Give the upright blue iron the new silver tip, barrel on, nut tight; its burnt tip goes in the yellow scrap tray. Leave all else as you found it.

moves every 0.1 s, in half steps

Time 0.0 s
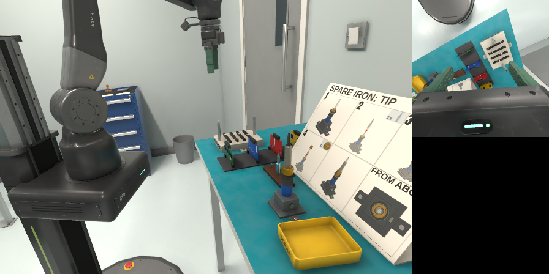C521 R504526472500600500517500599110e432431427

R499498498500500500460
R505500486501516502460
R512500469502540506460
R525502440504562509460
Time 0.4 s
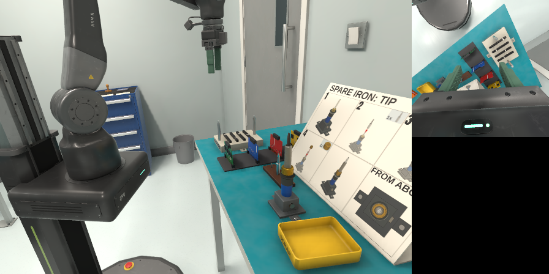C521 R506527467497600501537500593063e433431426

R538502410505574511470
R546504390508582511500
R549504385510590510500
R551506386510596507500
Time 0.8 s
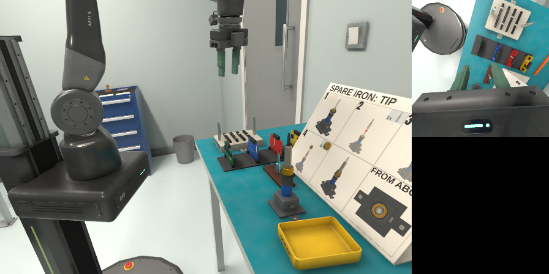C521 R517528443493599512586500551044e438431420

R551508386514600505500
R551510386515602504500
R551510386514602499500
R551514386514600495500
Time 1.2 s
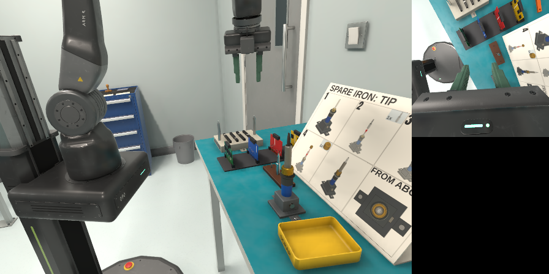C521 R528530418506597525597500475044e441432412

R551516386512598493500
R552520388511594492500
R552526388510588490500
R545532398507578490500
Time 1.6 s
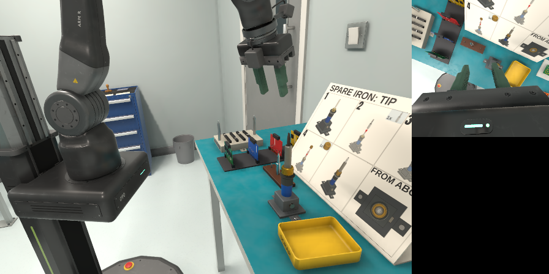C521 R538534396527594523564501423044e445433405

R537538416503568490500
R526536444501550492500
R513532473499526496500
R504520492498508497500
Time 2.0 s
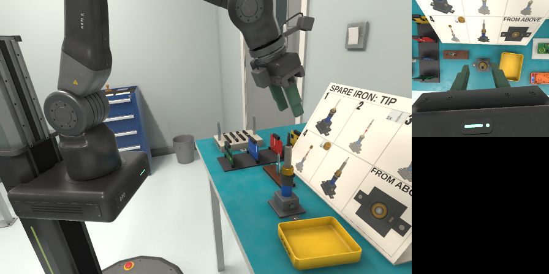C521 R544543382538592513530501405044e451435402

R500508500
hold
hold
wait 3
R496498501
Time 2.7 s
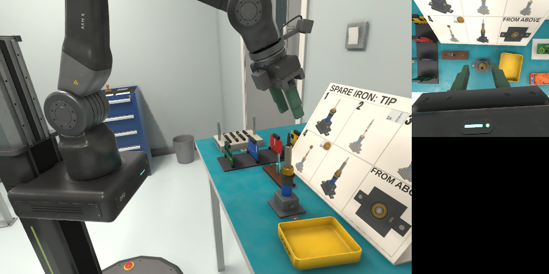C521 R545544382539591512530500405044e451435402

hold
hold
R498502501
R497516500
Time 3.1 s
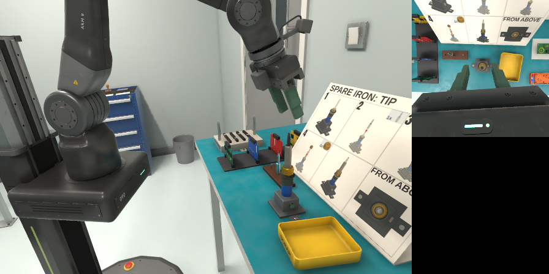C521 R544544382539591512530500405044e451435402

R496538498
R496570495
R498594497
R499600498
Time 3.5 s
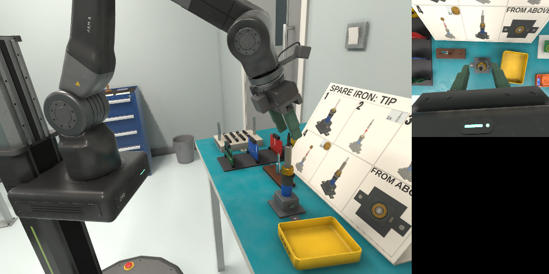C521 R544558381539591512530500405044e460439400

R497592500
R496576501
R496560501
R497540500
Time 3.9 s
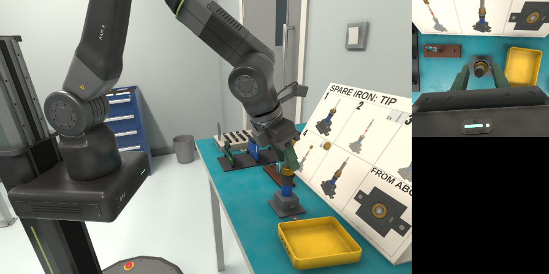C521 R544576381539591512530500405044e472446398

R498524501
R498510501
hold
hold
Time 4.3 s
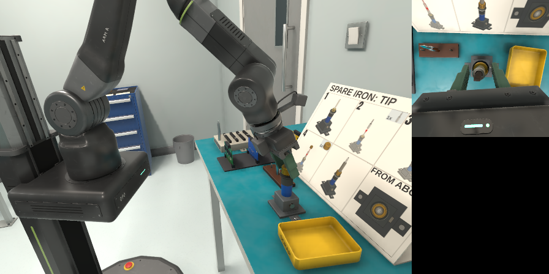C521 R544580381539591512530500405044e474448397

R498498501500500500471
hold
hold
hold
hold
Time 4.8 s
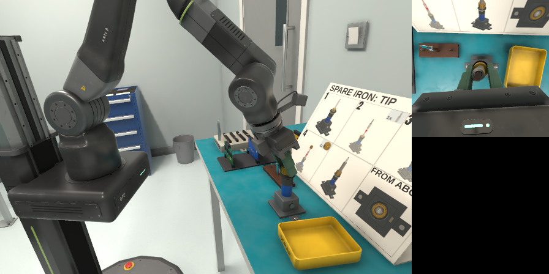C521 R544580381539591512530500405027e474448397

hold
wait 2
R498500501500480500500
R498500501500456500500
R497500502500426500500
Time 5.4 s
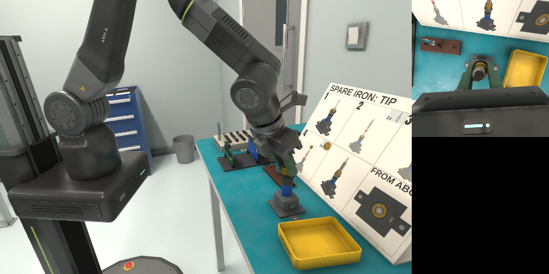C521 R544580381536591518545500411027e475449395

R497500502500402500500
R497500502500388500500
R495500504499384498500
R495500504499384498500
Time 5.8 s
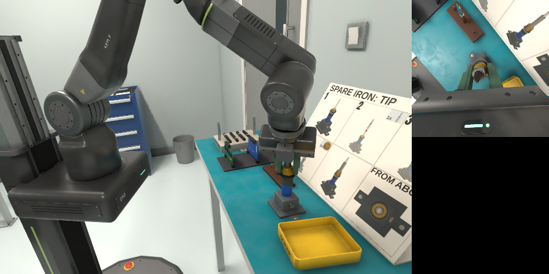C521 R543580382512591539596500470026e482455389

R495500504500382500500
R494500502500382500500
R494500502502384499500
R494500499502384499500
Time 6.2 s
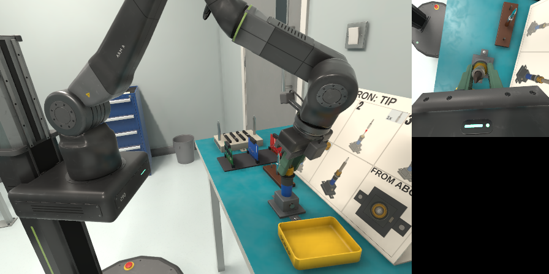C521 R543579382481591536589500546026e492465391

R494500499500384500500
R494500499500384500500
R496500498502382499500
R496500498502382499500
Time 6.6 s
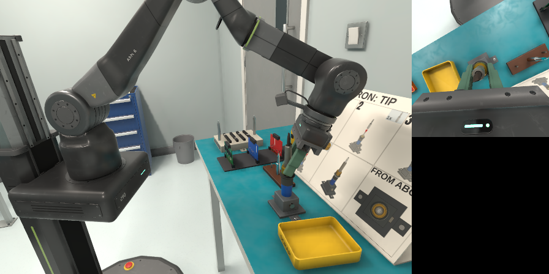C521 R543579381460591503509500600026e496468401

R496500498500384500500
R498500497501384502500
R498500497501384502500
R498500497500384500500
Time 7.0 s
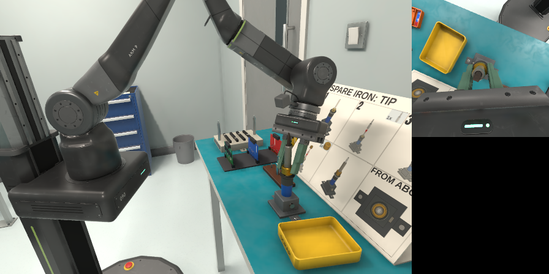C521 R543579381472591471428500570026e492464411

R500500497501382502500
R500500497501382502500
R500500497501390502510
R500500500500428503500
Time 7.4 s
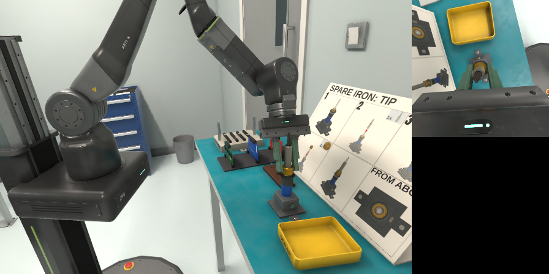C521 R543579380505591460401500490026e484455413

hold
R497500500500496500500
hold
hold
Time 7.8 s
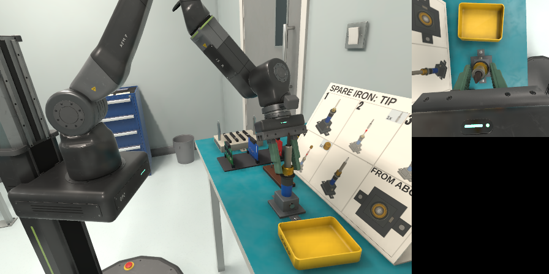C521 R543580380509591460402500478036e482454413

R497498500501506502500
R496498498500542500500
R496498498500584500500
R496500501500606500500
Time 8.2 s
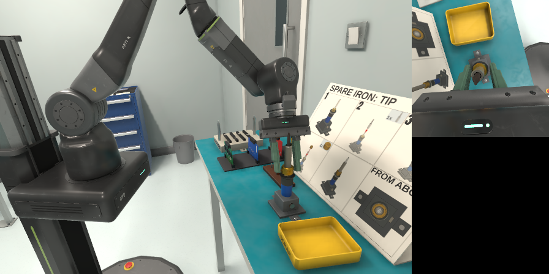C521 R543579380496591460401500510036e486457413

R496500501500610500500
R494498502500610500500
R494498502501610502500
R497498502501608502500
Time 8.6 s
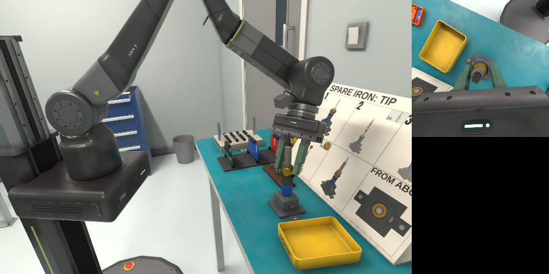C521 R542579381467591477442500582036e494465409

R498498501500608500500
R497498502500610500500
R497500502500610500500
R500498503500610500500
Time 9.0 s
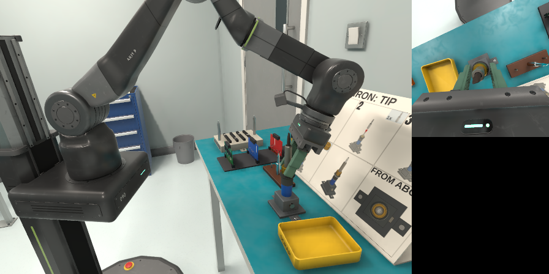C521 R542580381460591509522500598036e496468400

R500498503502610499500
R501498502502608499500
R501498502500608500500
R501498502500610500500
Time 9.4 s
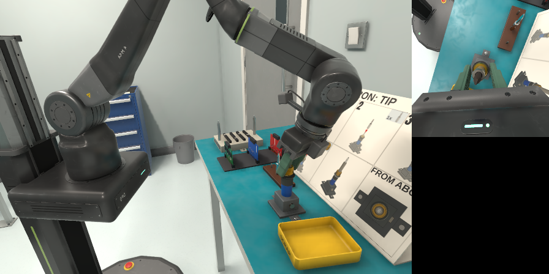C521 R543580382480591535587500549036e491464391

R501498502500610500500
R502498499500608500500
R502498499499608498500
R500498500499610498500
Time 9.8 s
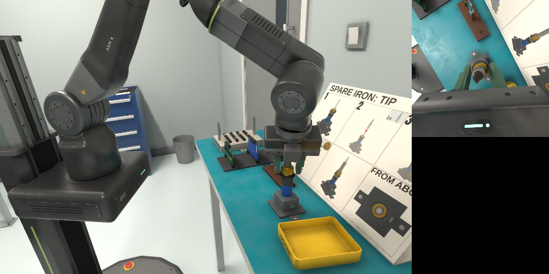C521 R544580382513592538595500468036e482455389

R500498500500608500500
R502498499500600500500
R500498497499592498500
R500498500499572498478
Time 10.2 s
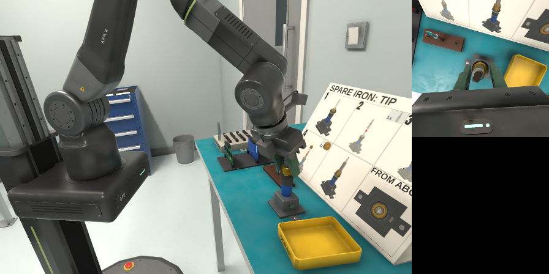C521 R544579381534592521552500415036e475449395

R498498501500536500500
hold
hold
hold
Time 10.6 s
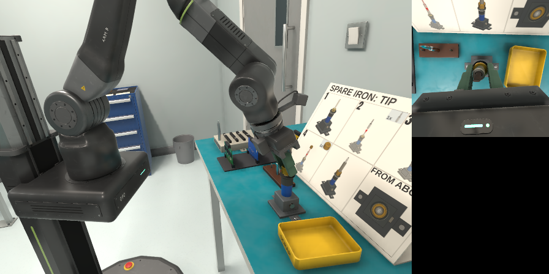C521 R544579381538591512530500405027e474448397

hold
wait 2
R498498501500464500500
R497498502500426500500
R497500502500410500500
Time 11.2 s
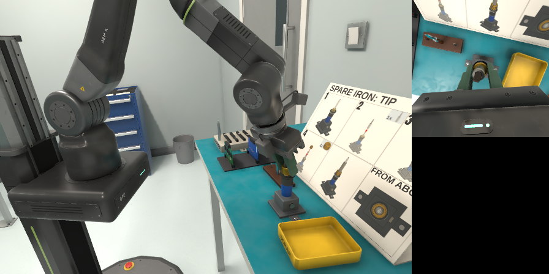C521 R544579382534592522555500416027e475449394

R497500502499396498500
R495500504499386498500
R494500502502382499500
R494500502502382499500
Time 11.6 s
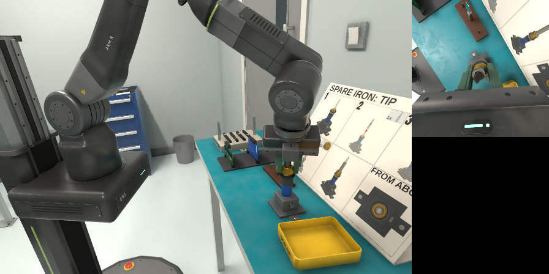C521 R543579382506591540599501484027e483457388

R494500502499382498500
R496500501500382497500
R494500499502384499500
R494500499502384499500
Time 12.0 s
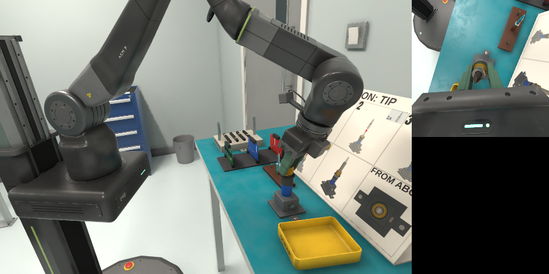C521 R543579382472591530574500567027e493466393

R496500498502382499500
R496500498502382499500
R496500498502382499500
R498500497500382500500
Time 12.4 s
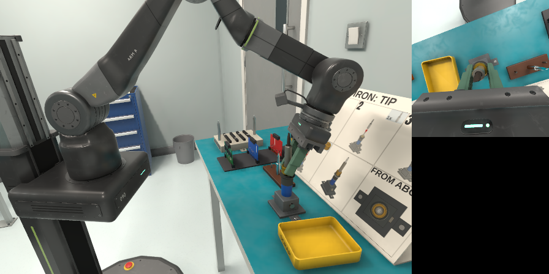C521 R542579381459591497493500600027e496468403

R498500497500384500500
R498500497500384500500
R500500497501382502500
R500500497501382502500
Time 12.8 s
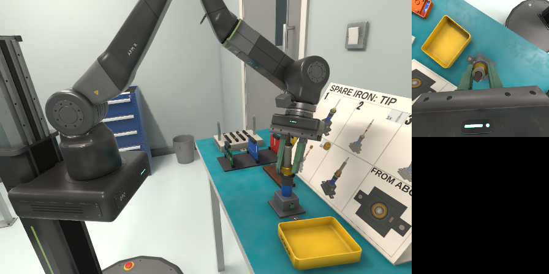C521 R543579380477591466418500557027e491462412

R500500497500382500500
R502500499501384502500
R502500499501384502500
R500500500501400502510
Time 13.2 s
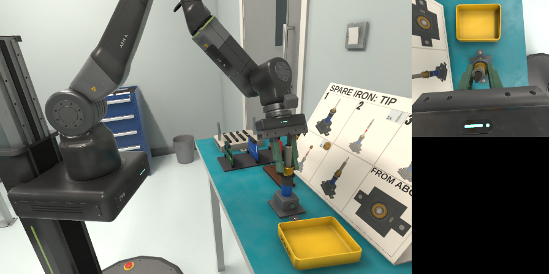C521 R543579380512591461404500472027e482453412

R498500501501446502500
hold
hold
hold
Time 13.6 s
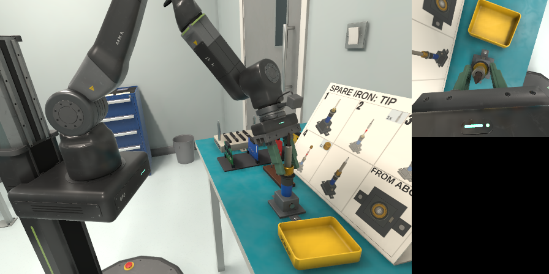C521 R544579380520591465413500450037e480451411

hold
R497498500500518500500
R496498498500564500500
R497498500500602500500
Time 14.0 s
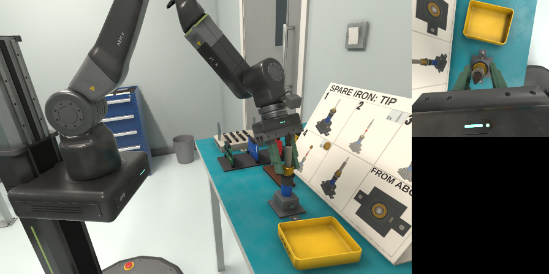C521 R543579380512591462405500470037e481453412

R496500501500616500500
R493500500498618501500
R493498500498618501500
R496498501500618500500
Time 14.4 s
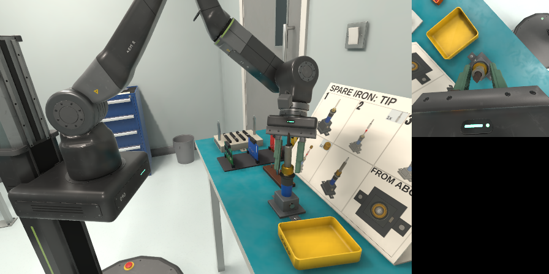C521 R543579381482591464411500546037e491462412

R496498501500618500500
R497498502501616502500
R497500502501616502500
R497500502500616500500
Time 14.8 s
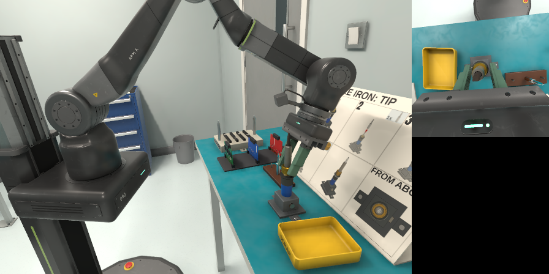C521 R542579381459591497491500600037e496468403

R500498503500616500500
R500498503502618499500
R501498502500618497500
R500496503500616500500
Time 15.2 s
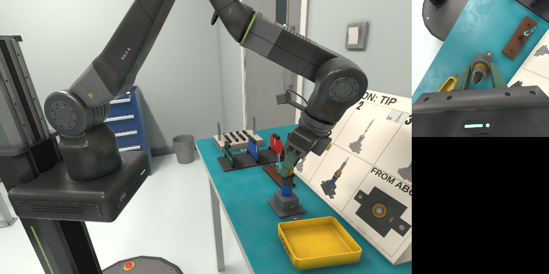C521 R543579382473592530573500569037e493466393

R500498503500616500500
R503498500500616500500
R502498499500616500500
R502498499500616500500
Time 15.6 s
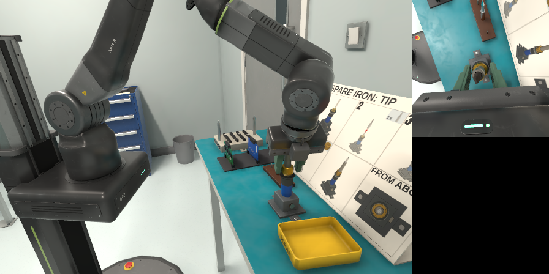C521 R543579382505591540599500486037e484457389

R502498499499616498500
R500498500499612498500
R500498500500600500500
R500498497500590500478
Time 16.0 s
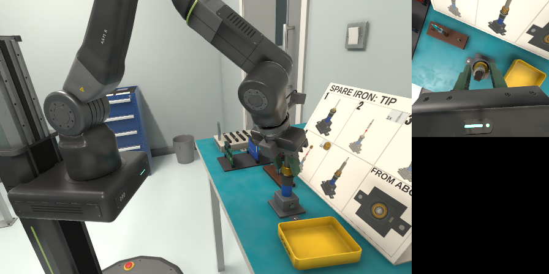C521 R544579382533591523556500417037e475449393

R500498500499564498500
R500498503499528498500
hold
hold
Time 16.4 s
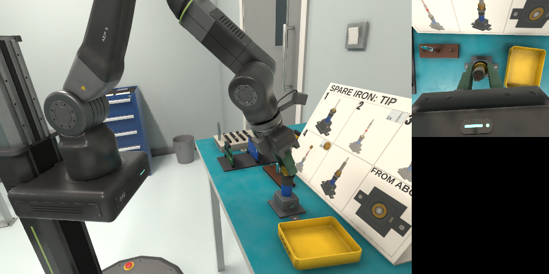C521 R544579381539591512530500404027e474448397

hold
R498500501500462500500
R497500502500426500500
R497500502500410500500
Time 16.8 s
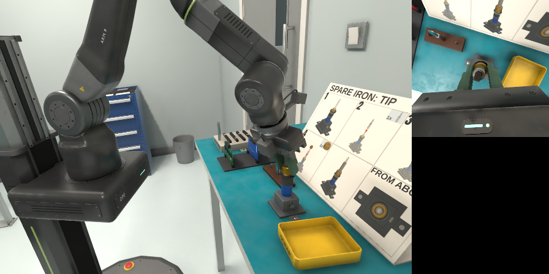C521 R544579382532591525561500421027e475449394

R497500502500396500500
R495500504500386500500
R494500502499382498500
R494500502499382498500
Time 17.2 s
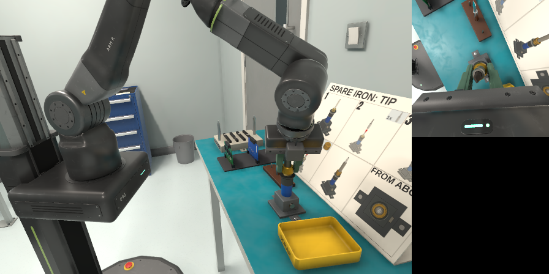C521 R543579382501591540600501495027e483457389

R494500502500382497500
R496500501502382499500
R494500499502382499500
R494500499502382499500
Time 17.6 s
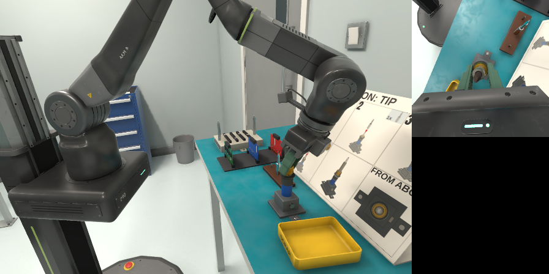C521 R543579382469591527566500575027e493465393

R496500498500382500500
R496500498502382499500
R496500498502382499500
R498500497500382500500
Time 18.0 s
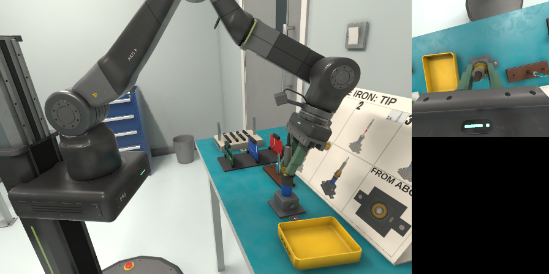C521 R542579381460591493483500599027e496468403

R498500497501382502500
R498500497501382502500
R500500497501382502500
R500500497501382502500
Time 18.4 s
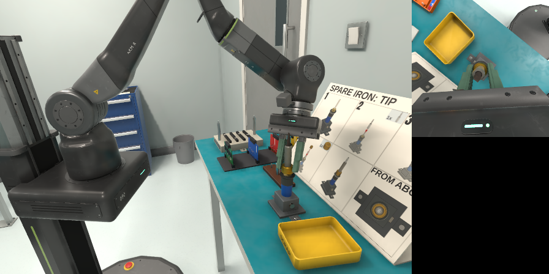C521 R543579380481591464412501548027e491462412

R502500499501382502500
R502500499501382502500
R502500499501382502500
R500500500501400502510
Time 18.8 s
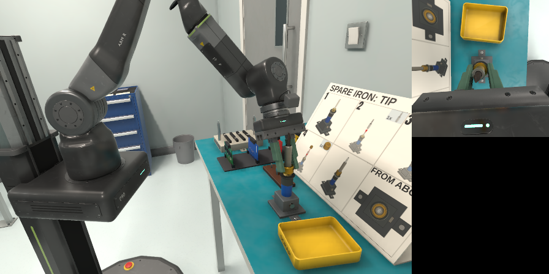C521 R544579380516591462407501463027e481453412

R498500501500446503509
hold
hold
R497498500500520500500
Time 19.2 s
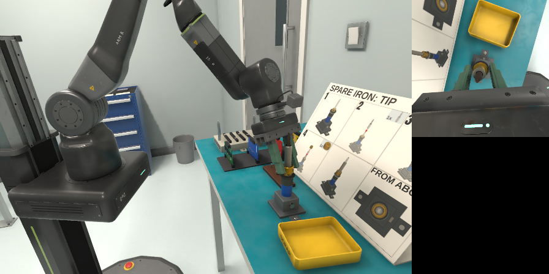C521 R544579380519591464412500452036e479451411

R496498498500564500500
R496498498500602500500
R494500499500616500500
R494500502500618500500
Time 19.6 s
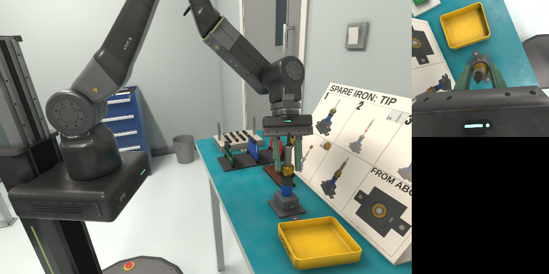C521 R543579380490591461403500525036e486457413

R494498502500618500500
R494498502500618500500
R496498501501618502500
R496498501501616502500
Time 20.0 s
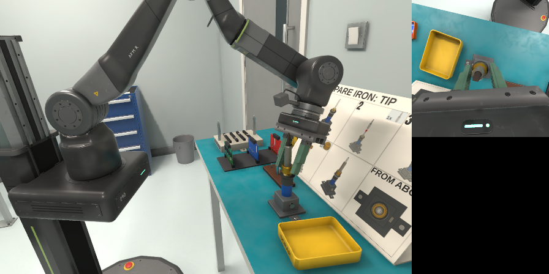C521 R542579381465591479450500586036e494465408

R497500502500616500500
R497500502500616500500
R498498501500616500500
R500498503502616499500
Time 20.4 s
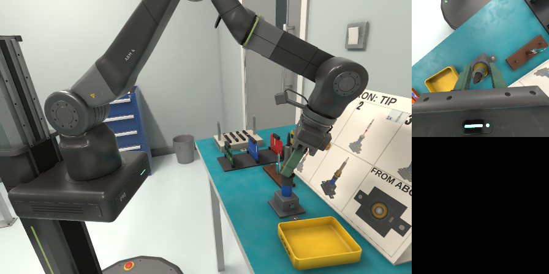C521 R542579382462591514536501593036e496468398

R501498502502616499500
R501498502500618500500
R501498502500618500500
R501498502500616500500
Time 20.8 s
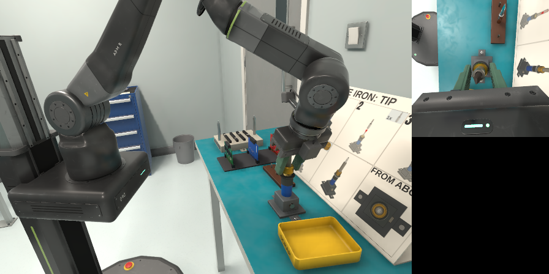C521 R543579382488591539595500530036e488462390

R501498502500616500500
R503498500500616500500
R502498499499616498500
R499498498499612498500
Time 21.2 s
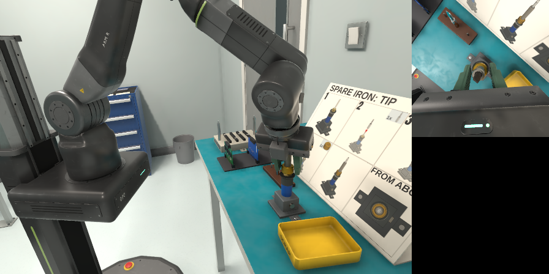C521 R544579382522591534583500445036e479452390

R499496498500600500500
R500498497500590500479
R500498500499562498500
R500498503499526498500
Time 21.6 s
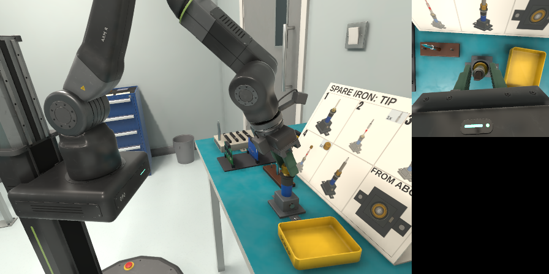C521 R544579381539591513533500405036e474448397

R498500501500506500500
hold
hold
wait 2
R498500501500464500500
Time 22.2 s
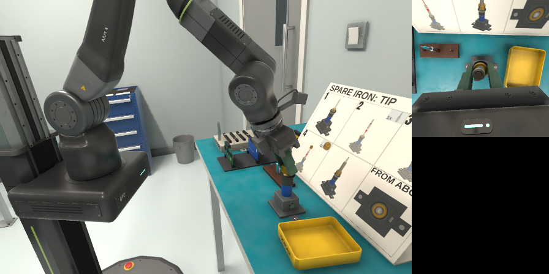C521 R544579381539591512530500405027e474448397

R497500502500426500500
R497500502500410500500
R497500502500398500500
R494500502500386500500
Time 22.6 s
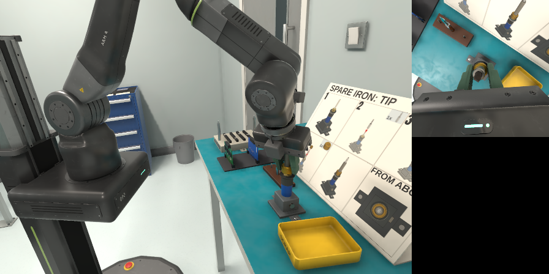C521 R544579382523591534582500443027e478452390

R494500502499382498500
R494500502499384498500
R496500501499384498500
R494500499502382499500
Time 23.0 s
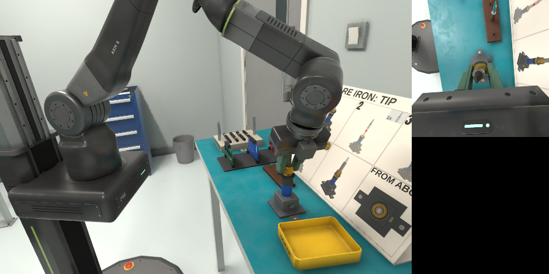C521 R543579382489591539596500527027e488461390

R494500499502382499500
R494500499500382497500
R496500498500382497500
R496500498500384500500
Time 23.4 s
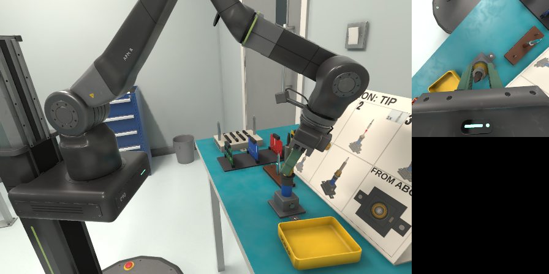C521 R542579381463592515539500592027e495467397

R496500498500384500500
R498500497501384502500
R498500497501382502500
R499500498501382502500
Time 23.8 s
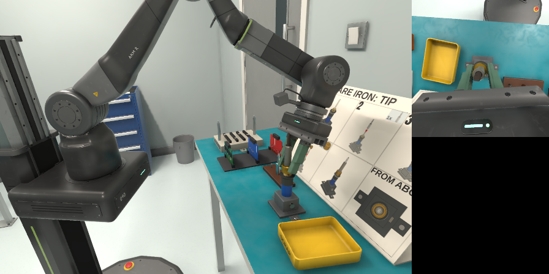C521 R542578381462591485463500593027e494466408

R500500497501384502500
R500500497501384502500
R502498499501382502500
R502498499501382502500
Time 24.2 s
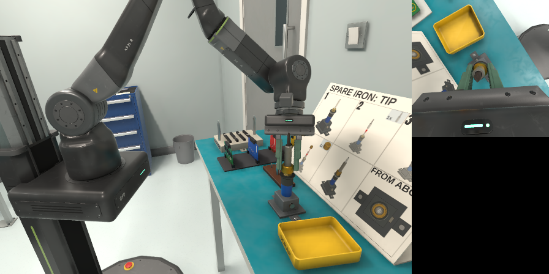C521 R543578380488591461405500530027e486457413

R500496500501384502500
R501496502501390502500
R501494502501402502500
R498494501500426500500
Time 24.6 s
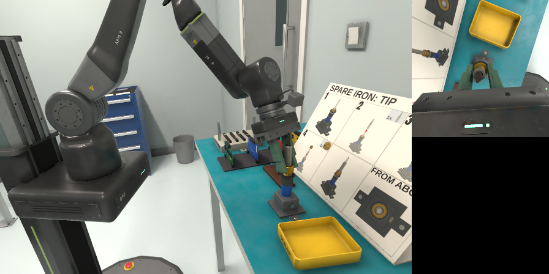C521 R544578380523592467420499441027e478450410

R498496501500462497500
hold
R497498500500500500500
hold
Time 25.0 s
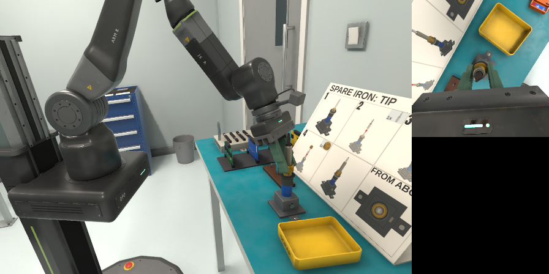C521 R544578381529591472431500428027e476449408

hold
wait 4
R497498500500500500510
R497498500500500500509
hold
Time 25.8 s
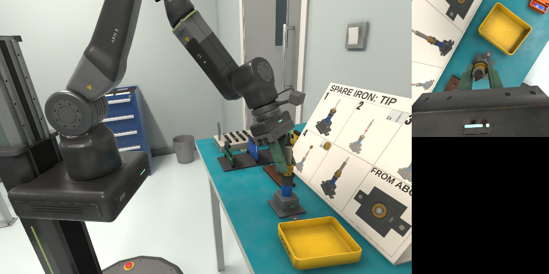C521 R544578381529591472430500428028e476449408

hold
R499494498501504502500
R498480497506516505500
R499472498514526512500
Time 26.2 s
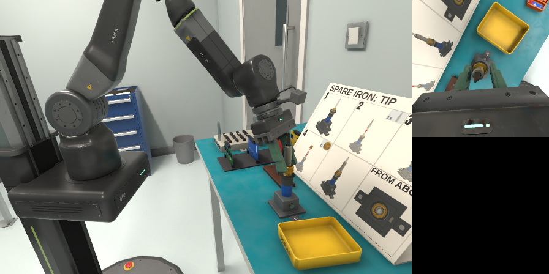C521 R544576380526592472427500432036e475448409

R496474501525526521500
R495480504536524528500
R496484505536520526500
R496488505530514520471
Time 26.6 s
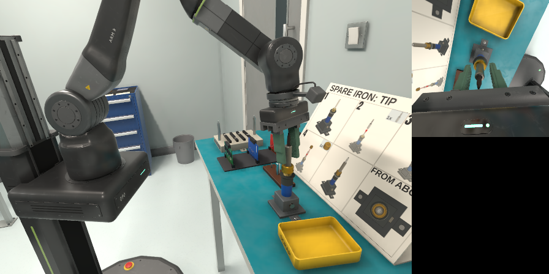C521 R543571381506599491415500447036e476449405

R497492502519508513500
R498496501509504506500
hold
hold
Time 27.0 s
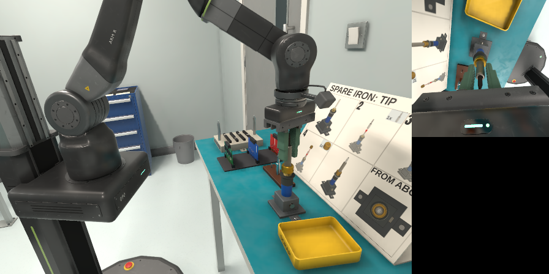C521 R543570381500600500413500450022e478450403

hold
hold
R497494500
R497488500
R497486500
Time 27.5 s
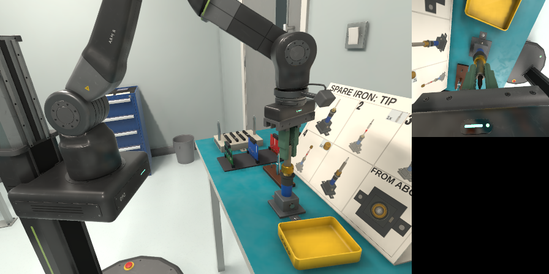C521 R543570381500600500413500450015e477449403

R499490498
hold
hold
R498494501
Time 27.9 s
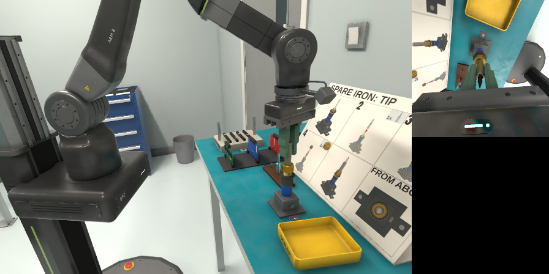C521 R543568381500600500413500450015e476449403

R498476501
R498454501
R497424500
R497402500
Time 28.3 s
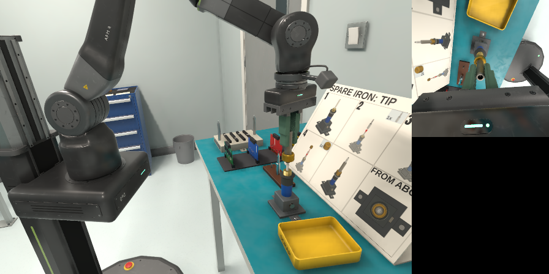C521 R543559381500600500413500450015e471446403

R497402500
R499418506500504500500
R507446527500508500500
R515476554500512500500
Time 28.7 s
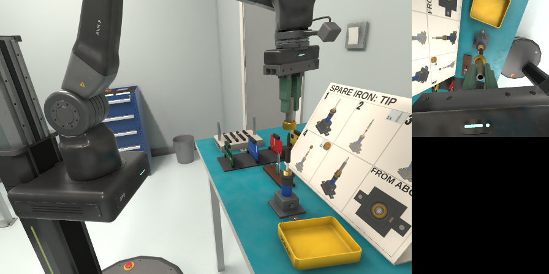C521 R544541383500600500412500453015e464441405

R519520577500516500500
R522560588500520500500
R519590577500520500500
R514606557500518500500
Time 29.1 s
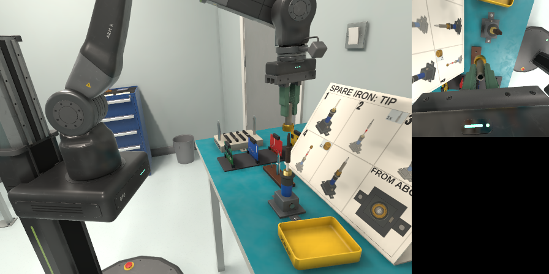C521 R549553401499600499406499465015e471445412

R507616537502514499500
R503618525502510499500
R501612512
R500602503
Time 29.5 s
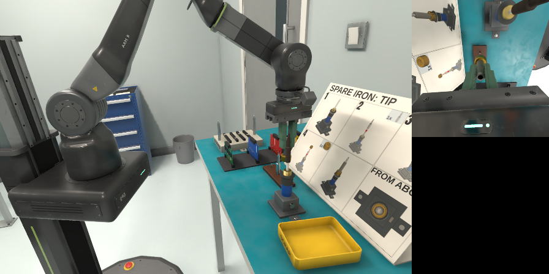C521 R551578407499600500404499473015e484456416

R497584500
R497564500
R497544500
R497528500499500498512
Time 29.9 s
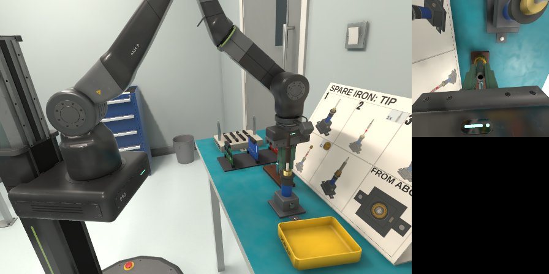C521 R551594407499600500404499473015e492464417

R497512500
hold
hold
hold
hold
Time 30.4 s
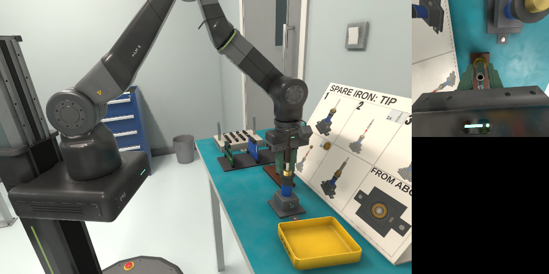C521 R550596407500600500404500473027e493465417

R499478498
R499454498
R499424498
R498398497
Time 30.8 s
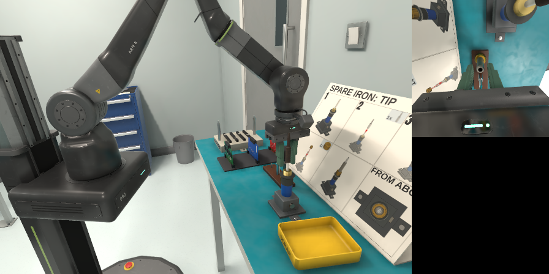C521 R550589407500600500404500473027e488459416

R495384489493502498500
R492382479482504496500
R488386464461506491500
R487392448442510485500
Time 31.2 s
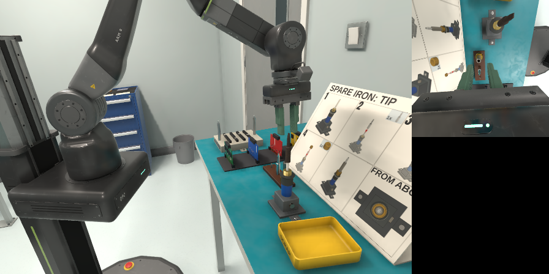C521 R549561402504599484403500475027e473447417

R480412428429512485500
R476436413422514485500
R480476415421514486500
R484516430426510487500
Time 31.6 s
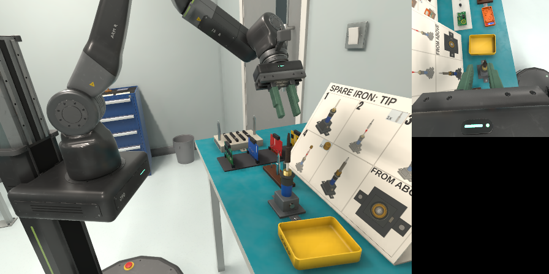C521 R545547387509579440401499485027e469445420

R489554458443506490500
R493576480461506494500
R495576494479504498500
R496562498
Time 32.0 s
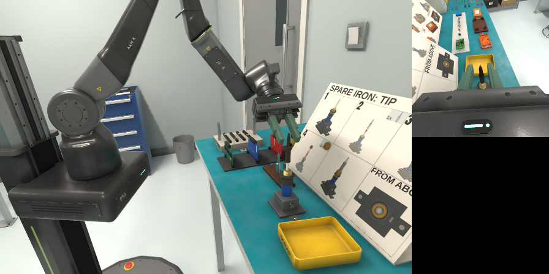C521 R543559379508551414400500490027e485458425

R496542498
R496526498500500500473
R497512500
hold
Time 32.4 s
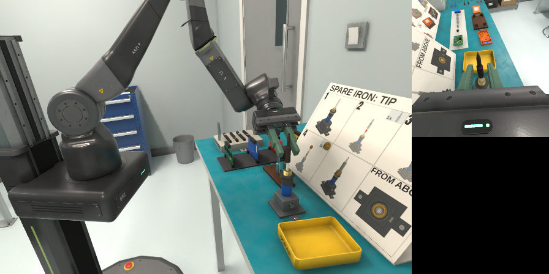C521 R543567379508549413400500491027e489462425

hold
hold
hold
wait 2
R499480498
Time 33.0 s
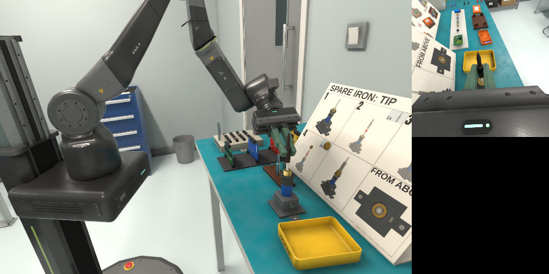C521 R543567379508550414400500490011e489462425

R498458497
R498430494
R499414486503500500500
R504430462508502501500
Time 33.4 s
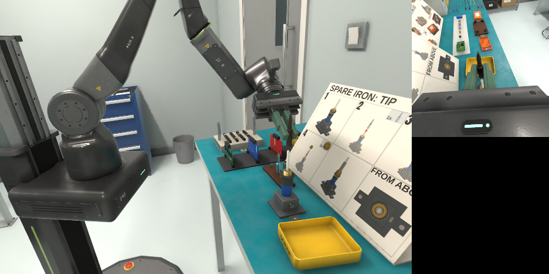C521 R543556379508550414400500490011e481454423

R511462437516502501500
R514510421540506503500
R515550415561508505500
R512582425577510503500
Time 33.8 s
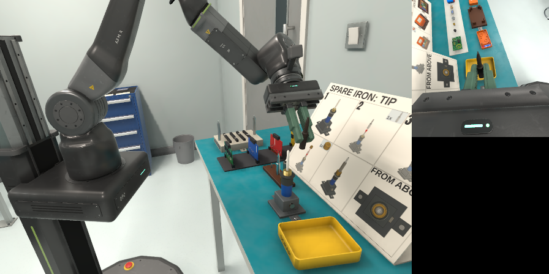C521 R546555362503573432400499495011e478450410

R509600441584512503500
R506606461587512501500
R505608476583512499500
R505598489574510496500
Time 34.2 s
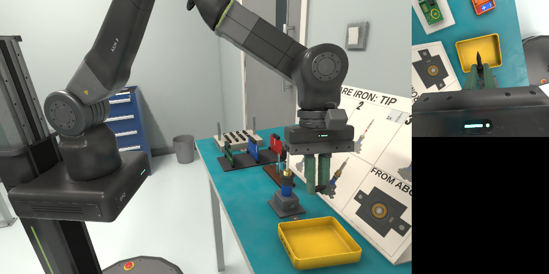C521 R548579352499599489400499504011e487460390

R502584499559508496500
R497560502535504497500
R495538504
R496516505
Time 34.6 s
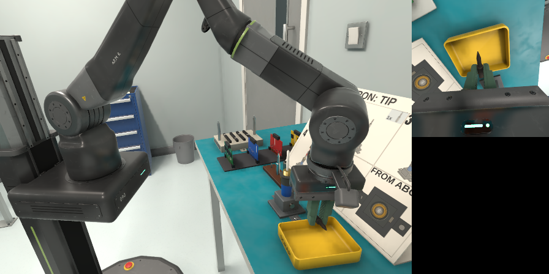C521 R549593351502598517400500507011e492470378

hold
hold
hold
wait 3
R500498503
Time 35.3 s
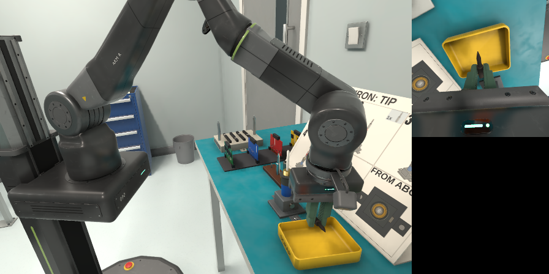C521 R549594351501599517400500507011e493470379

hold
hold
hold
R498512501
R497528502
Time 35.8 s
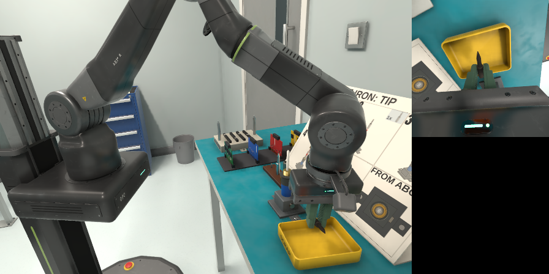C521 R549596352501599517400500507011e493471378

R498536504
R498536504500500500500
R498528501
R498518501500500500513
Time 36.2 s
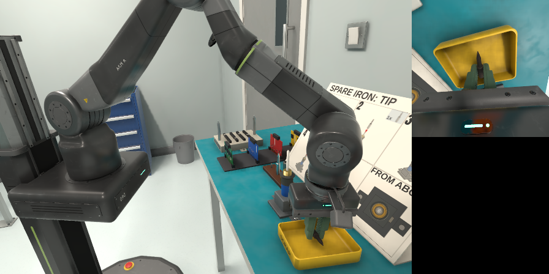C521 R549603352501599517400500507011e496475378

hold
hold
hold
hold
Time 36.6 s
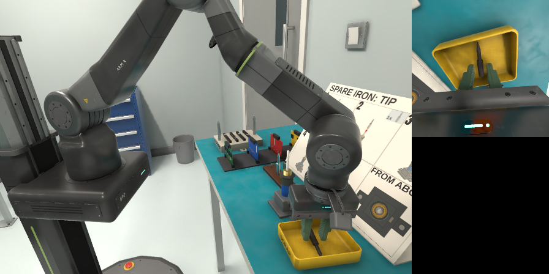C521 R549603352501598517400500507024e497476377

hold
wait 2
R498478501
R498450501
R498416507499496498500
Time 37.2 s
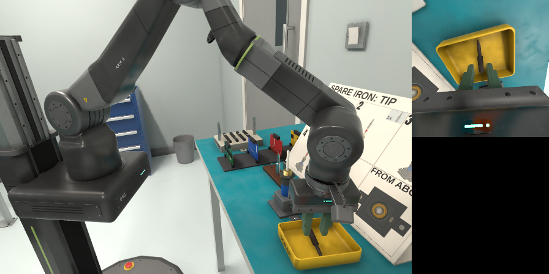C521 R549598352501599517400500507024e495473378

R497392517497492500500
R498384538494488502500
R499390560491484501500
R499404583490482500500
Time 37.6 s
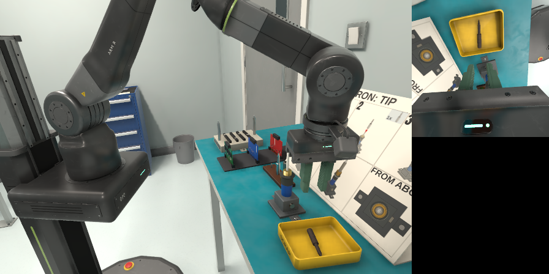C521 R549577358500599514400500500024e485458387

R496420600490480500500
R495442612490480500500
R497462621492480499500
R498484626492480499500
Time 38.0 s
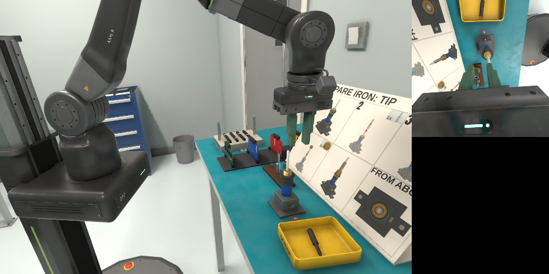C521 R548562381499600506401500485024e476449403

R495504625492484499500
R494530621494488499500
R496552610497492500500
R499570583
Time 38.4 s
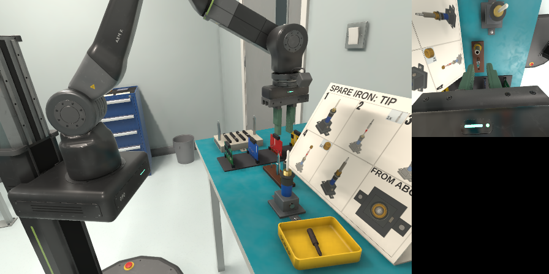C521 R548567411499600499404499474024e477450417

R497576554502498499500
R496562525
R498542507
R497520500
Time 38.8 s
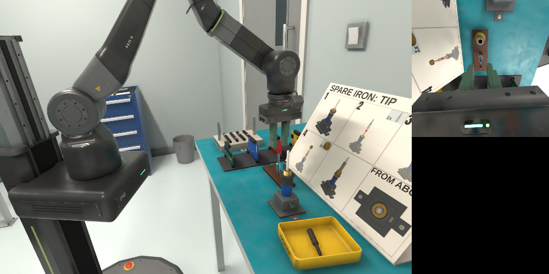C521 R548581418500600500404500473024e484456422

hold
hold
hold
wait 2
R499500498
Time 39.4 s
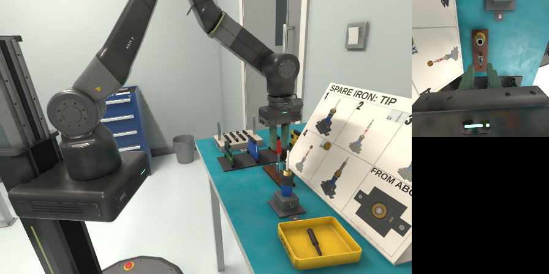C521 R548581418500600500404500473024e484456422

R499500496
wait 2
R497498500
hold
R497510500
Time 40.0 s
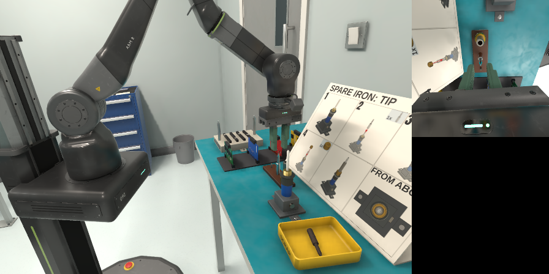C521 R548582418500600500404500473024e484456422

R497534500
R497556500
R497566500
R497560500
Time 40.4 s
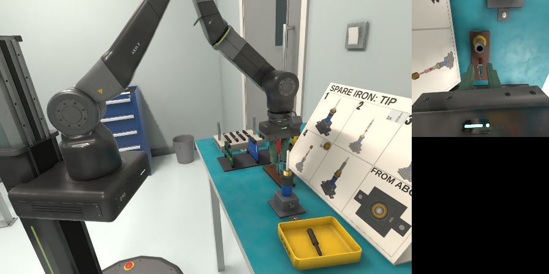C521 R548595418499600500404499473024e490462423

R497542500
R499522498
R499508498
hold
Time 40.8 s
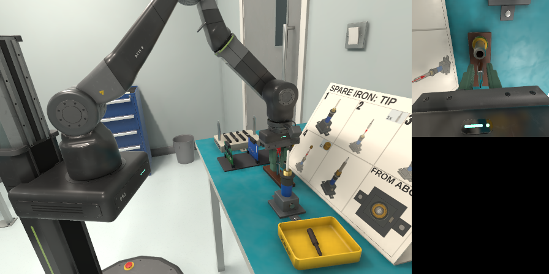C521 R548599418500600500404500473024e493466424

hold
R498498501500500500476
hold
R499498498
hold
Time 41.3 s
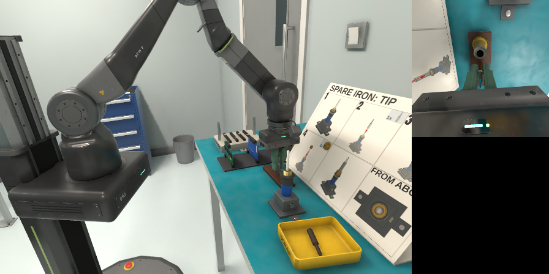C521 R548599418500600500404500473011e493466424

hold
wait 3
R497478500
R497452500
R498418497
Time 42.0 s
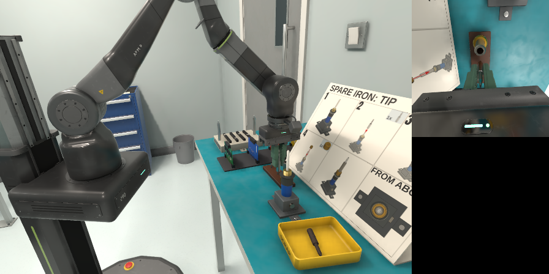C521 R548594418500600500404500473011e490463423

R497392492
R495380479
R494382462
R492394439
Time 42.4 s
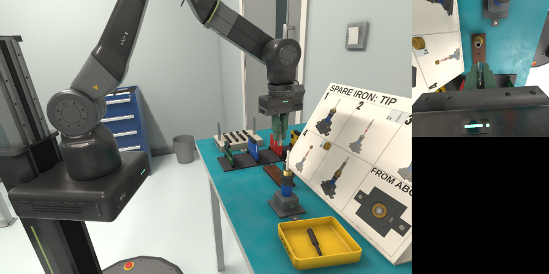C521 R548569413500600500404500473011e477450418

R488410419
R485432402
R484456393
R485486402
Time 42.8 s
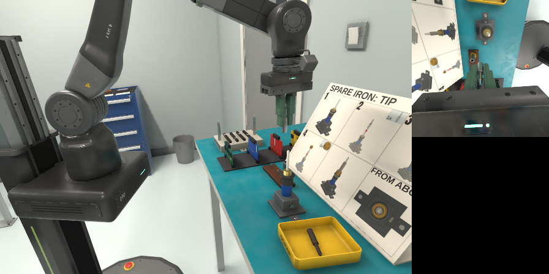C521 R545554393500600501404500473011e469444408

R488512422
R492524451
R495524479
R496514495
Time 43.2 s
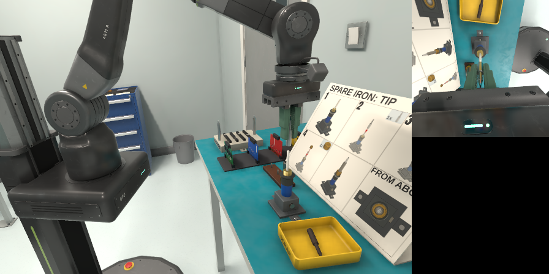C521 R543558381499600500404499473011e471445403

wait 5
R498498501
hold
hold
hold
R498504501
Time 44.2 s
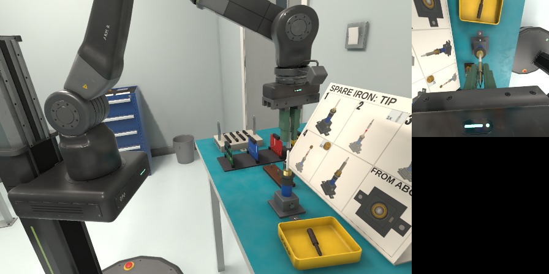C521 R543559381500600500404500473011e471446403

R498508501
R498510501
R498508501
R498508501
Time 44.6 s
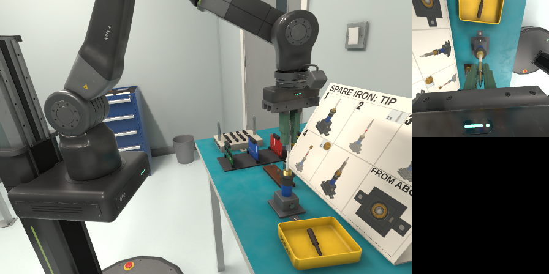C521 R543561381500600500404500473011e473446403

R497510500
R497510500
R498510501
R498508501
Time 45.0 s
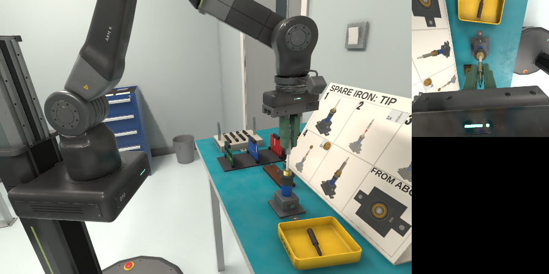C521 R543563381500600500404500473011e474447403

R497508500
R497510500
R498510501
R498508501
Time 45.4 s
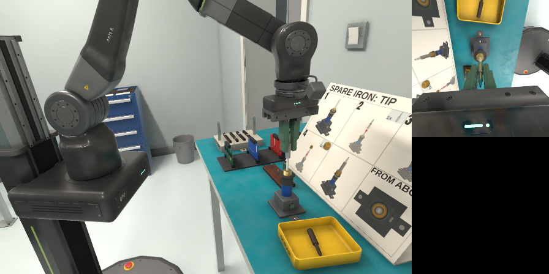C521 R543566381499600500404500473011e475448403

R498508501
R498510501
R498510501500500500516
hold
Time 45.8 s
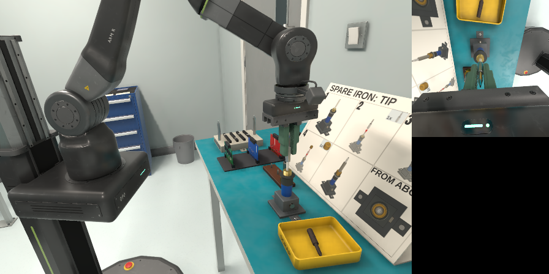C521 R543568381499600500404499473011e476449403

hold
hold
hold
hold
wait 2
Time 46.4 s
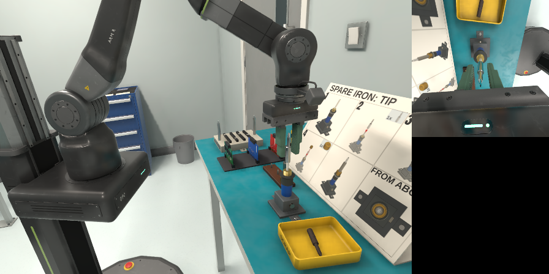C521 R543568382499600500404499473027e476449403

R497480500500500500503
R497456500
R497434500
R498426504
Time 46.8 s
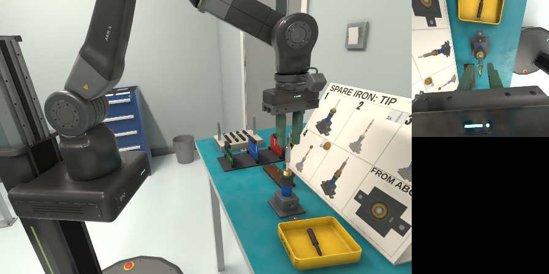C521 R543560381500600500404500473030e472446403

R506442528
R515470554
R521512579500500500500
R524548591
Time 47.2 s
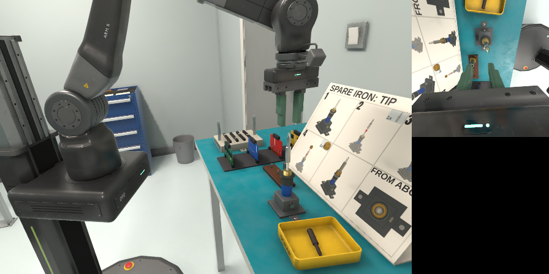C521 R546553392500600500404500473030e470445408

R520578582
R515596561
R507598537
R501588519
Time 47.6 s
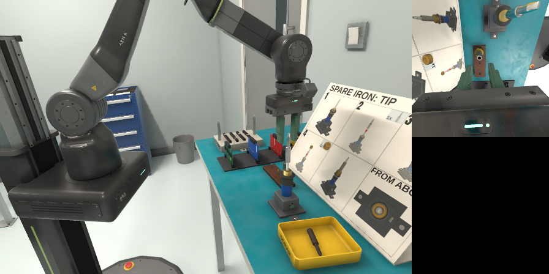C521 R550573406499600500404499473030e482453415

R499564506
R498540501
R497518500
hold
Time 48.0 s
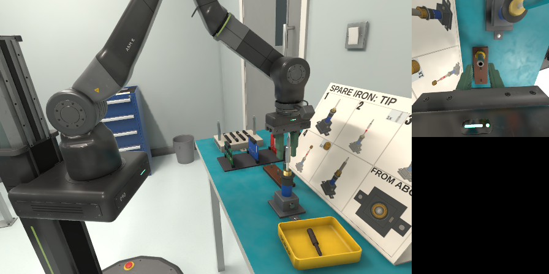C521 R551584407499600500404499473030e487458416

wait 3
R499498498
hold
R499498498
hold
hold
R498514497
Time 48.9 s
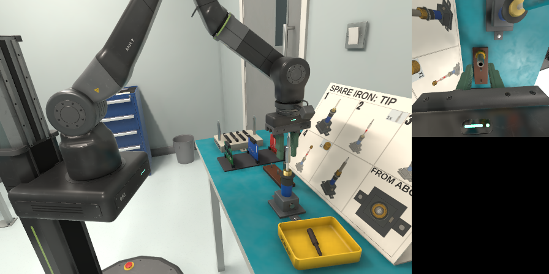C521 R551583407500600500404500473030e487458416

R498532497
R498544497
R497546500
R497536500
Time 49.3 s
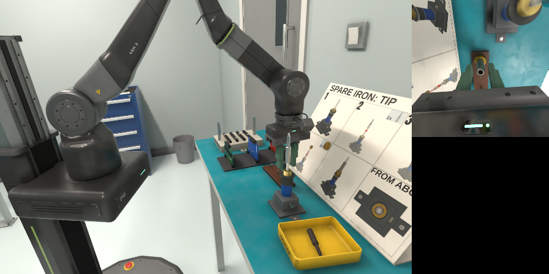C521 R551592407499600500404499473030e492463416

R498522501
R497510500
hold
hold
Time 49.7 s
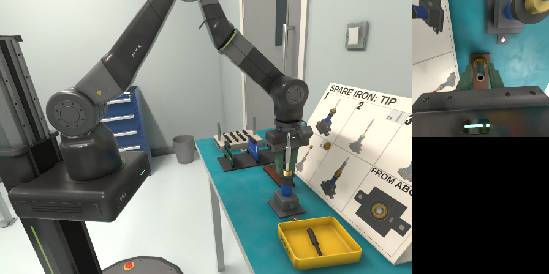C521 R550596407500600500404500473030e493465417

R499498498500500500477
hold
hold
hold
R498498501
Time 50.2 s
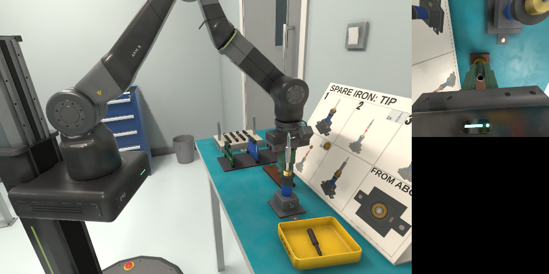C521 R551596407499600500404499473015e493465417

hold
hold
hold
R499478498
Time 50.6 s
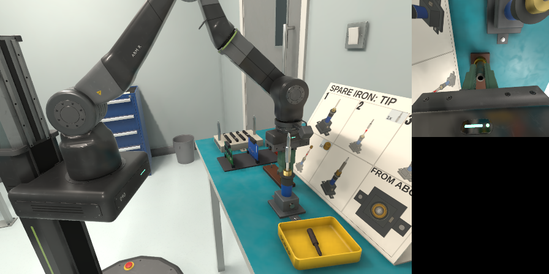C521 R551595407499600500404499473015e493465417

R499452498
R497418500
R496392498500496500500
R496378491500490500500
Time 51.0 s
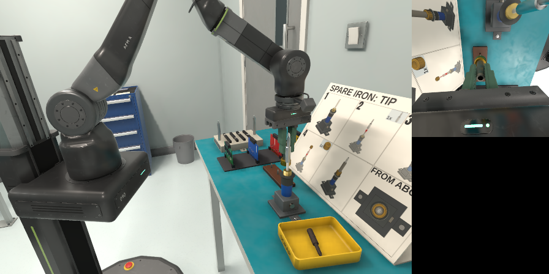C521 R550576406500600500404500471015e484456416

R495376484500486500500
R492378471500484500500
R488384459500482500500
R481396440500480500500
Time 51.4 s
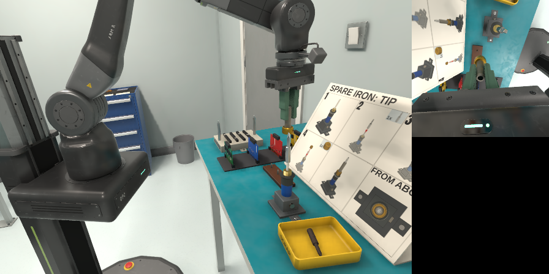C521 R548550399500600500409500458015e471445412

R477414425500482500500
R477446420500486500500
R478480429498492501500
R485504452498496501500
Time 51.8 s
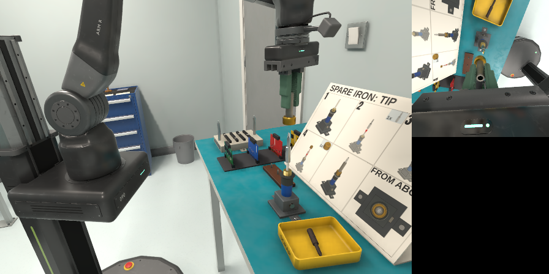C521 R544540383500600500413500450015e463441405

R492516476
R496512491
hold
hold
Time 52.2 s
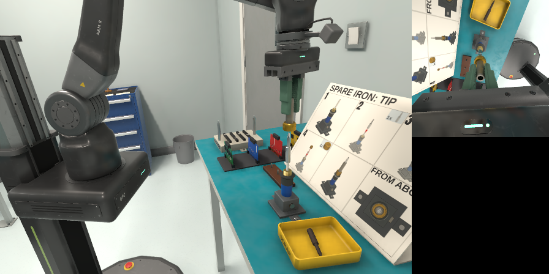C521 R543543381500600500413500450015e464441404

hold
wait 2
R498510501
R497522500
R497530500
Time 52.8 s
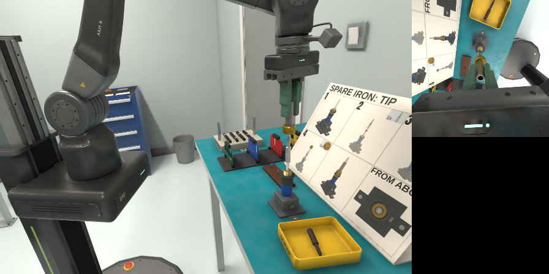C521 R543545381500600500413500450015e465442404

R497532500
R498534501
R498532501
R498530501
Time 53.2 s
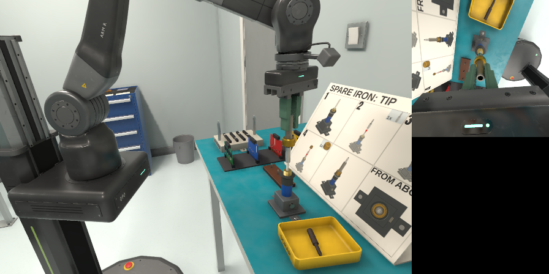C521 R543553381500600500413500450015e469444403

R497530500
R497532500
R497536500
R498538501
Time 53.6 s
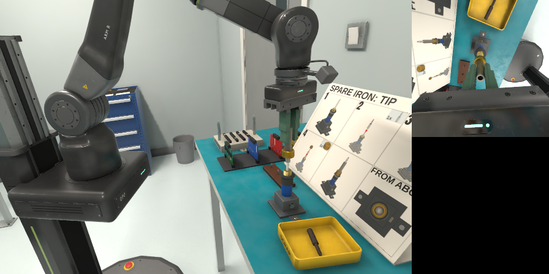C521 R543561381500600500413500450015e472446403

R497538500
R497532500
R497526500
R498522501
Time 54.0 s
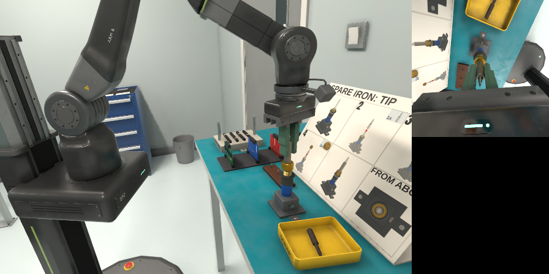C521 R543568381500600500413500450015e476449403

R498516501500500500523
R498508501
hold
hold
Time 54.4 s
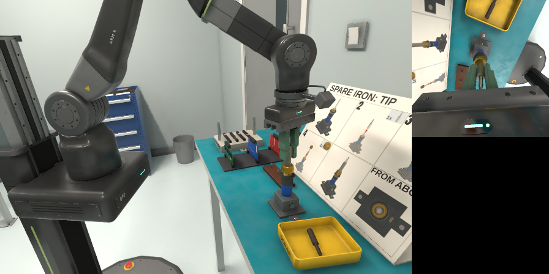C521 R543571381500600500413500450015e478450403

hold
hold
hold
hold
R498502497481494487500
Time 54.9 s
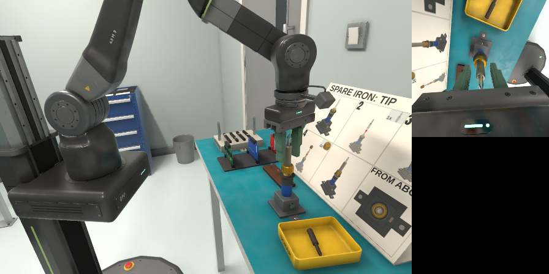C521 R543571381500600500413499450038e478450403

R499506496461490474500
R499510498457486472500
R502518499461484474500
R503526500476486480500
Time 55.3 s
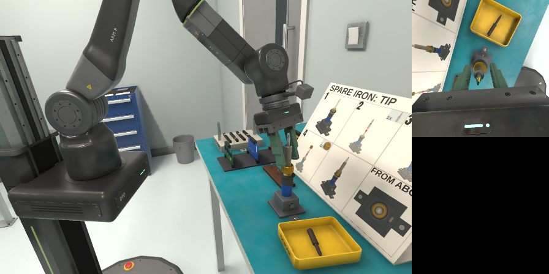C521 R543574380519594472418499442038e475448409

R501528504489488488500
R498522501
R497512500499498498477
R497504500
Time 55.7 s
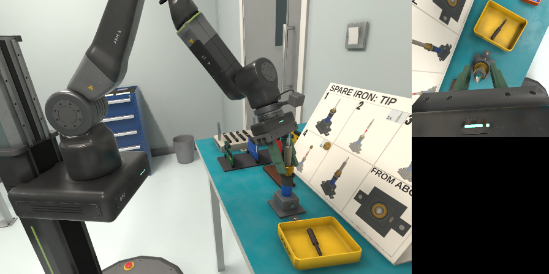C521 R544578381525591468422500438038e478450410

hold
hold
hold
hold
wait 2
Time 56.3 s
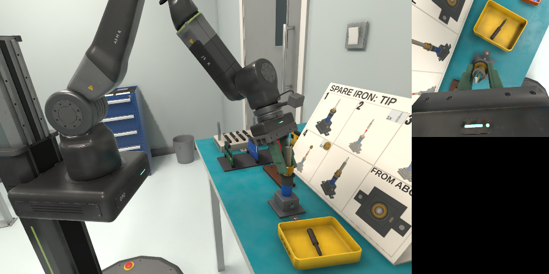C521 R544579381525591468422500438027e478450409

R498500501500520500500
R497500500500544500500
R497502500500576500500
R496502498500604500500
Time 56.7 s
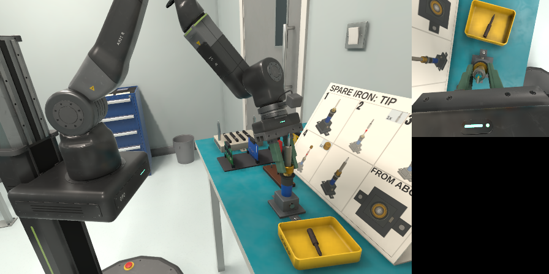C521 R543579380513591461406499467027e481453412

R496502498499614498500
R494502499499616498500
R496502501499618498500
R496502501499618498500
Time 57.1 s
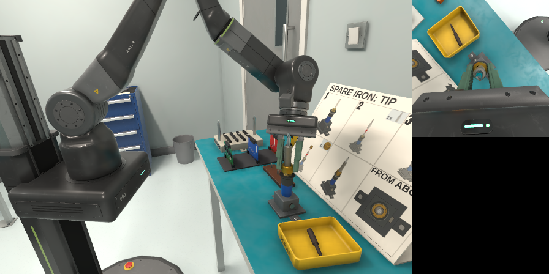C521 R543579381478591465415499552027e490461412

R496502501499616498500
R494502502499616498500
R494502502499618498500
R495502504499618498500
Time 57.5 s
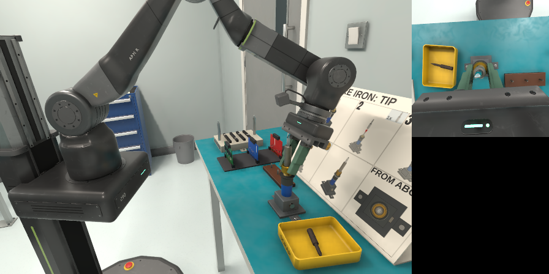C521 R543579381459591495487499599027e496468404

R495502504499618498500
R495502504498618501500
R496502505498618501500
R498502504498616501500
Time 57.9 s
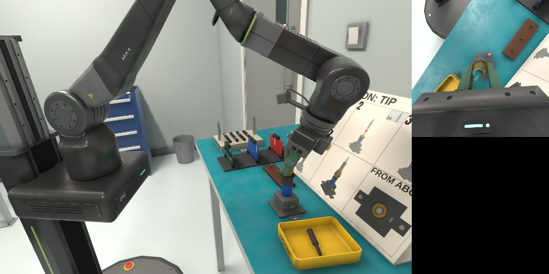C521 R543579382471591528569499572027e493466393

R499502506500616500500
R501502504500618500500
R501502504501618502500
R501502504501618502500
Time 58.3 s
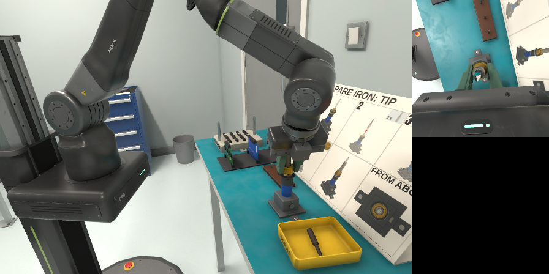C521 R543579382500591540600499503026e484458388

R502502503501618502500
R501502502501608502510
R501502502500566500500
R500502503500524500500
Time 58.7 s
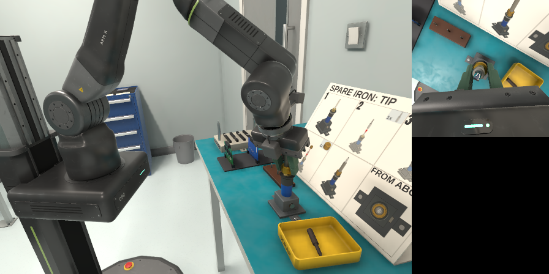C521 R544579381530591527568499427026e476450392

hold
hold
hold
R498498501500492500500
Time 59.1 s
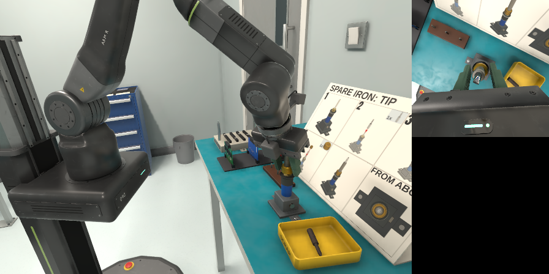C521 R544580382530591527567500426036e477450392

R497496502500452500500
R497496502500410500500
R497498500500392500500
R496500501501390502500
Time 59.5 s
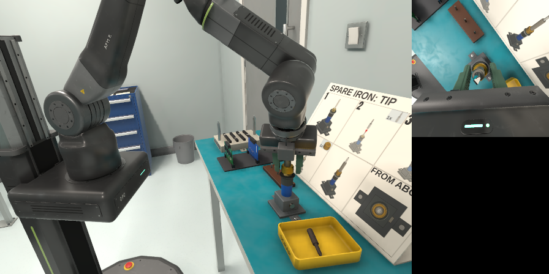C521 R544579382511592539596499473036e482456389

R494498502501390502500
R494498502500390500500
R494500499500390500500
R494500499500390500500
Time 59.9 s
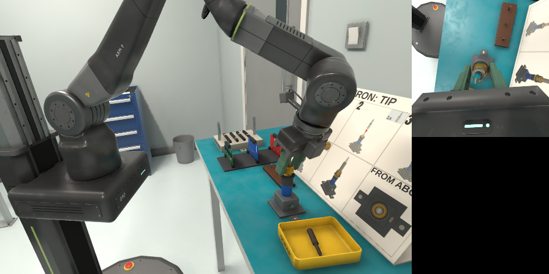C521 R543579382478591534584500555036e491464391

R496500498500392500500
R497498500500392500500
R496500498500390500500
R498498497500390500500
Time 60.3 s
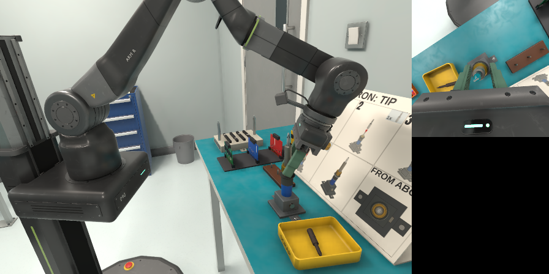C521 R542579381460591506515500599036e496468400

R499498498500390500500
R499498498500390500500
R500500497499390498500
R500500497499390498500
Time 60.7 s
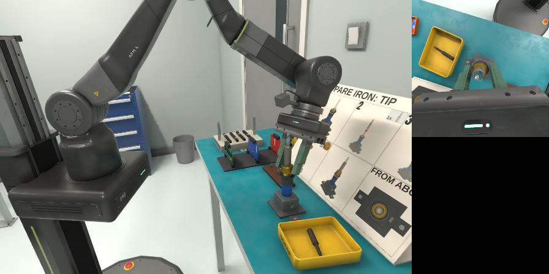C521 R543579381469591474436500577036e493464410

R500498497500390500500
R500498497500390500500
R502498499500390500500
R500498500500390500500
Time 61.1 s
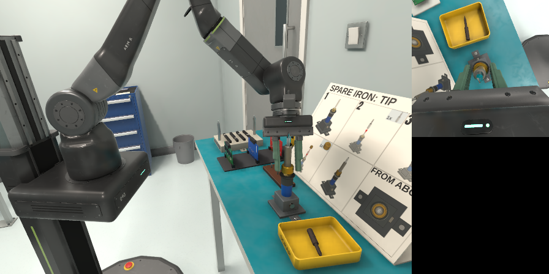C521 R543579380498591459400499503036e485456414

R500500500502392499500
R500500500502400499478
R500498500500438497500
R498498501500478497500
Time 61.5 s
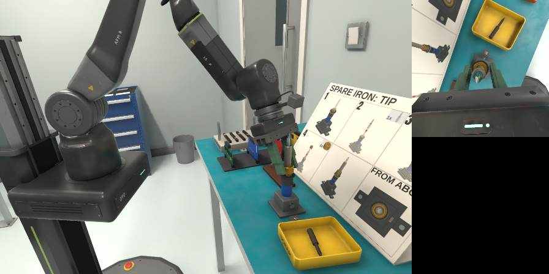C521 R544579381525591467421499439036e479451410

hold
hold
hold
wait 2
R499500498500552500500
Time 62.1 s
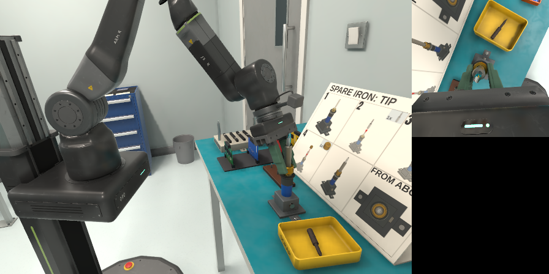C521 R544579381525591468422500437026e478450409

R498502497500602500500
R496502498502616499500
R496502498502618499500
R494502499499618498500
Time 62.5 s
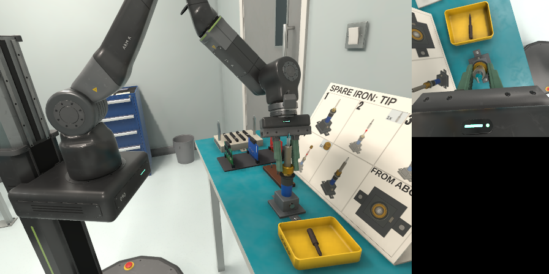C521 R543579381498591460400499503026e486457414

R494502499499618498500
R496502501499620498500
R496502501499620498500
R494502502499618498500
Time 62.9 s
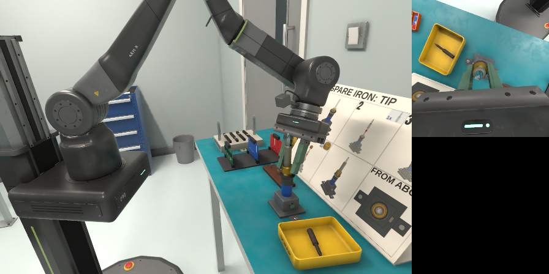C521 R543579381465591480449499586026e494466408

R495502504500618500500
R495502504500618500500
R498502504498618501500
R498502504498620501500
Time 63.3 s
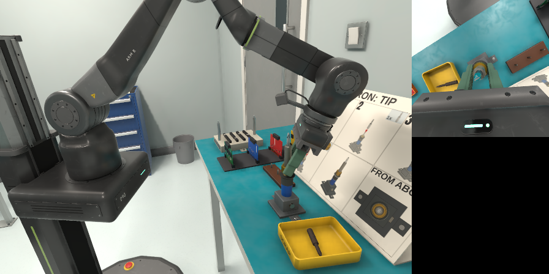C521 R543579381461591510524499597026e496468398

R498502504500620500500
R499502506500618500500
R501502504498618501500
R501502504501620502500
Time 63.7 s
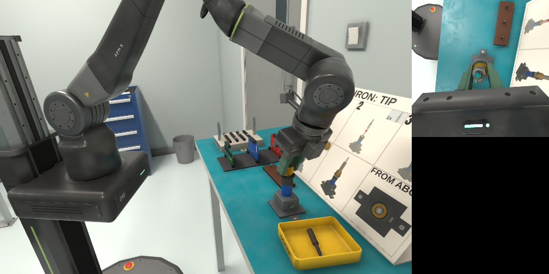C521 R543579382488592538595499531026e489462390

R501502504501620502500
R502502503501618502500
R501502502501616502500
R501502502501614502500
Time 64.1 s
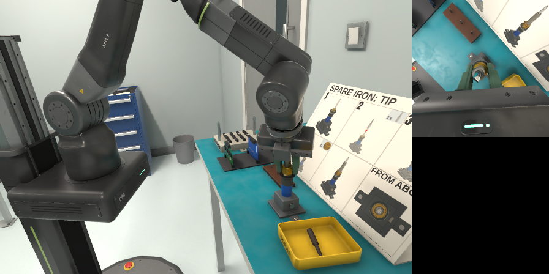C521 R544579382523591534584499445026e479453390

R501502502501606502510
R501502502501570502500
R500502503503528500500
hold
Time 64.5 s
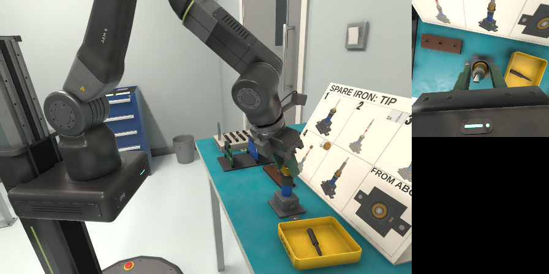C521 R544580382537591518544500410036e475449395

R497498500500498500500
R498496501498464501500
R497496502500420500500
R497498502500396500500
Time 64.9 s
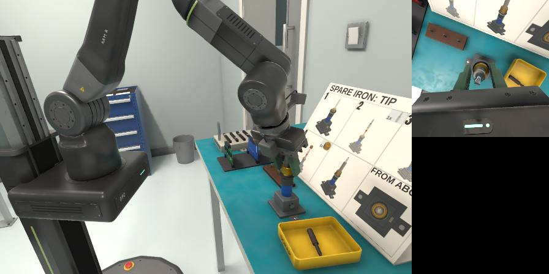C521 R544579382530592527568500427036e477451392

R496498501500386500500
R494498502501382502500
R494500502501382502500
R496500501502384499500
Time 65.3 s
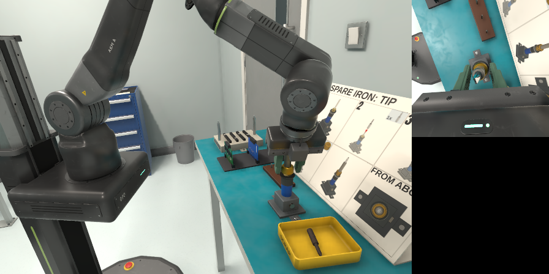C521 R543579382497592540600500507036e486459389

R496498501502384499500
R494498499500384500500
R494500499498384501500
R496500498500384500500
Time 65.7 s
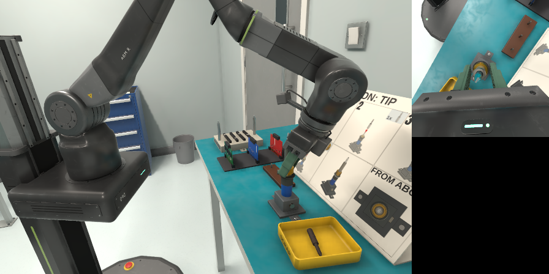C521 R542579382467591523557500582036e494467395

R497500500500384500500
R499498498500384500500
R499500498500382500500
R498500497499382498500
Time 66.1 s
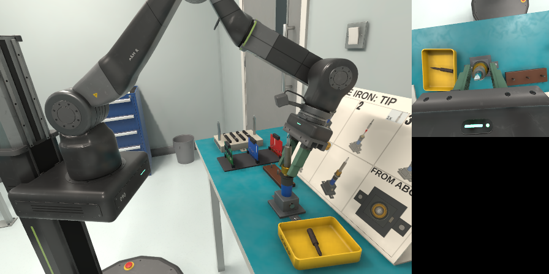C521 R542579381461591489472499596036e496468405

R500498497499384498500
R500498497500384500500
R500498497500384500500
R500498497499384498500
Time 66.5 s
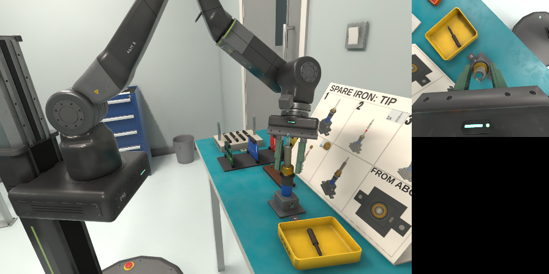C521 R543579380484591463408499538036e489460413

R502498499499384498500
R501500502502384499500
R501500502502384499478
R498498501500414500500
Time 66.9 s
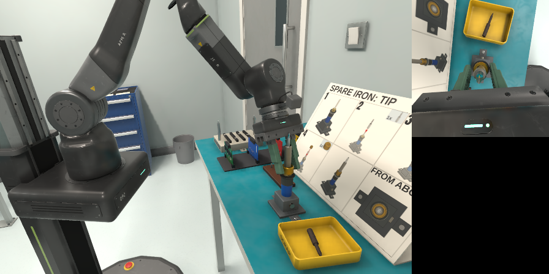C521 R544579381519591464413499452036e480452411

R497498500500462500500
hold
hold
hold
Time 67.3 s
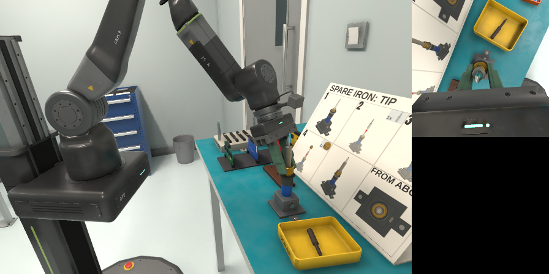C521 R543579381525591468422499437027e479451410

R500500497502552499500
R498502497502602499500
R498502497499618498500
R496502498499618498500
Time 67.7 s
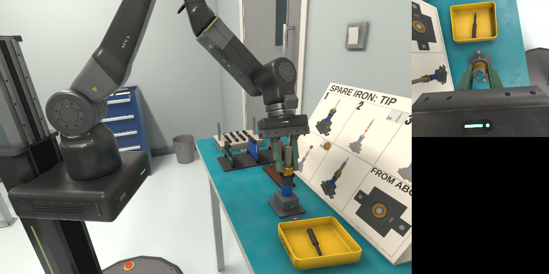C521 R543579381498591459400499503027e484455413

R496502498499620498500
R494502499499620498500
R494502499498620497500
R494502499499620498500
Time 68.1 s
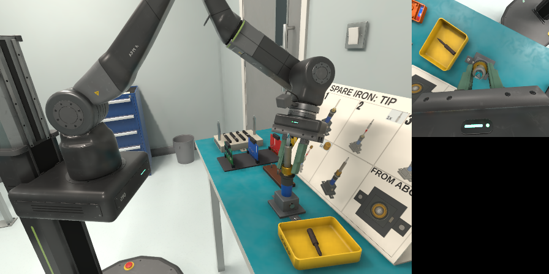C521 R543579381467591476440500580027e493464411

R493502500499618498500
R494502502499618498500
R494502502500620500500
R495502504498620501500
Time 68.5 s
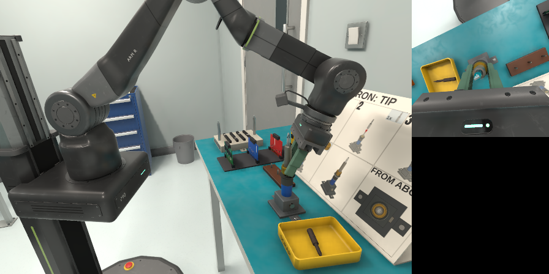C521 R543579381461592510525499597027e496468400

R495502504498620501500
R496502505500620500500
R496502505501618502500
R499502506501618502500
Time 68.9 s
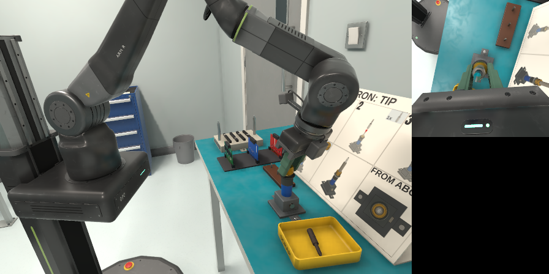C521 R543579381480592535586499551027e491464391

R499502506501620502500
R501502504501620502500
R501502504503618500500
R502502503503618500500
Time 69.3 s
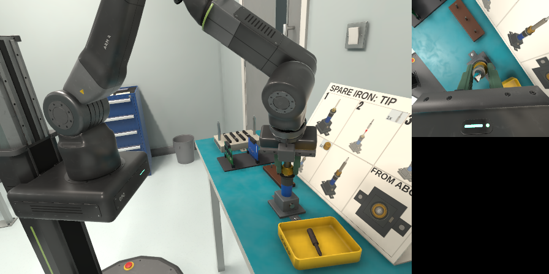C521 R543580381519592535589499455027e481455389

R502502503503614500500
R502502503501608502510
R501502502503572500500
R502502503503528500500
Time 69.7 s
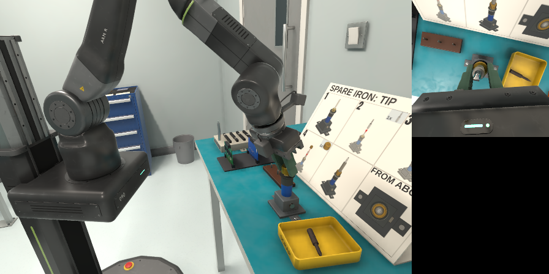C521 R544580381537591518545499411030e475449395

hold
R500500503502498499500
R497496502502464499500
R497496502500422500500
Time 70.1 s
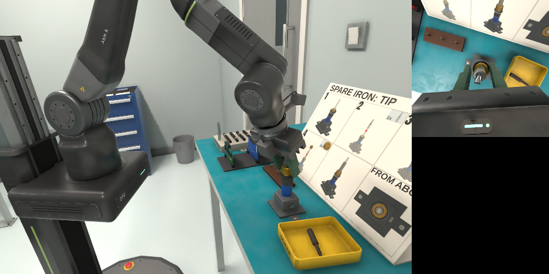C521 R544580382534591522554500416037e476450394

R498498501500396500500
R496498501501386502500
R494498502501384502500
R494500502500384500500
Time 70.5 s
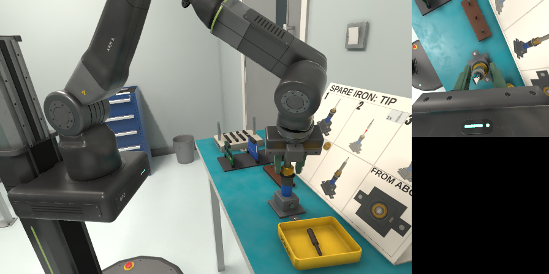C521 R543580382502592540600500495037e484457389

R494500502500384500500
R496498501500384500500
R494498499500382500500
R494500499500382500500
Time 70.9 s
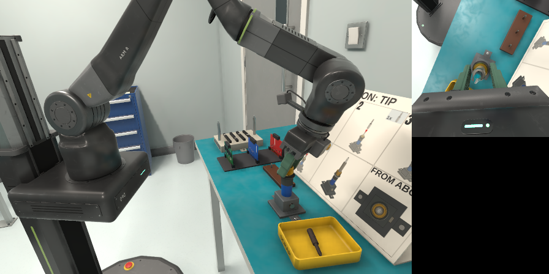C521 R543580382473592530574500567037e493466393

R496500498500384500500
R496500498500384500500
R499498498500384500500
R499498498498384501500
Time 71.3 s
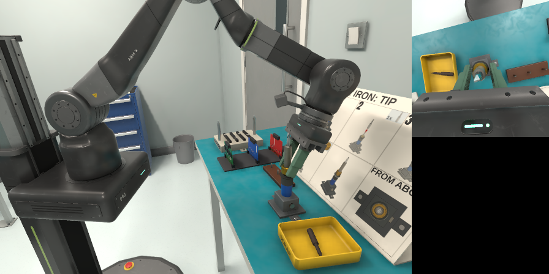C521 R542580381460591493483500599037e496468403

R498500497498384501500
R500500497500384500500
R500498497502384499500
R500498497500382497500
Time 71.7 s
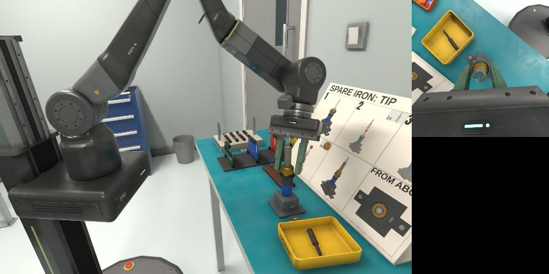C521 R543580381476591467418499558037e491462412

R502498499499382498500
R502498499500384500500
R502500499500384500500
R500500500502384499478
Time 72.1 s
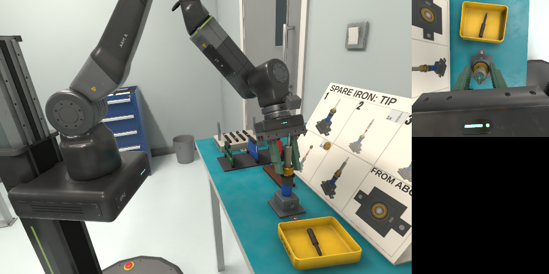C521 R544580381515591462408499461037e482454412

R498498501502416499500
R498498501500464497500
hold
R497498500500500500500
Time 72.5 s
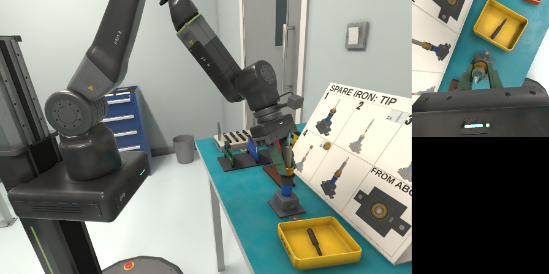C521 R544580381525591468422499437027e479451409

hold
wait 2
R499500498500546500500
R498500497500592500500
R496500498500608500500
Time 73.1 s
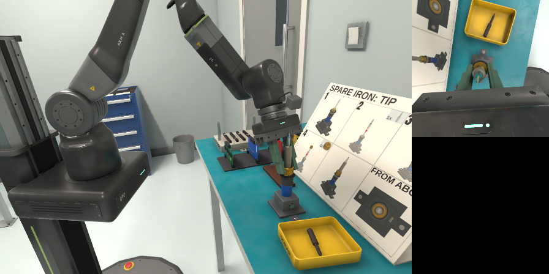C521 R543580381513591462406499467027e482453412

R496500498499608498500
R496500498499608498500
R494500499499608498500
R494500499499608498500
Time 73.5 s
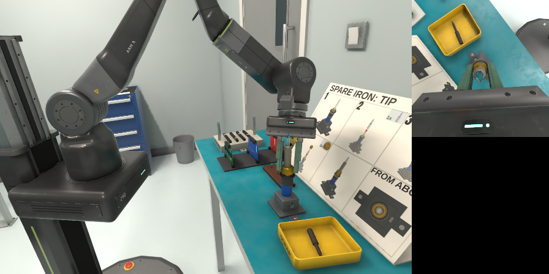C521 R543580381484591463407499537027e490461413

R496500501499610498500
R496500501499610498500
R496500501497608500500
R495500504497608500500
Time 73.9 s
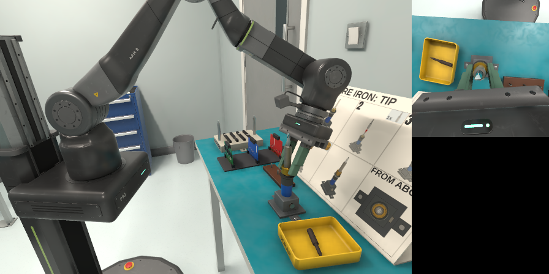C521 R543580381460591490474499597027e496468405

R495500504497608500500
R495500504500608500500
R498500504500608500500
R498500504498608501500
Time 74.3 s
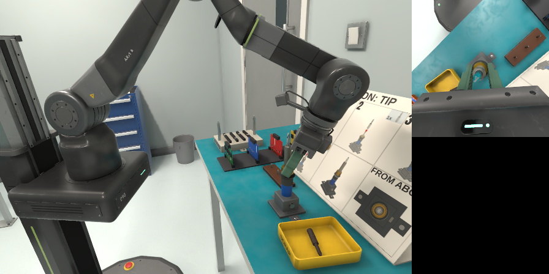C521 R543580381466592522553499585027e495467395

R498500504500610500500
R498500504501608502500
R501500504501608502500
R501500504501608502500
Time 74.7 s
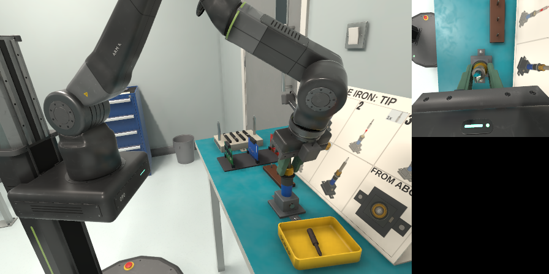C521 R543580382494591540598499517027e487461389

R501500504501606502500
R501500502501602502500
R501500502500594500500
R501500502500584500500
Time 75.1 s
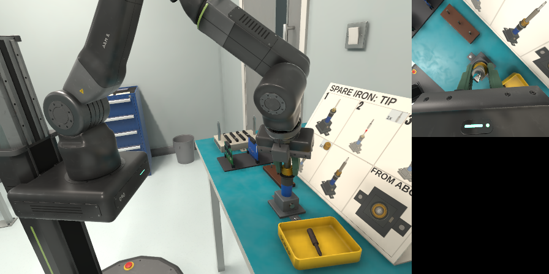C521 R544580382521591535587499451027e479453390

R501500502501576502500
R500500500501568502500
R497500500500560500500
R497500500500552500500
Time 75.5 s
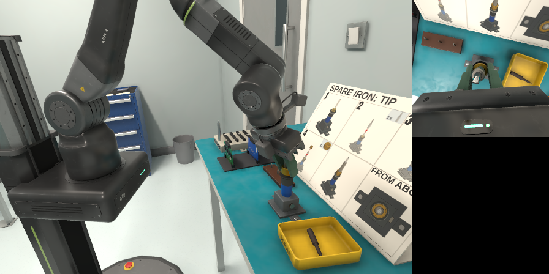C521 R544580382537591518544500410027e475449395

R498500501500544500515
R498498501500526500500
hold
hold
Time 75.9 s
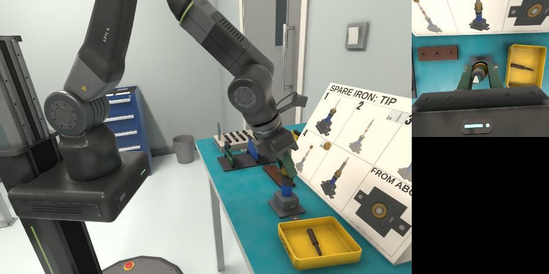C521 R544580381540591510525500403027e475448398

hold
hold
hold
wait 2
R497482500500500500518
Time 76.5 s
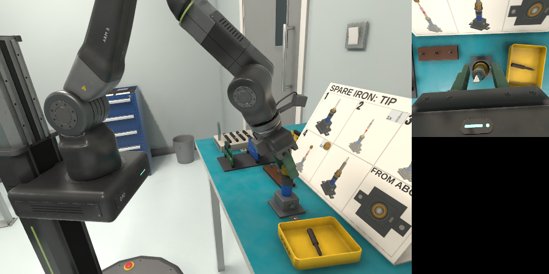C521 R544580382540591510524500403042e474448398

R497458500
R497426500
R498402501
R497388500
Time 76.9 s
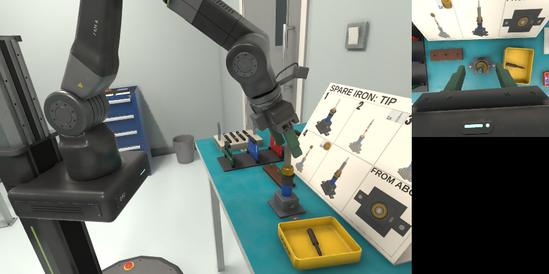C521 R544562382540591510524500403060e464441400

R490386497
R464394492
R438410486
R421434483
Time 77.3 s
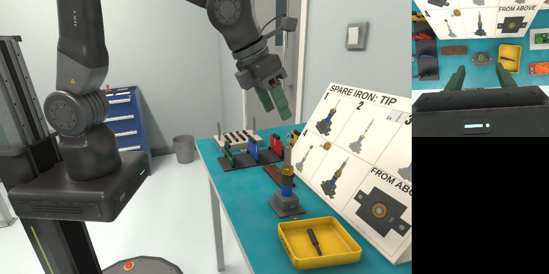C521 R534540379540591510524500403060e444433402

R418458483
R435478486
R459490491
R480498497
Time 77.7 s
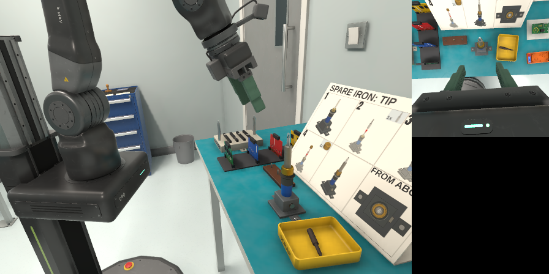C521 R522536377540591510524500403060e430429404

hold
hold
hold
hold
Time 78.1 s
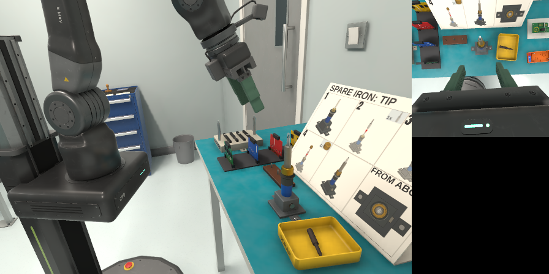C521 R522536377540591510524500403060e429429404

hold
hold
hold
hold
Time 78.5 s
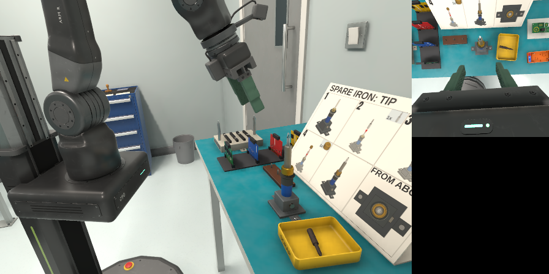C521 R522536377540591510524500403060e430429404

hold
hold
hold
hold
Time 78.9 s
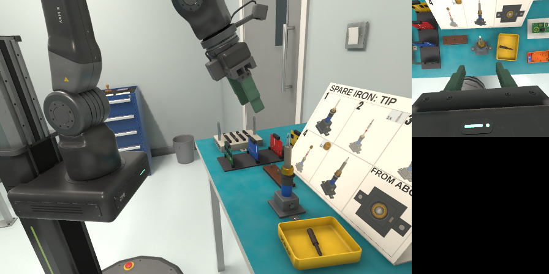C521 R522536377540591510524500403060e430429404

done
